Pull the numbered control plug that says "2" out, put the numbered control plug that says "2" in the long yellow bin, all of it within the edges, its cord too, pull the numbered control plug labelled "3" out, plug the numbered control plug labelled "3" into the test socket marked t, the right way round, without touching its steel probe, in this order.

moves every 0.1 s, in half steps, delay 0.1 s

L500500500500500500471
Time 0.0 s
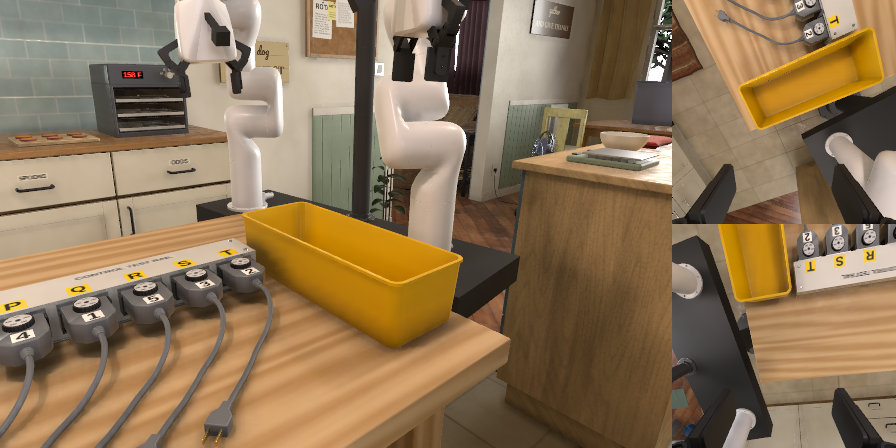C518 R444509473509600498416507447089e433460580 L530501412496600497469501595089e544465515

R500500503497500500500 L496504499500502500500
R498500509494500501500 L490508500500506500500
R498498522489502501500 L478518502502512501500
R496500533483502502500 L465528502503520503500
R496500540479502501500 L449542503503528503500
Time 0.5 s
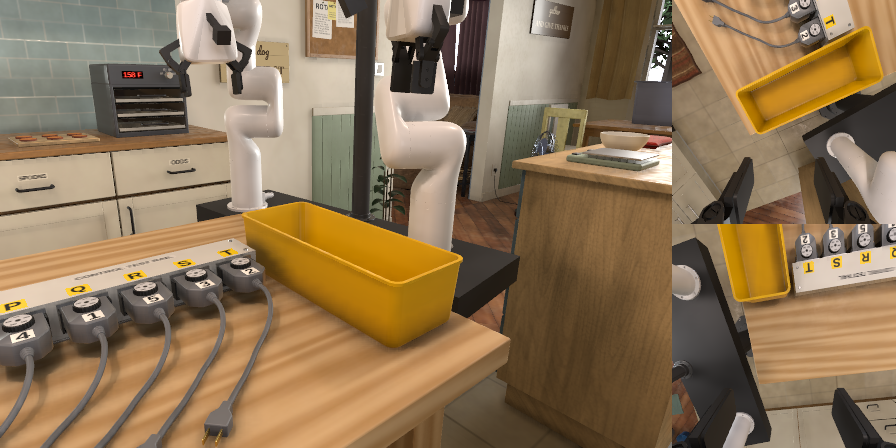C518 R443509475509599494415504447089e433459585 L528503412495600498473501596060e544465515

R495500545476502501500 L438554501503536503500
R495498547473502502500 L428562504505540504500
R495498547473502502500 L422566504505542504500
R495500547473502502500 L421564503505544504500
R495500547473504502500 L419566505505546504500e503488464
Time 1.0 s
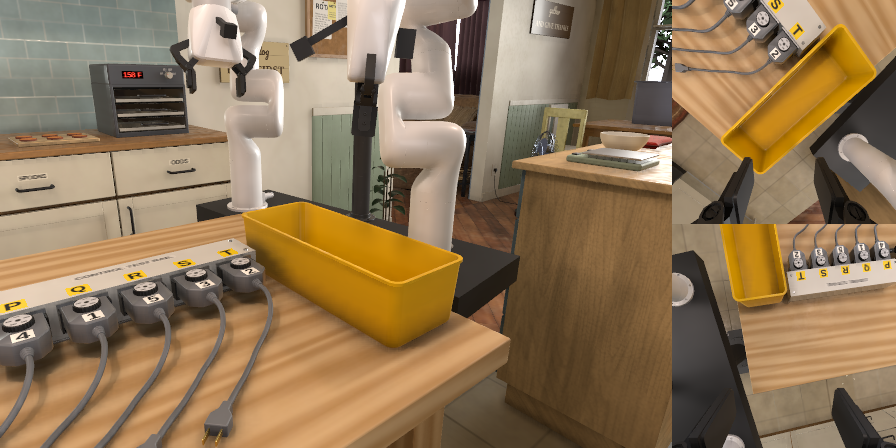C518 R442509487507595471414491449089e432459609 L510518412493600505508496600060e548463511

R496498546473504502500 L422566504503544505500
R495502545478502502500 L421564503503544505500
R495500535480500502500 L421566503505544504500
R497500523487500500500 L422564501505544504500
R500500513493500499500 L423564503503542505500
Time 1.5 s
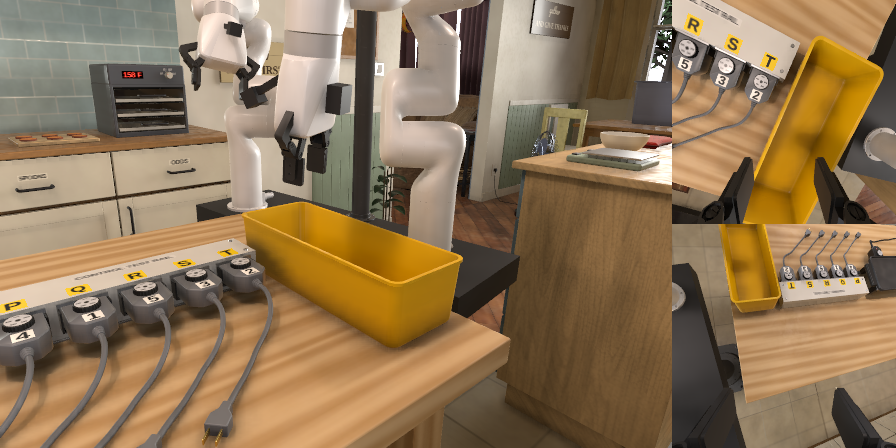C518 R441509498505587452414479454089e432467632 L489535413493599513546492588060e548460498

L425562501503542505500
L433556503503538505500
L442546502502530504500
L460532501500522503500
L474520500500514503500
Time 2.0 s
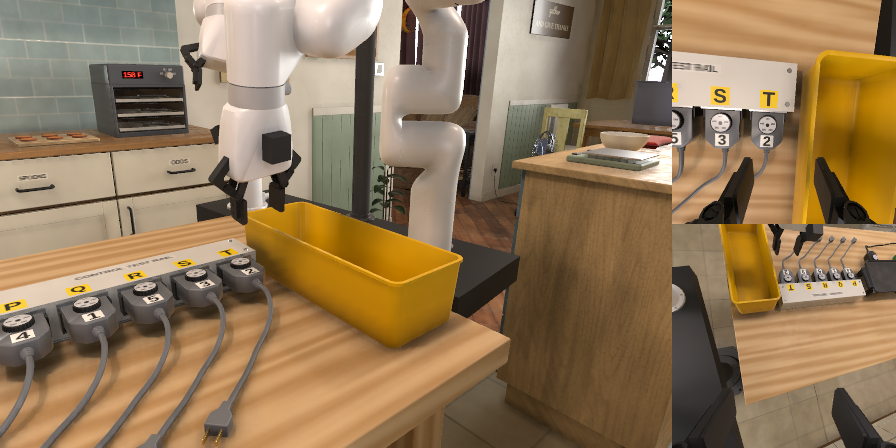C518 R441509499505586450414478454089e432469635 L473549414495598518573491568060e546459479

L487512500
L496504499500502500500
hold
hold
hold
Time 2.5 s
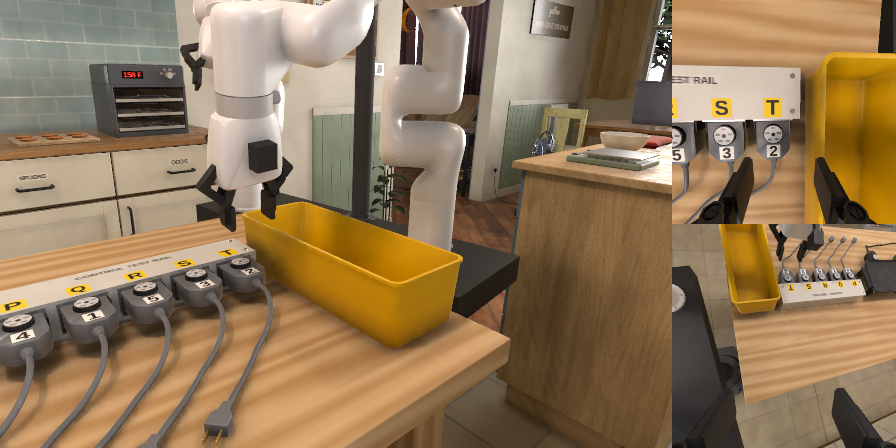C518 R441509499505586450414479454089e432469635 L470551414496598519576491564060e545460475

hold
L500506497
L498516496
L496534492
L495546491499500502500
L493554489
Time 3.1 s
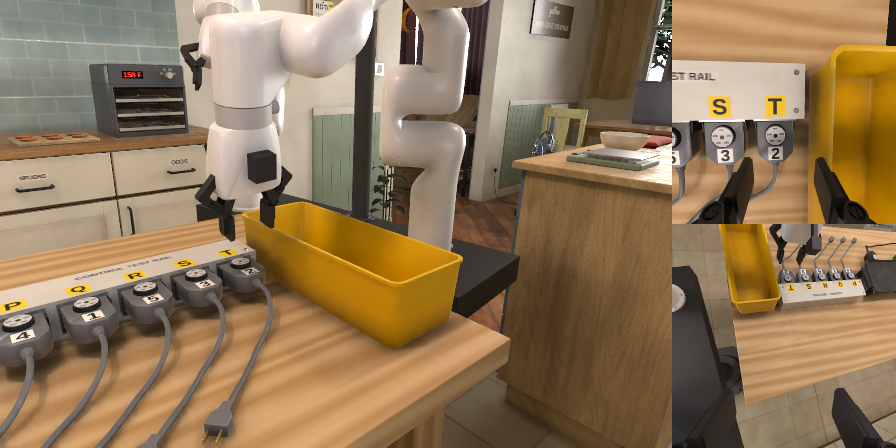C518 R441509499505586450414479454089e432469635 L470555413496598519576491564060e545460473

L495552491
L495546496
L497536500
L496530505
L499528504
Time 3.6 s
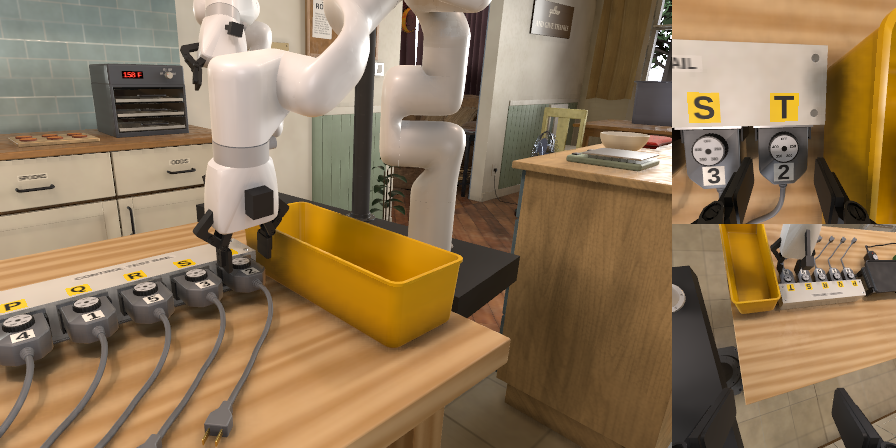C518 R441509499505586450414479454089e432469635 L468567412495598519576491564060e543462465

L499524504
L497518503
hold
hold
L500500500
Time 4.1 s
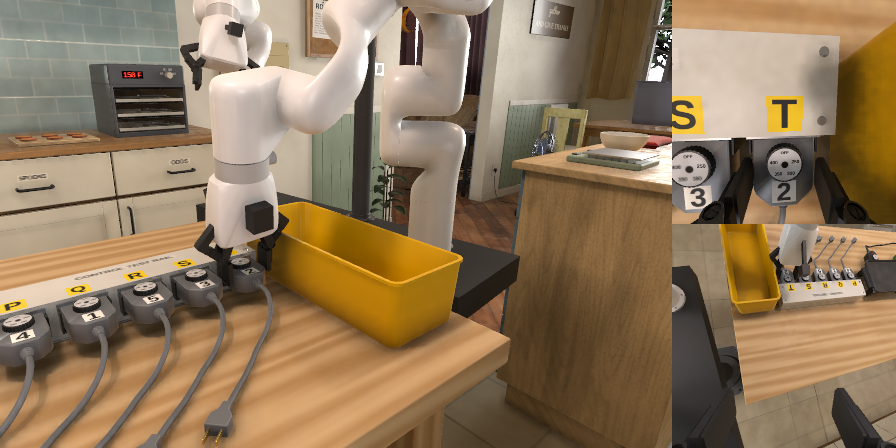C518 R441509499505586450414479454089e432469635 L468572413495598518576492565060e543463463

L500500500500500500483
hold
hold
hold
hold
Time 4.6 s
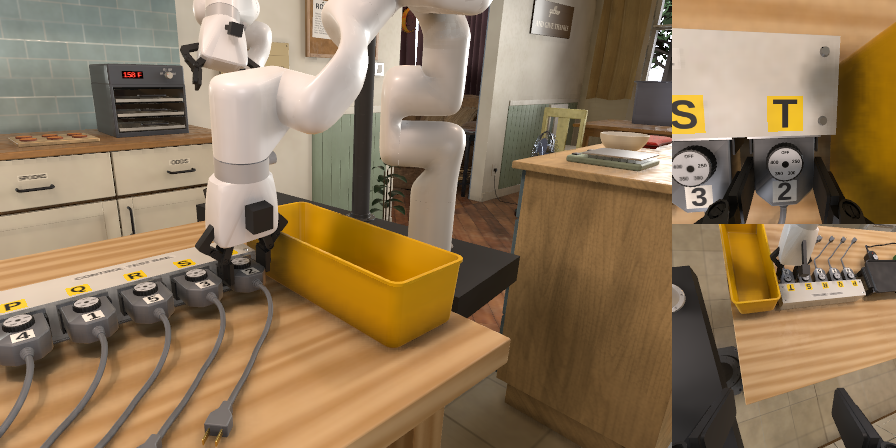C518 R441509499505586450414479454089e432469635 L468572413495598518576492565055e543463463

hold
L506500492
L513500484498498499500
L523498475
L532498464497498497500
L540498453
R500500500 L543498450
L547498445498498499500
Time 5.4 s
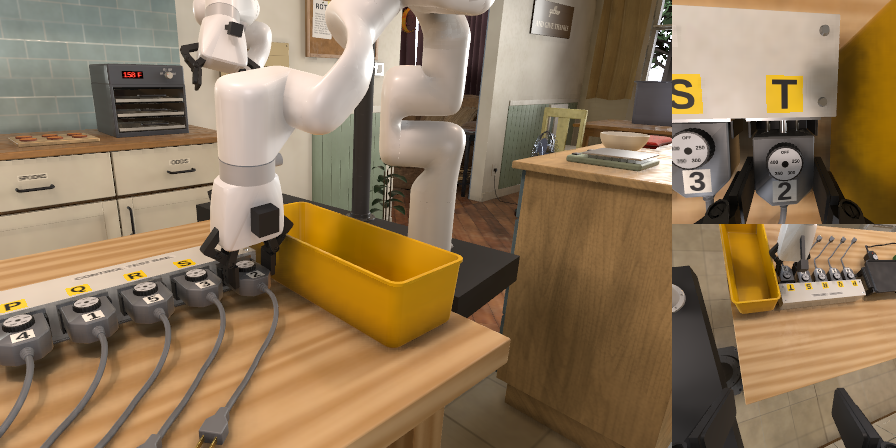C518 R441509499505586450414479454089e432469635 L471572409495598519576492564055e543463462

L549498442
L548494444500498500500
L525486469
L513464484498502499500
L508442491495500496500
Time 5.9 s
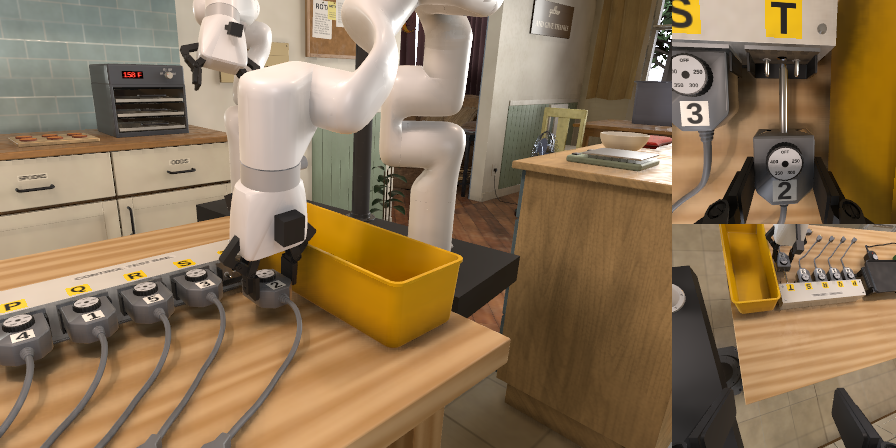C518 R441509499505586450414479454089e432469635 L480571399495598519576492565055e545463460

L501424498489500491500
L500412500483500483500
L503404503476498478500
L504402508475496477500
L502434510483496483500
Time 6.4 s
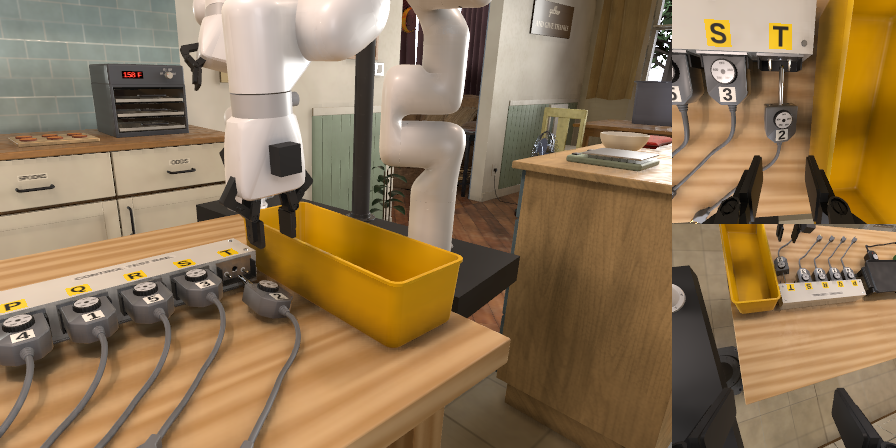C518 R441509499505587450414479454089e432469635 L481552398504600507575492566043e546460472

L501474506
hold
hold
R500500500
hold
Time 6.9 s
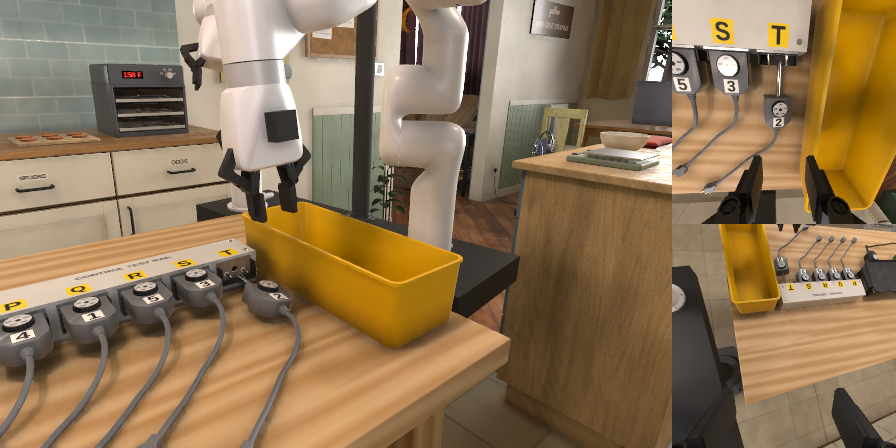C518 R441509499505586450414479454089e432469635 L482543399511599499573492568043e546459476

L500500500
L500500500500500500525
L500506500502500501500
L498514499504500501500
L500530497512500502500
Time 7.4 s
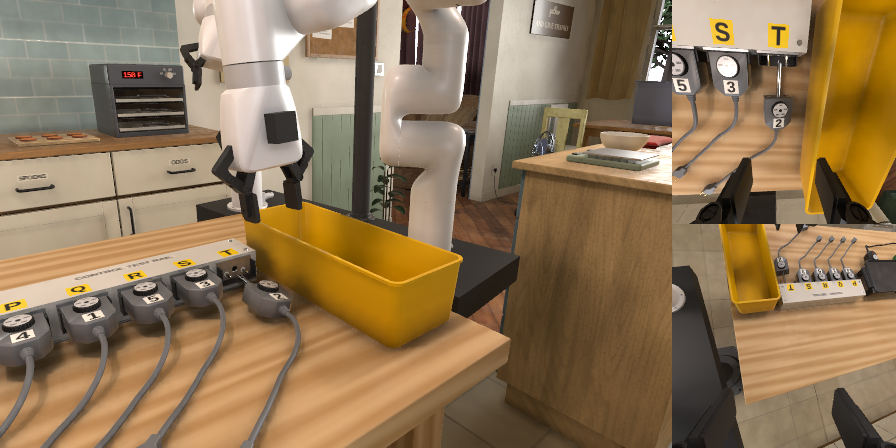C518 R441509499505586450414479454089e432469635 L481544399511599500573492568068e546459476

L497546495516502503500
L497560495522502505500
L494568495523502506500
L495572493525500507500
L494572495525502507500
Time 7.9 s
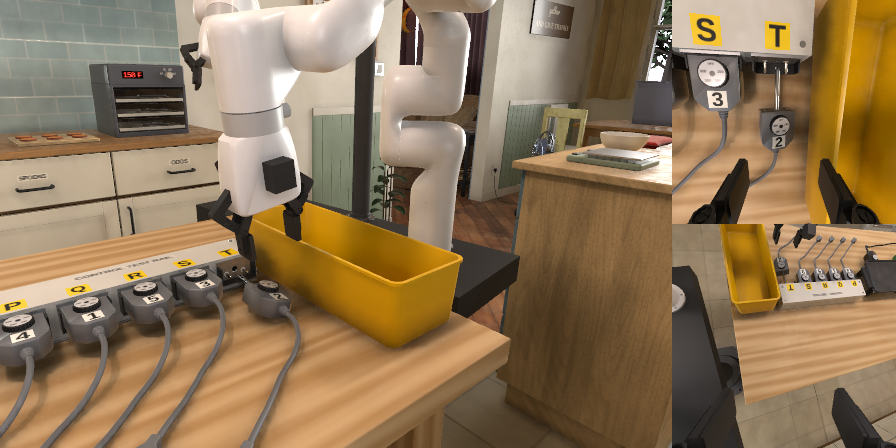C518 R441509499505586450414479454089e432469635 L481556398508599514574484565068e544462464

L494564495522502505500
L497554500516500503500
L496540502509500502500
L501532506504500501500
L499530507502500501500
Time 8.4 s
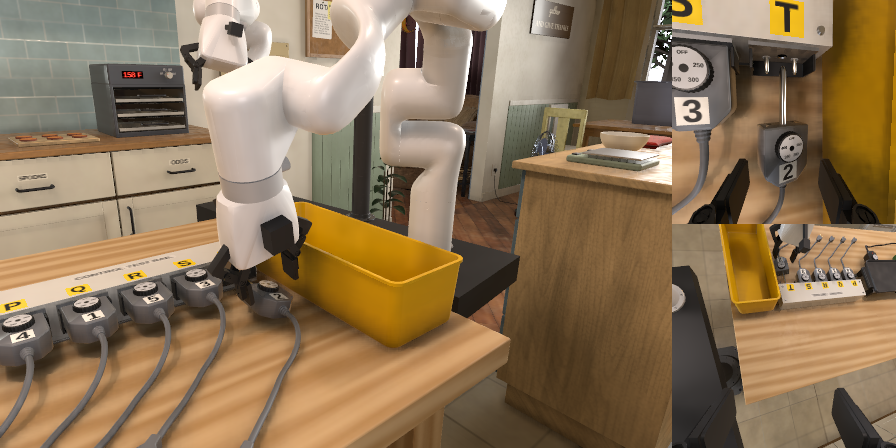C518 R441509499505586450414479454089e432469635 L479571398505595531575476561068e542468450

L502530510
L501524508
L502520507
L499512504
hold
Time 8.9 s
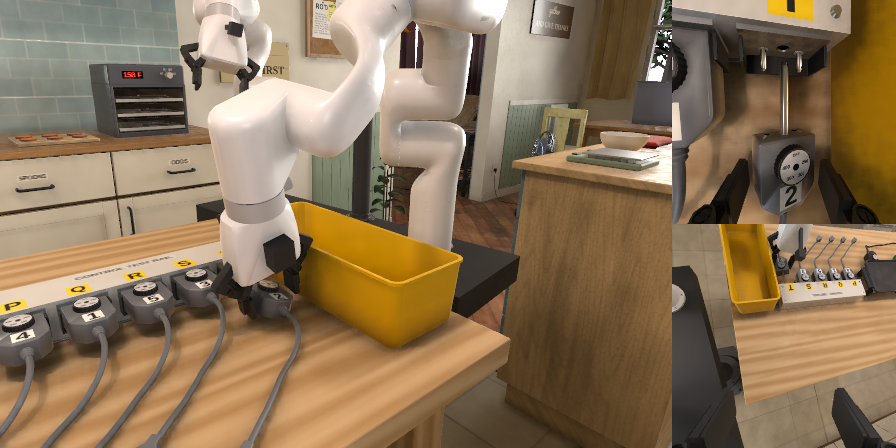C518 R441509499505586450414479454089e432469635 L480578400505595532575476561068e542469449

L498500499
L500500500500500500475
hold
hold
hold
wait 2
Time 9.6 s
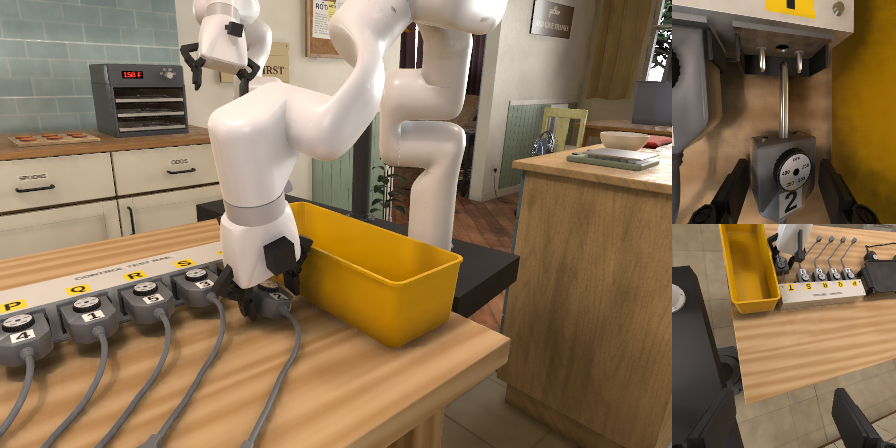C518 R441509499505586450414479454089e432469635 L480579400505595532575476561068e542469448

hold
hold
hold
hold
L501490496
L500478490
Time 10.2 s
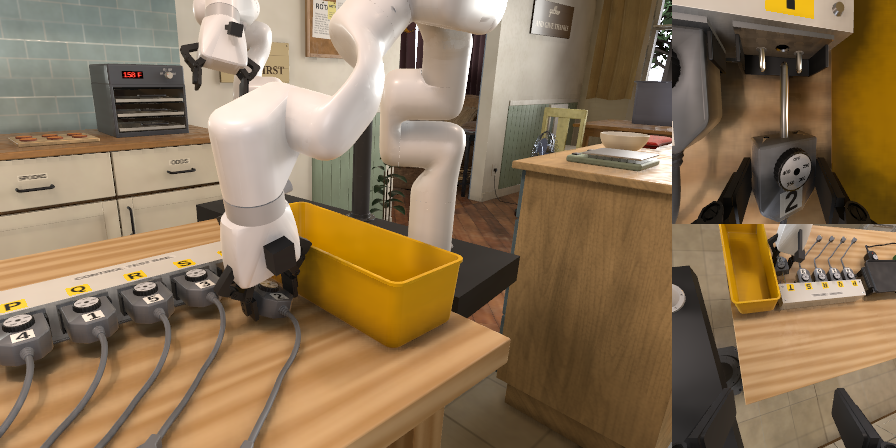C518 R441509499505586450414479454089e432469635 L480579400505595532575476561061e542469448

L500462484
L500450484498500499500
L500434487495500496500
L499420492492500494500
L501406498489500488500
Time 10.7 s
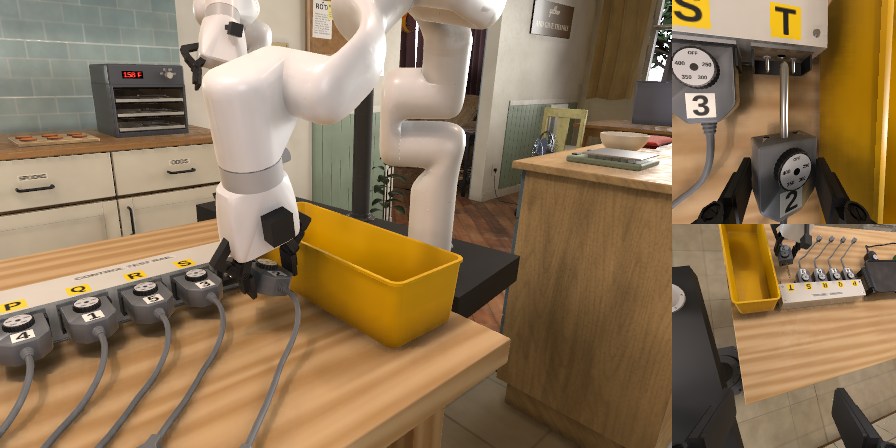C518 R441509499505586450414479454089e432469635 L480566396506595529575476562060e543468451

L503394503486500486500
L502386510486496486500
L505388519487492487500
L507390529489488488500
L507392539490486490500
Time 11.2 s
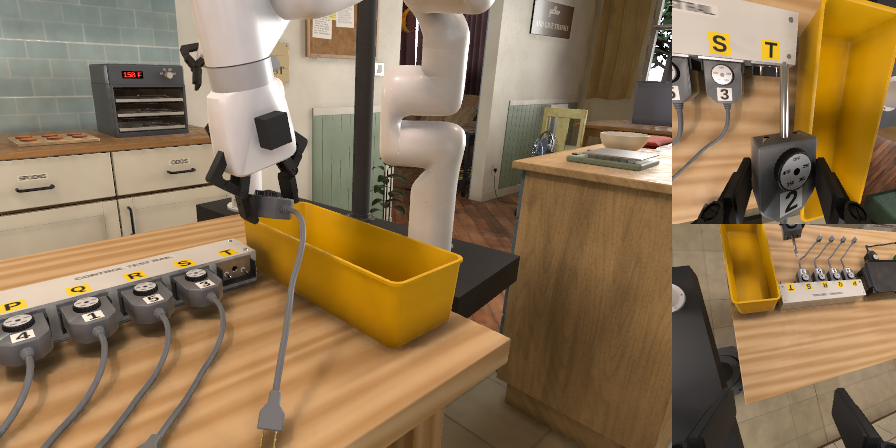C518 R441509499505587450414479454089e432469635 L481539399515597518570476567060e543463463

L510398549490480490500
L512408561492476491500
L514424578492470494500
L517444588492466494500
L518470596494464495500
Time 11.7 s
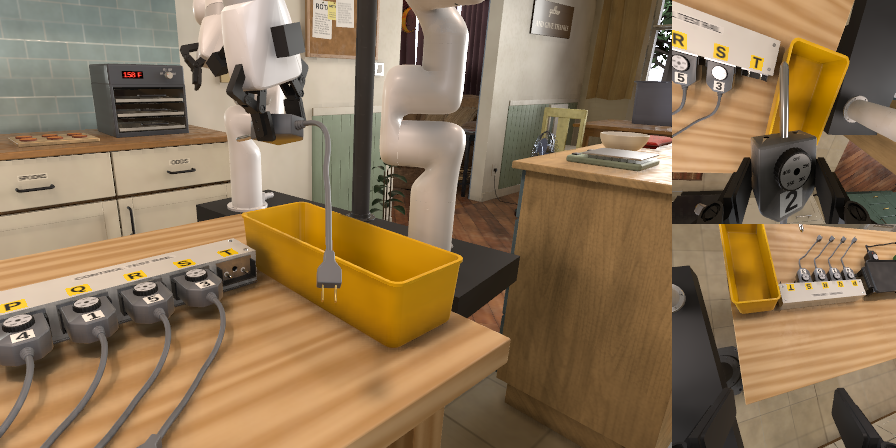C518 R441509499505587450414479454089e432469635 L483517412518597513555479581060e546459479

L518484599495462496500e518504596
L517494593497464497500
L516498579498468499500
L513500557498478499500
L506500533500486500500
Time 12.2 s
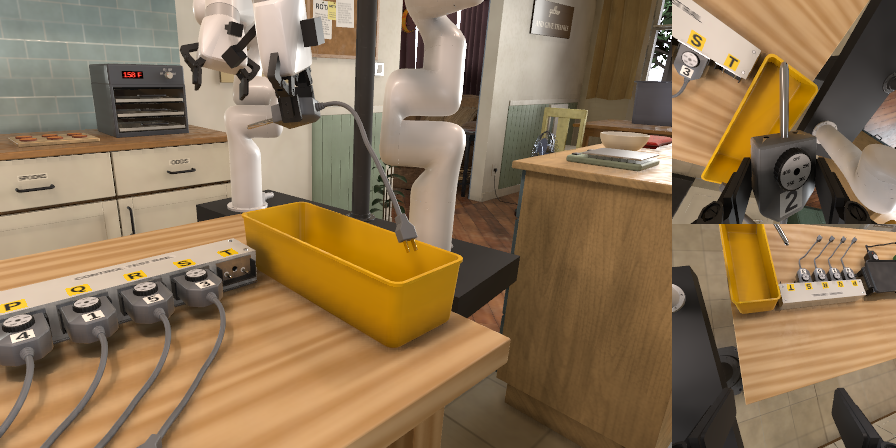C518 R441509499505587450414479454089e432469635 L488513436517597515527481595060e551460501

L502500514500494500500
L502500504
hold
hold
hold
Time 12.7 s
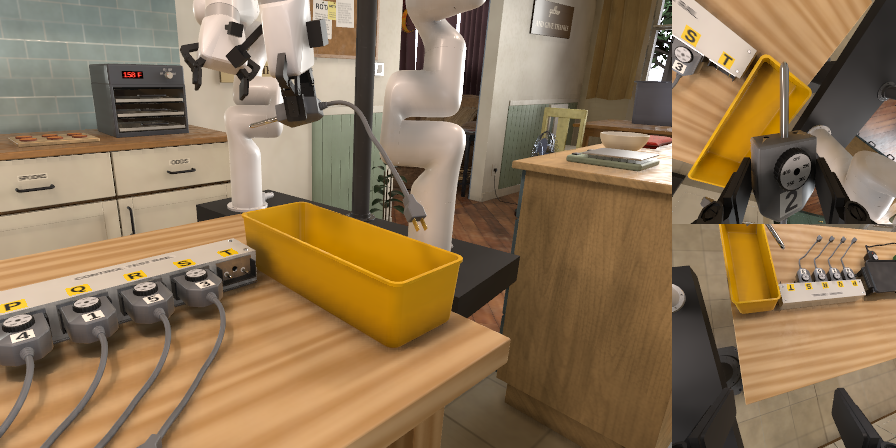C518 R441509499505586450414479454089e432469635 L489513441516598515521482596061e552461506

hold
hold
hold
hold
hold
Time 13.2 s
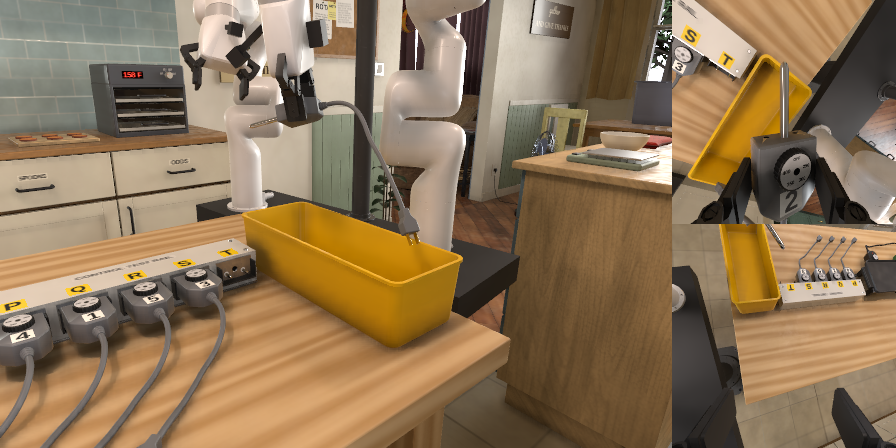C518 R441509499505586450414479454089e432469635 L489513440516598515521482596060e552461506

hold
hold
hold
hold
hold
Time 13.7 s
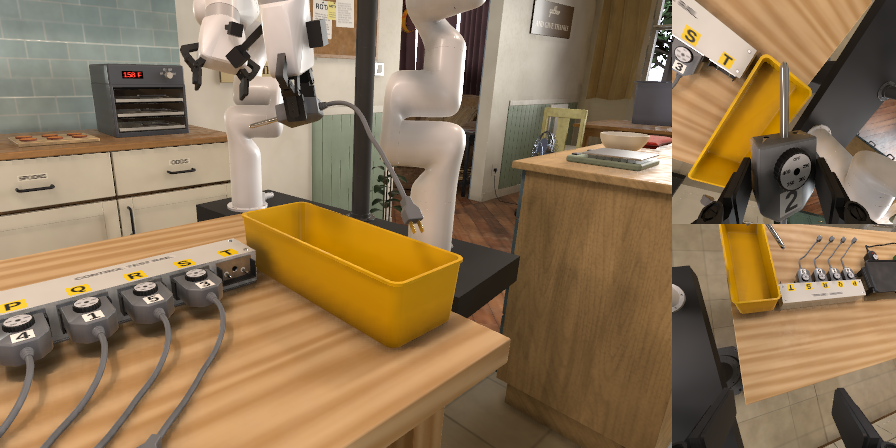C518 R441509499505586450414479454089e432469635 L489513440516598515521482596060e552461506

hold
hold
hold
hold
hold
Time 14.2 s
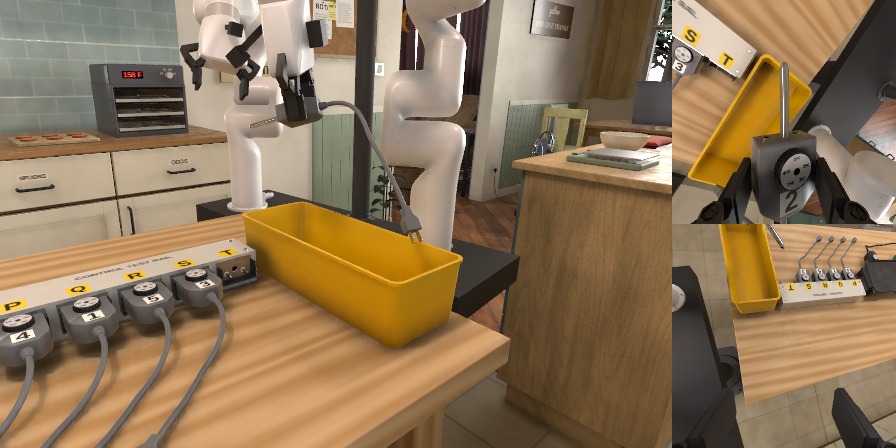C518 R441509499505586450414479454089e432469635 L489513440516598515521482596060e552461506

hold
hold
hold
hold
hold
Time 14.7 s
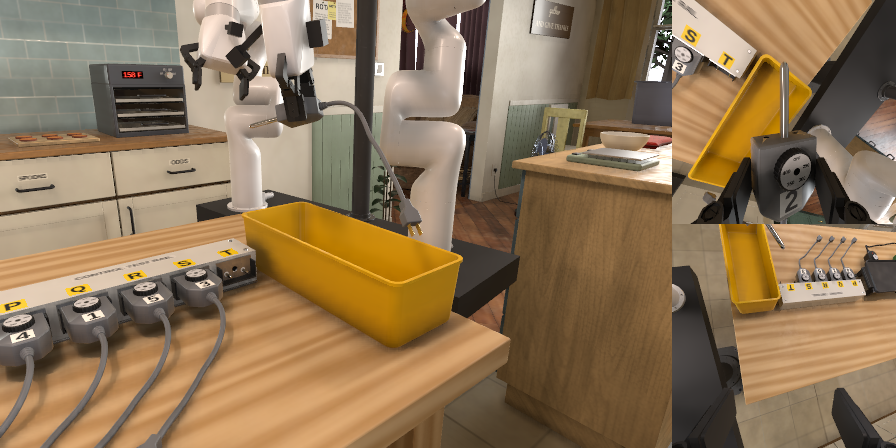C518 R441509499505586450414479454089e432469635 L489513440516598515521482596060e552461506

hold
hold
hold
hold
hold
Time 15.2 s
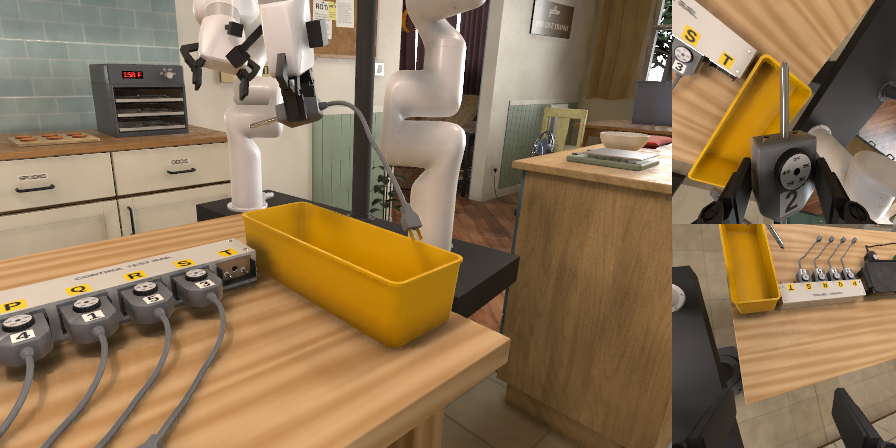C518 R441509499505586450414479454089e432469635 L489513440516598515521482596060e552461506

hold
hold
hold
hold
hold
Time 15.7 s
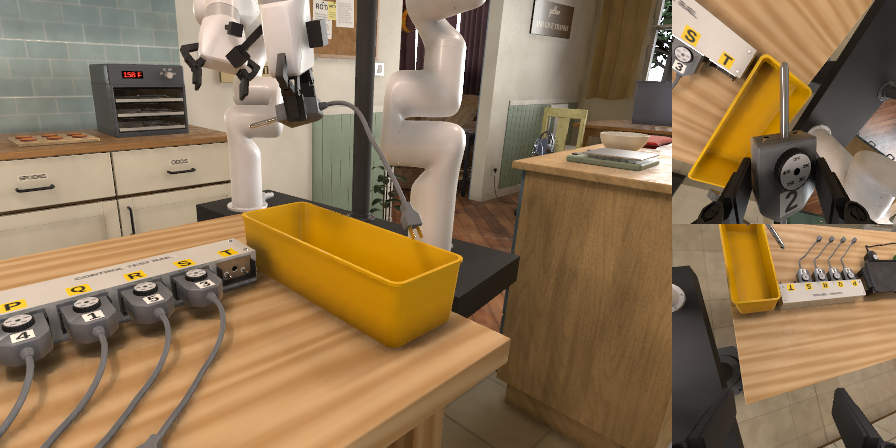C518 R441509499505586450414479454089e432469635 L489513440516598515521482596060e552461506

hold
L500508500
L501522498
L503544500
L503564500499500502500
L504582498
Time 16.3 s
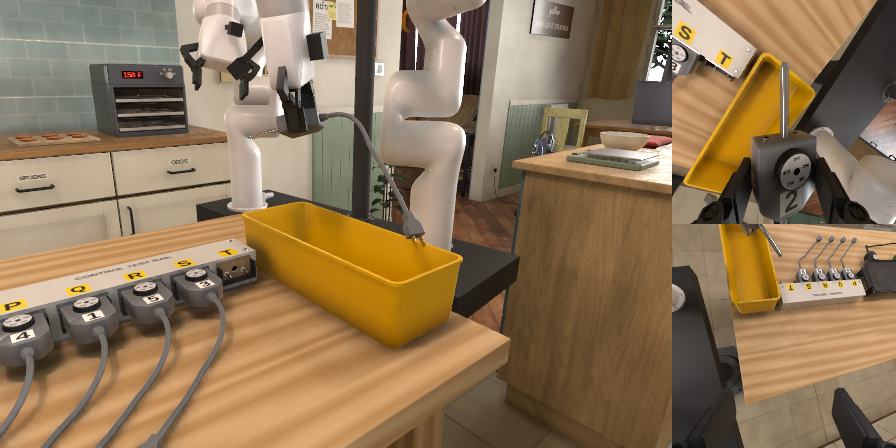C518 R441509499505586450414479454089e432469635 L489518440516598515521481596061e552461506

L505592497497500503500
L504600498499500504500e497504510
L504598498
L504586498497500503500
L503574500498498506500
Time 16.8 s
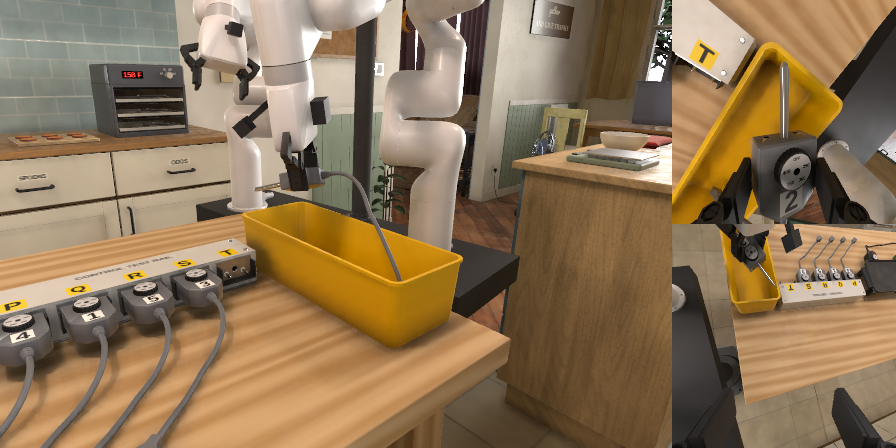C518 R441509499505586450414479454089e432469635 L490541440514598516521482596060e552462507

L500564503498496506500
L500558503499494507500
L500556503499494507500
L500556503499492507500
L499552504501492506500
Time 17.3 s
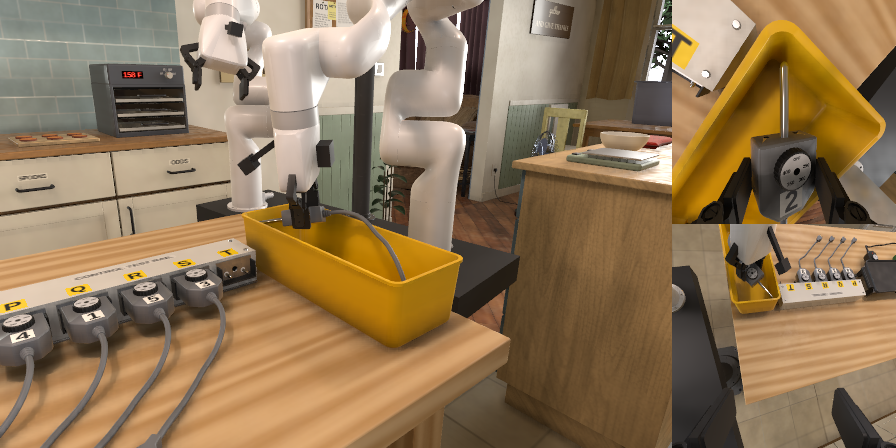C518 R441509499505586450414479454089e432469635 L490559440508598516518483597060e552461505

L499546504501494506500
L499540504501494506500
L500536503499494504500
L497532503499494504500
L497530503499496504500
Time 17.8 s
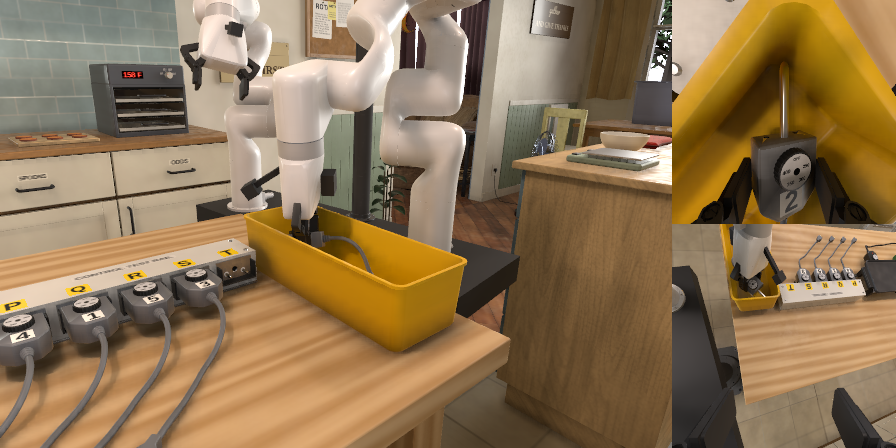C518 R441509499505586450414479454089e432469635 L490570441504599517513483598060e551460501

L500526503499496504500
L500522503500496503500
L499512502500498503500
hold
hold
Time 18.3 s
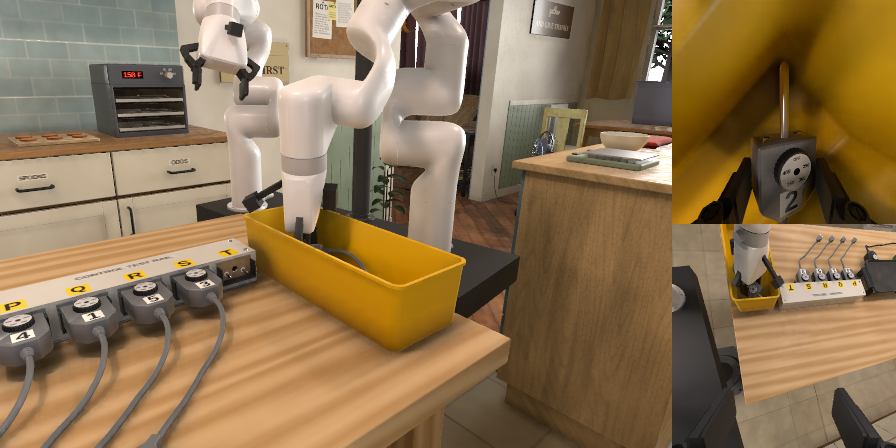C518 R441509499505586450414479454089e432469635 L490576442500599517510483598060e550460498

hold
L500498500500500500510
L500498500500500500505
hold
hold
hold
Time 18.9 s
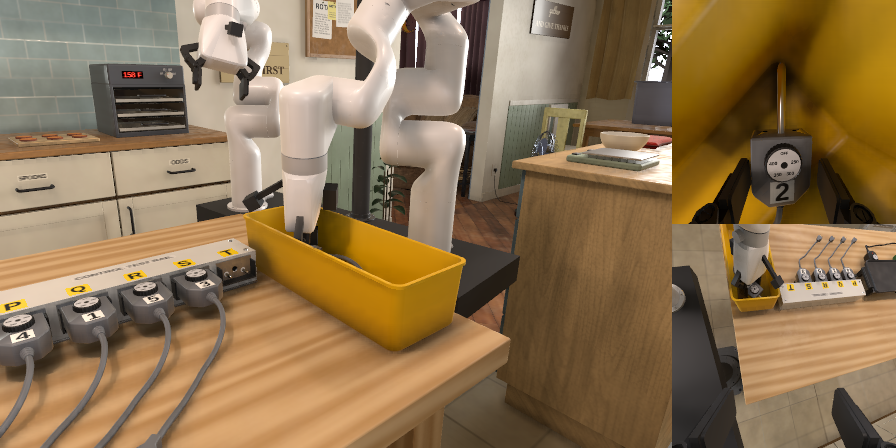C518 R441509499505586450414479454089e432469635 L490576442500599517510483598066e550460499

L500492500e497502510
L500480500
L498458499
L500440500
L498420499500502500500
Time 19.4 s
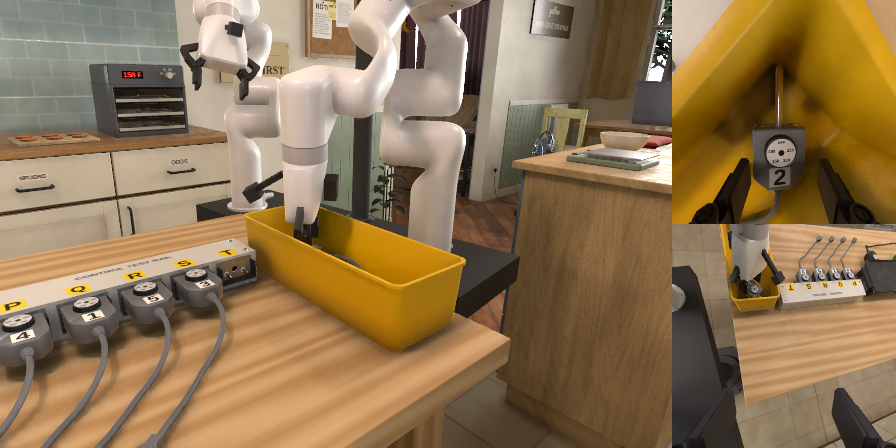C518 R441509499505587450414479454089e432469635 L490570442500599517510483598066e551460503

L497410500500506500494
L495406493502512501500
L490410487502516501500e501502506
L475428467502522501500e487490472
L456442449502528501500
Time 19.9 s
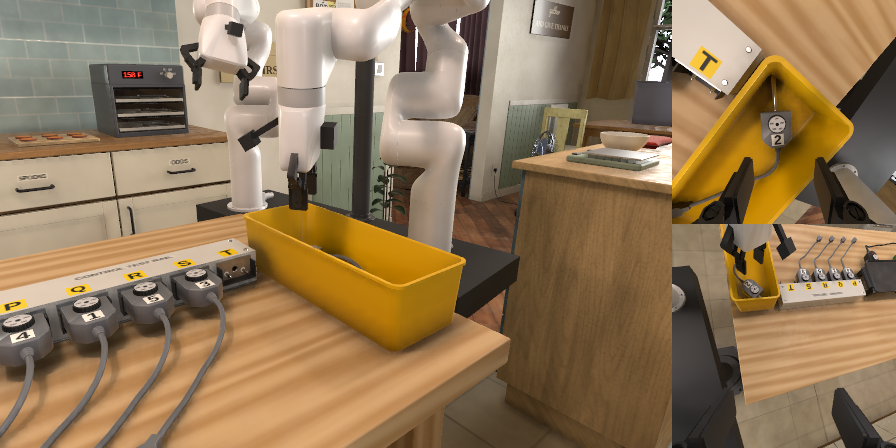C518 R441509499505586450414479454089e432469635 L488548440500599516519484597060e555463511

L444454429502532501500
L437456419500536503500
L431464414499538504500
L429480410499540504500
L431506414499538504500
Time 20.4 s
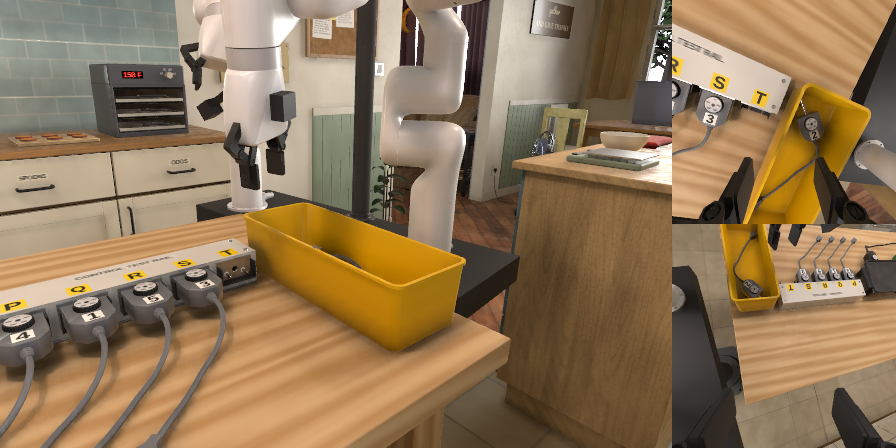C518 R441509499505586450414478454089e432469635 L473536421502599516548485586060e548459488

L434534419497536503500
L444564429497532503500
L453578444499526504500
L464576458499520504500
L475564467497514503500
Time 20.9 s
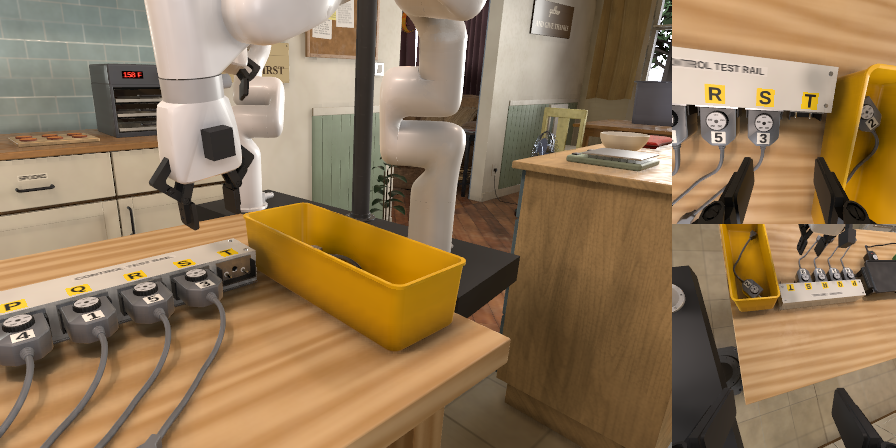C518 R441509499505586450414478454089e432469635 L459547403504599515570487570060e539465459

L482544481497510503500
L489530488499506502500
hold
hold
L500500500
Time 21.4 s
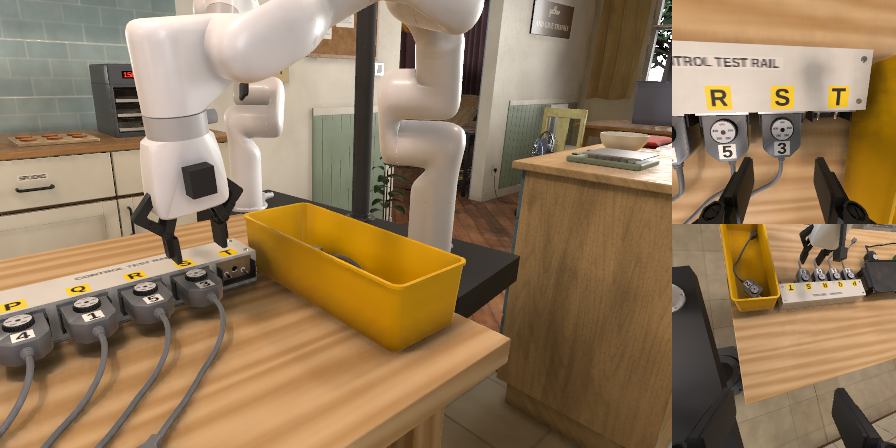C518 R441509499505586450414479454089e432469635 L455558398504599514576488564060e535469451

hold
L500502500
L500506500
L502516501
L502532501
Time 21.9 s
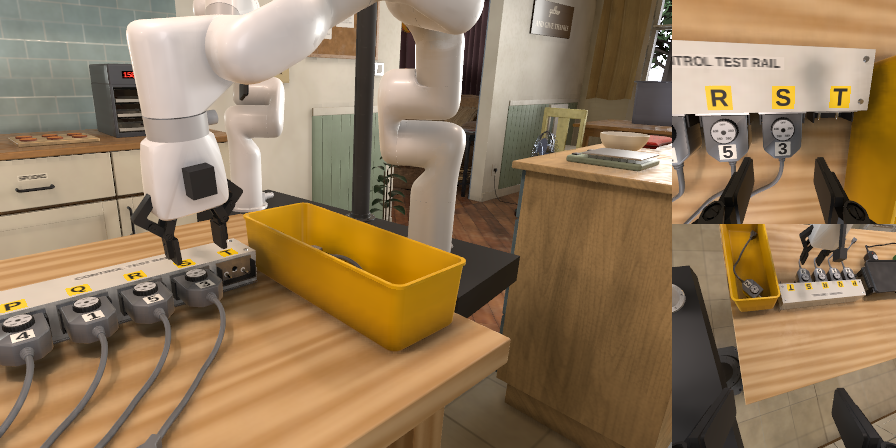C518 R441509499505586450414479454089e432469635 L455558398503599514576488564060e535469452

L500542503499500502500
L500542503
L500534503
L500530503
L501530506
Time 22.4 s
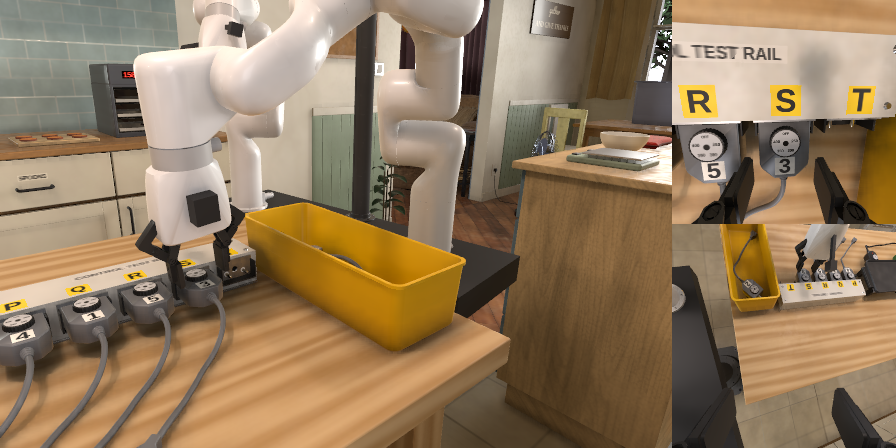C518 R441509499505586450414479454089e432469635 L455568399503599513576489565060e535470450

L501524506
L500518503e503504490
L502510501
hold
hold
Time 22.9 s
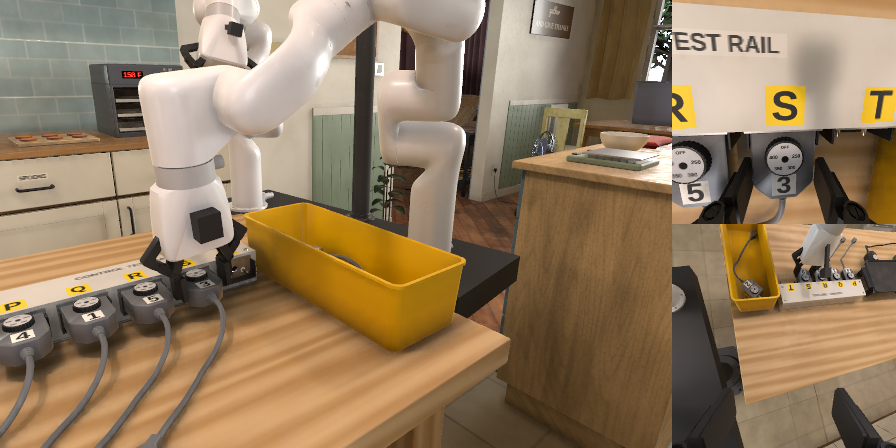C518 R441509499505586450414479454089e432469635 L455573399503599514575489565060e535471448

L497500500500500500483
hold
L500500500
hold
hold
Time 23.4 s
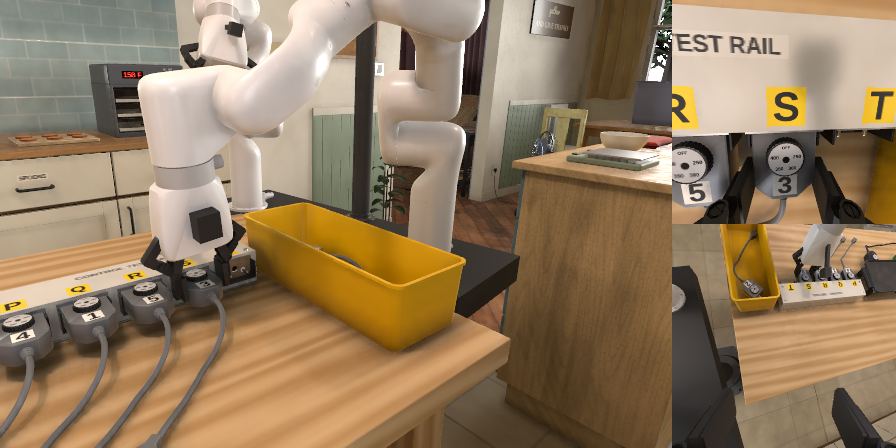C518 R441509499505586450414479454089e432469635 L455573399503599513576489565055e535472448

hold
L507500495498500499500
L512500489
L519500479497498497500
L527498470
L534498461
L540498453
L543498450
L544498448
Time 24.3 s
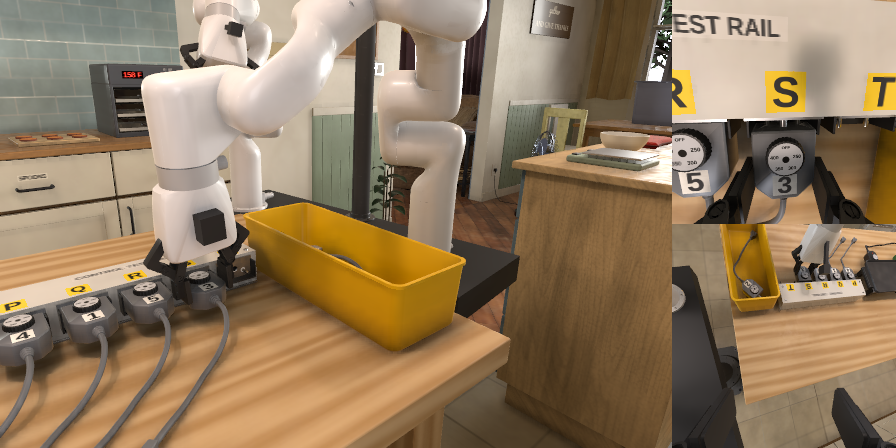C518 R441509499505586450414479454089e432469635 L457573397503599513576489564055e536471447

L551500443498498499500
L553500440500500500500
L541500456
L510498485
L502496491498500499500
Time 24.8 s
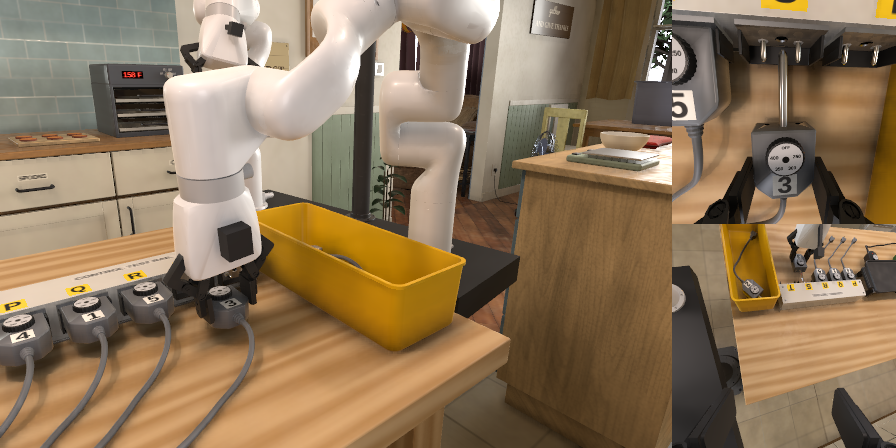C518 R441509499505586450414479454089e432469635 L467573386502599514576489565055e539472445

hold
hold
hold
L500498500
hold
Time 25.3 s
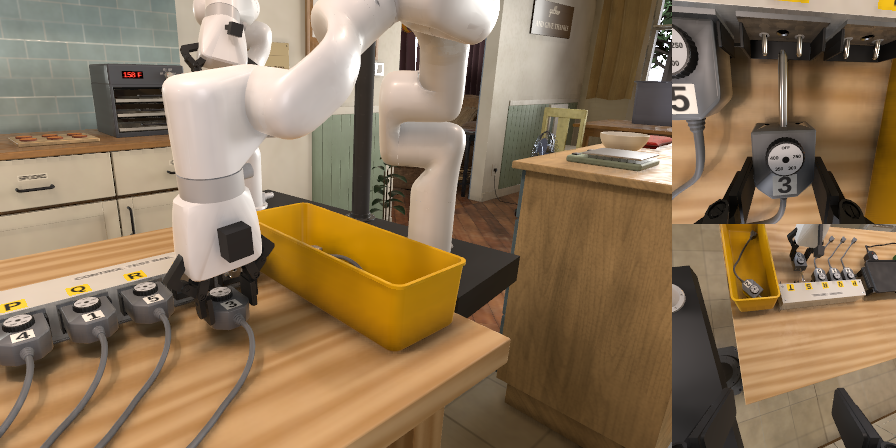C518 R441509499505586450414479454089e432469635 L468573385503599513576489565055e538472445

L500494500
L500486500
L502470501
L503454503
L512450510
L527462524
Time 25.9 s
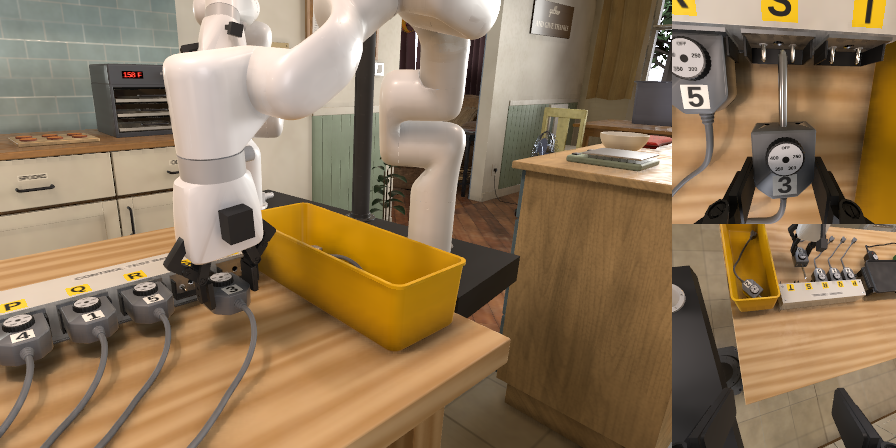C518 R441509499505586450414479454089e432469635 L468566385503599513575489565055e539471447

L544482538
L553494545500500500500
L550506543
L539522534
L525534520
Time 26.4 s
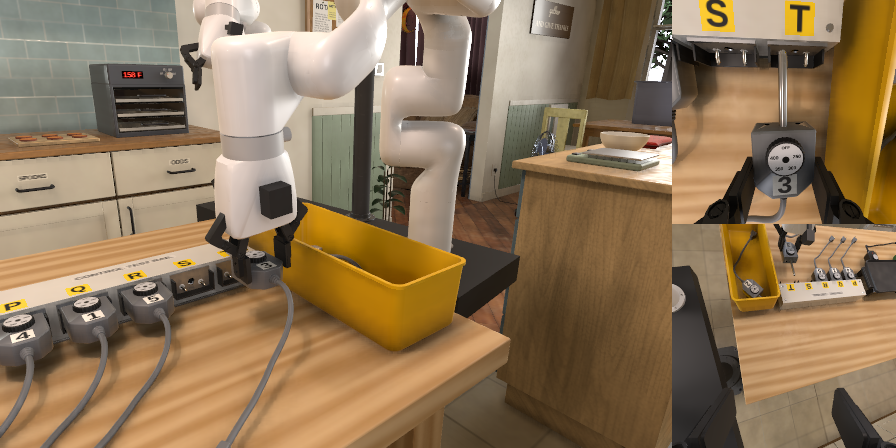C518 R441509499505586450414479454089e432469635 L479563395503599513576490565055e544463460

L512538507
L506538502499502502500
L502532501
L499518502
L498508499
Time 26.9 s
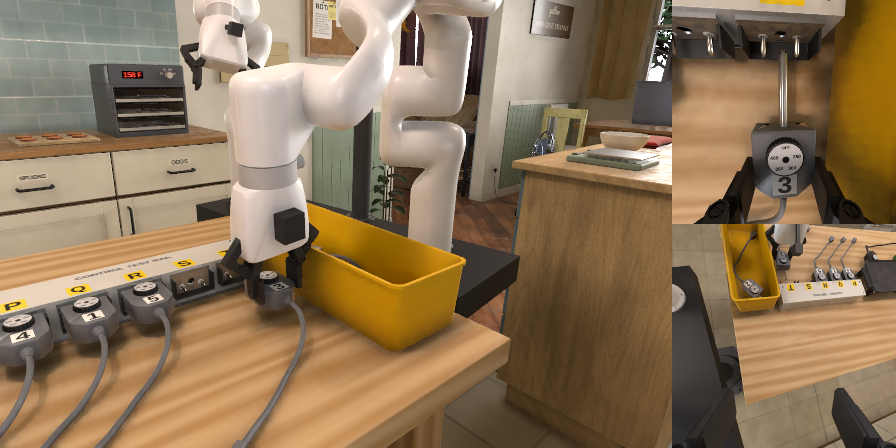C518 R441509499505586450414479454089e432469635 L482572396502599513576490564055e544463460

hold
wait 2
L496498505
L491498508
L487498513
L486498514501498498500
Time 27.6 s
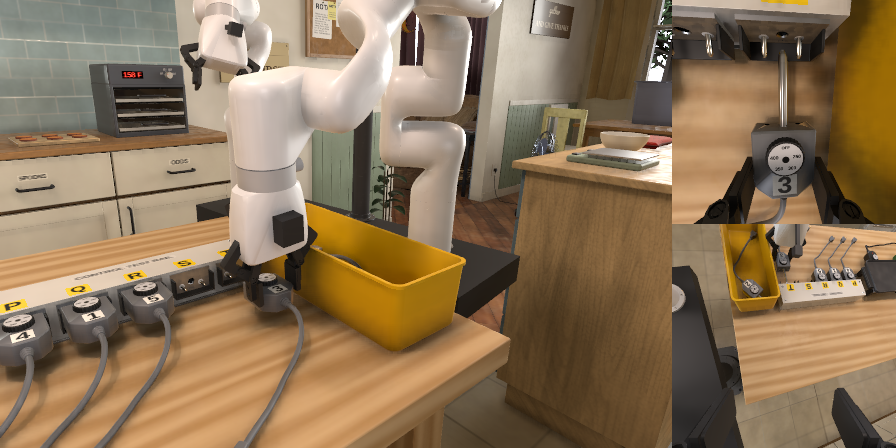C518 R441509499505586450414479454089e432469635 L482573397502599513576490564055e544464460

L486498517
L482500519
L480500525502500501500
L476498527
L477498525
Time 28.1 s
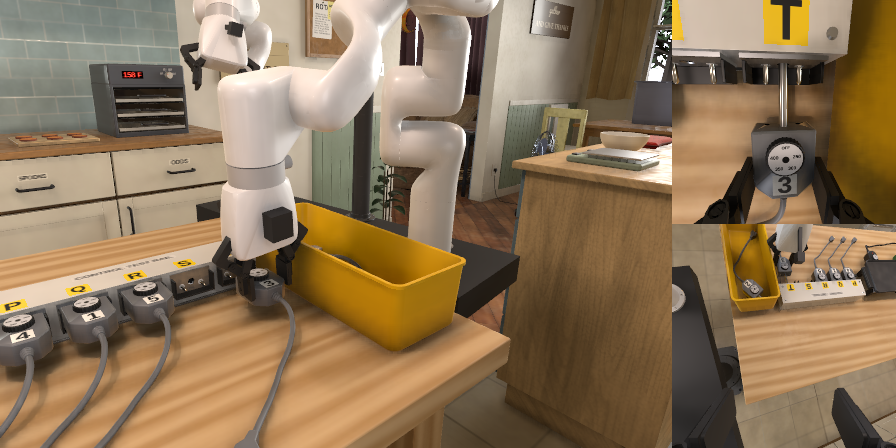C518 R441509499505586450414479454089e432469635 L478573401503599513576489565055e543463460

L481500521
L481502523503502503500
L477502528
L477502528
L471502533503502503500
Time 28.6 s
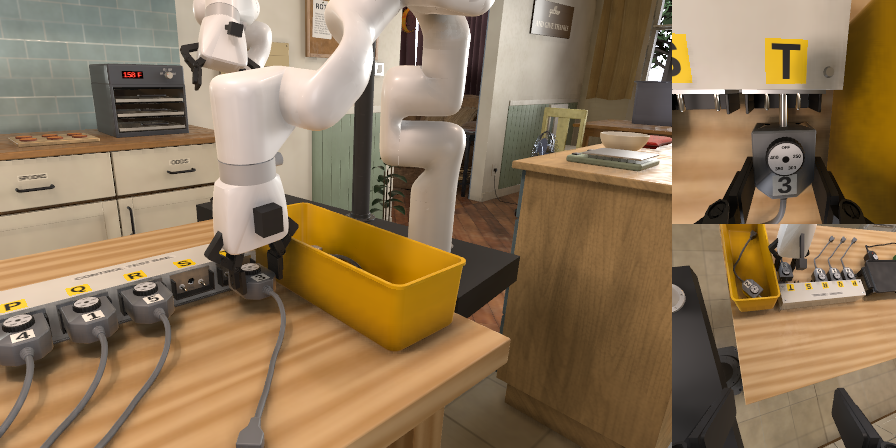C518 R441509499505587450414479454089e432469635 L474573406502599513576490565055e543463462

L466502539
L468502536
L468502536
L470502535
L472502534
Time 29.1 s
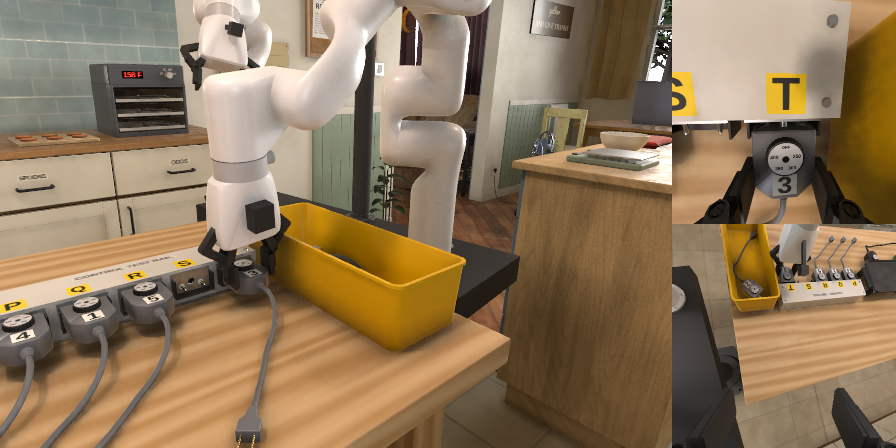C518 R441509499505586450414479454089e432469635 L470573410502599514576490565055e542463462

L476502530503502503500
L477502528
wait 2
L485500519503502503500
L492500509502500501500
L499500502
L504500495499498502500
L505500494
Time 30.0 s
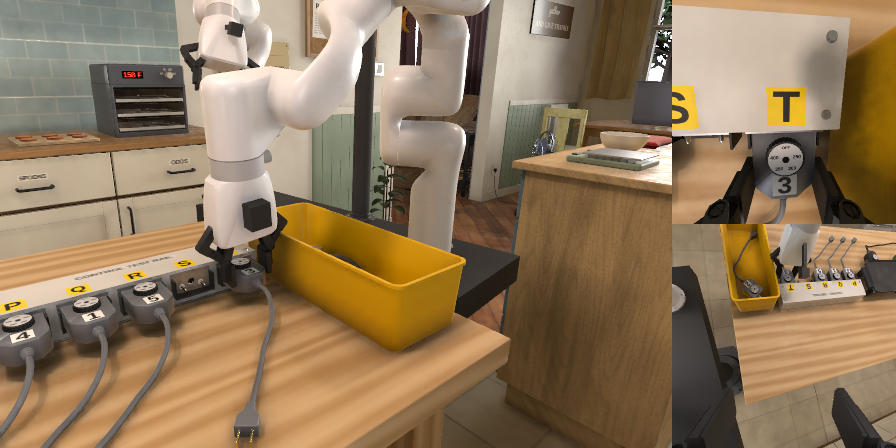C518 R441509499505586450414479454089e432469635 L469573411502599513575490565055e542463463

hold
L503500497
L501500498500500500510
L500500500502500501505
hold
hold
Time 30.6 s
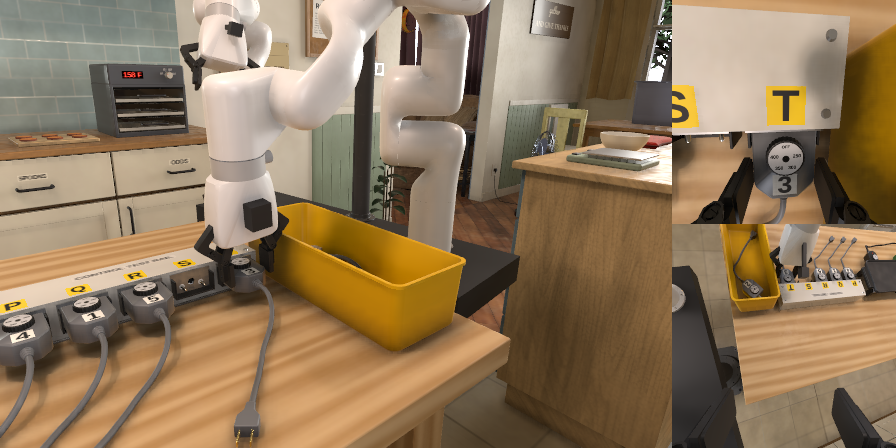C518 R441509499505586450414479454089e432469635 L469573411501599513576491565060e542463463

L500498500
L500490497
L500478497
L499458494
L499440494497500500500
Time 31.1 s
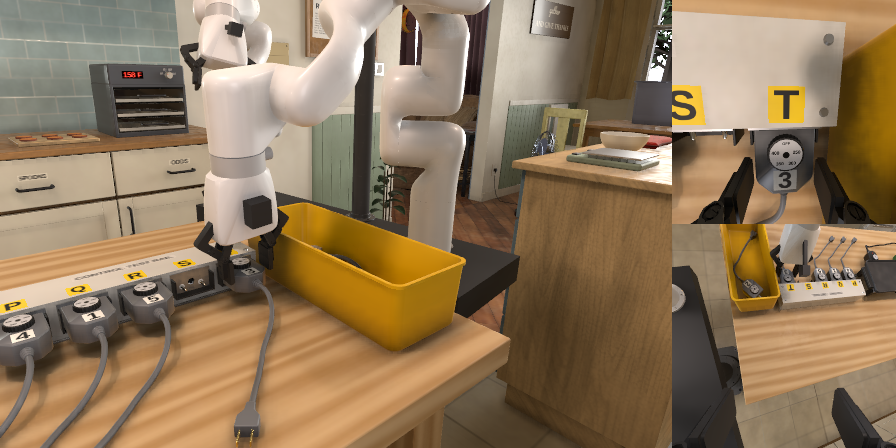C518 R441509499505586450414479454089e432469635 L469571411501599514576491565060e542462464

L499426494493498505500
L499424502490498510529
L502436507487498513500
L504450508487498513500
L510462510486498514500
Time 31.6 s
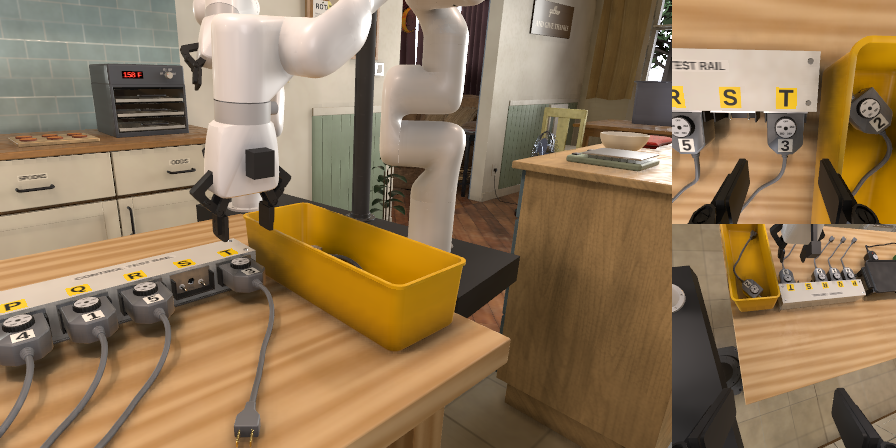C518 R441509499505587450414479454089e432469635 L469555411496600508575498566068e545459478

L514466511481498518500
L518468519475498521500e522508613
L523466519473496524500
L527464521470496527500
L526464518470496527500
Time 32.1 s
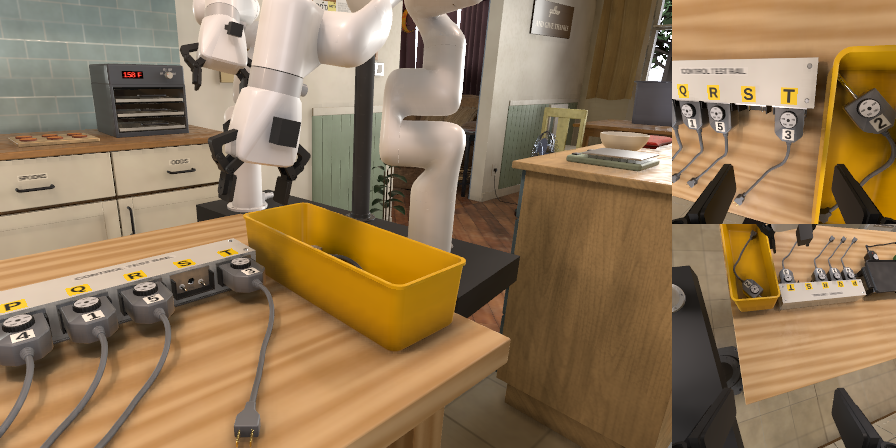C518 R441509499505587450414479454089e432469635 L472545414480598490572521566089e551460503

L527464521470498527500
L523464519472498526500
L522468518476496524500
L517474514481498521500
L512482510486498514500
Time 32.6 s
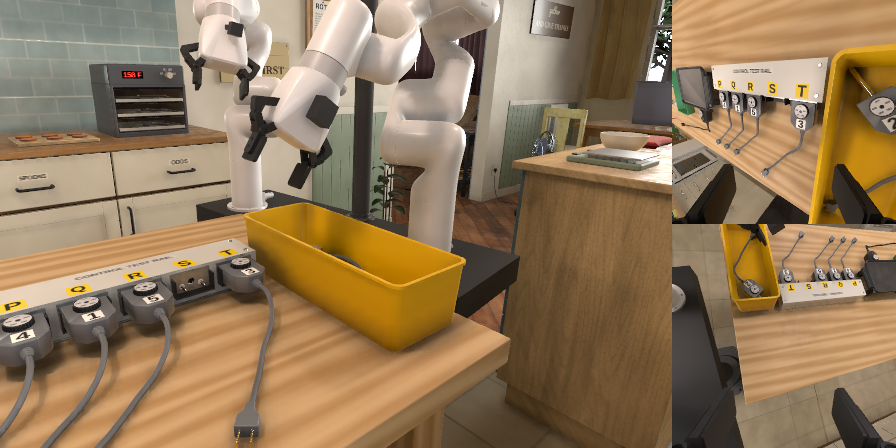C518 R441509499505586450414479454089e432469635 L479535420457583464560556557089e566471525

L508490506491498508500
hold
hold
hold
L500498500
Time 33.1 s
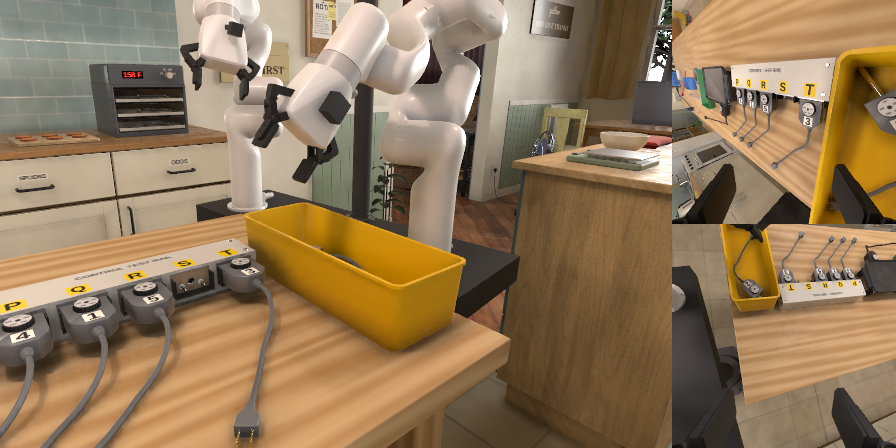C518 R441509499505586450414479454089e432469635 L481532421452577458555564553089e571475530

hold
hold
hold
hold
hold
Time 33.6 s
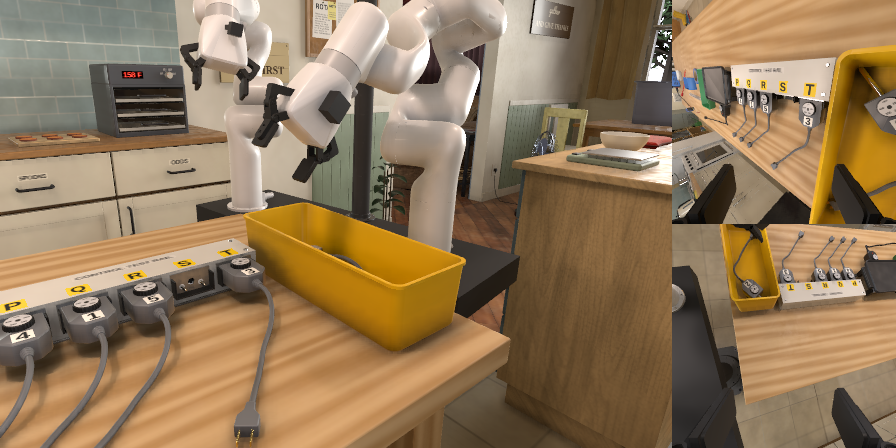C518 R441509499505586450414479454089e432469635 L481532421452577458555564553089e571475530

hold
hold
hold
hold
hold
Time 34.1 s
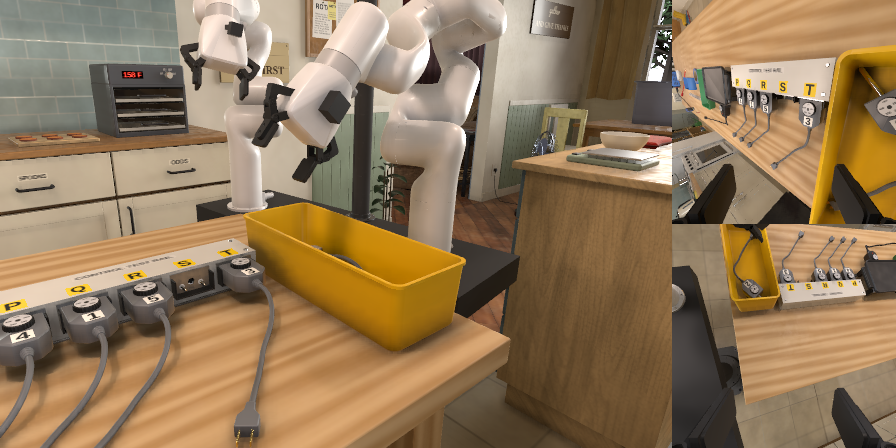C518 R441509499505586450414479454089e432469635 L481532421452577458555564553089e571475530

done
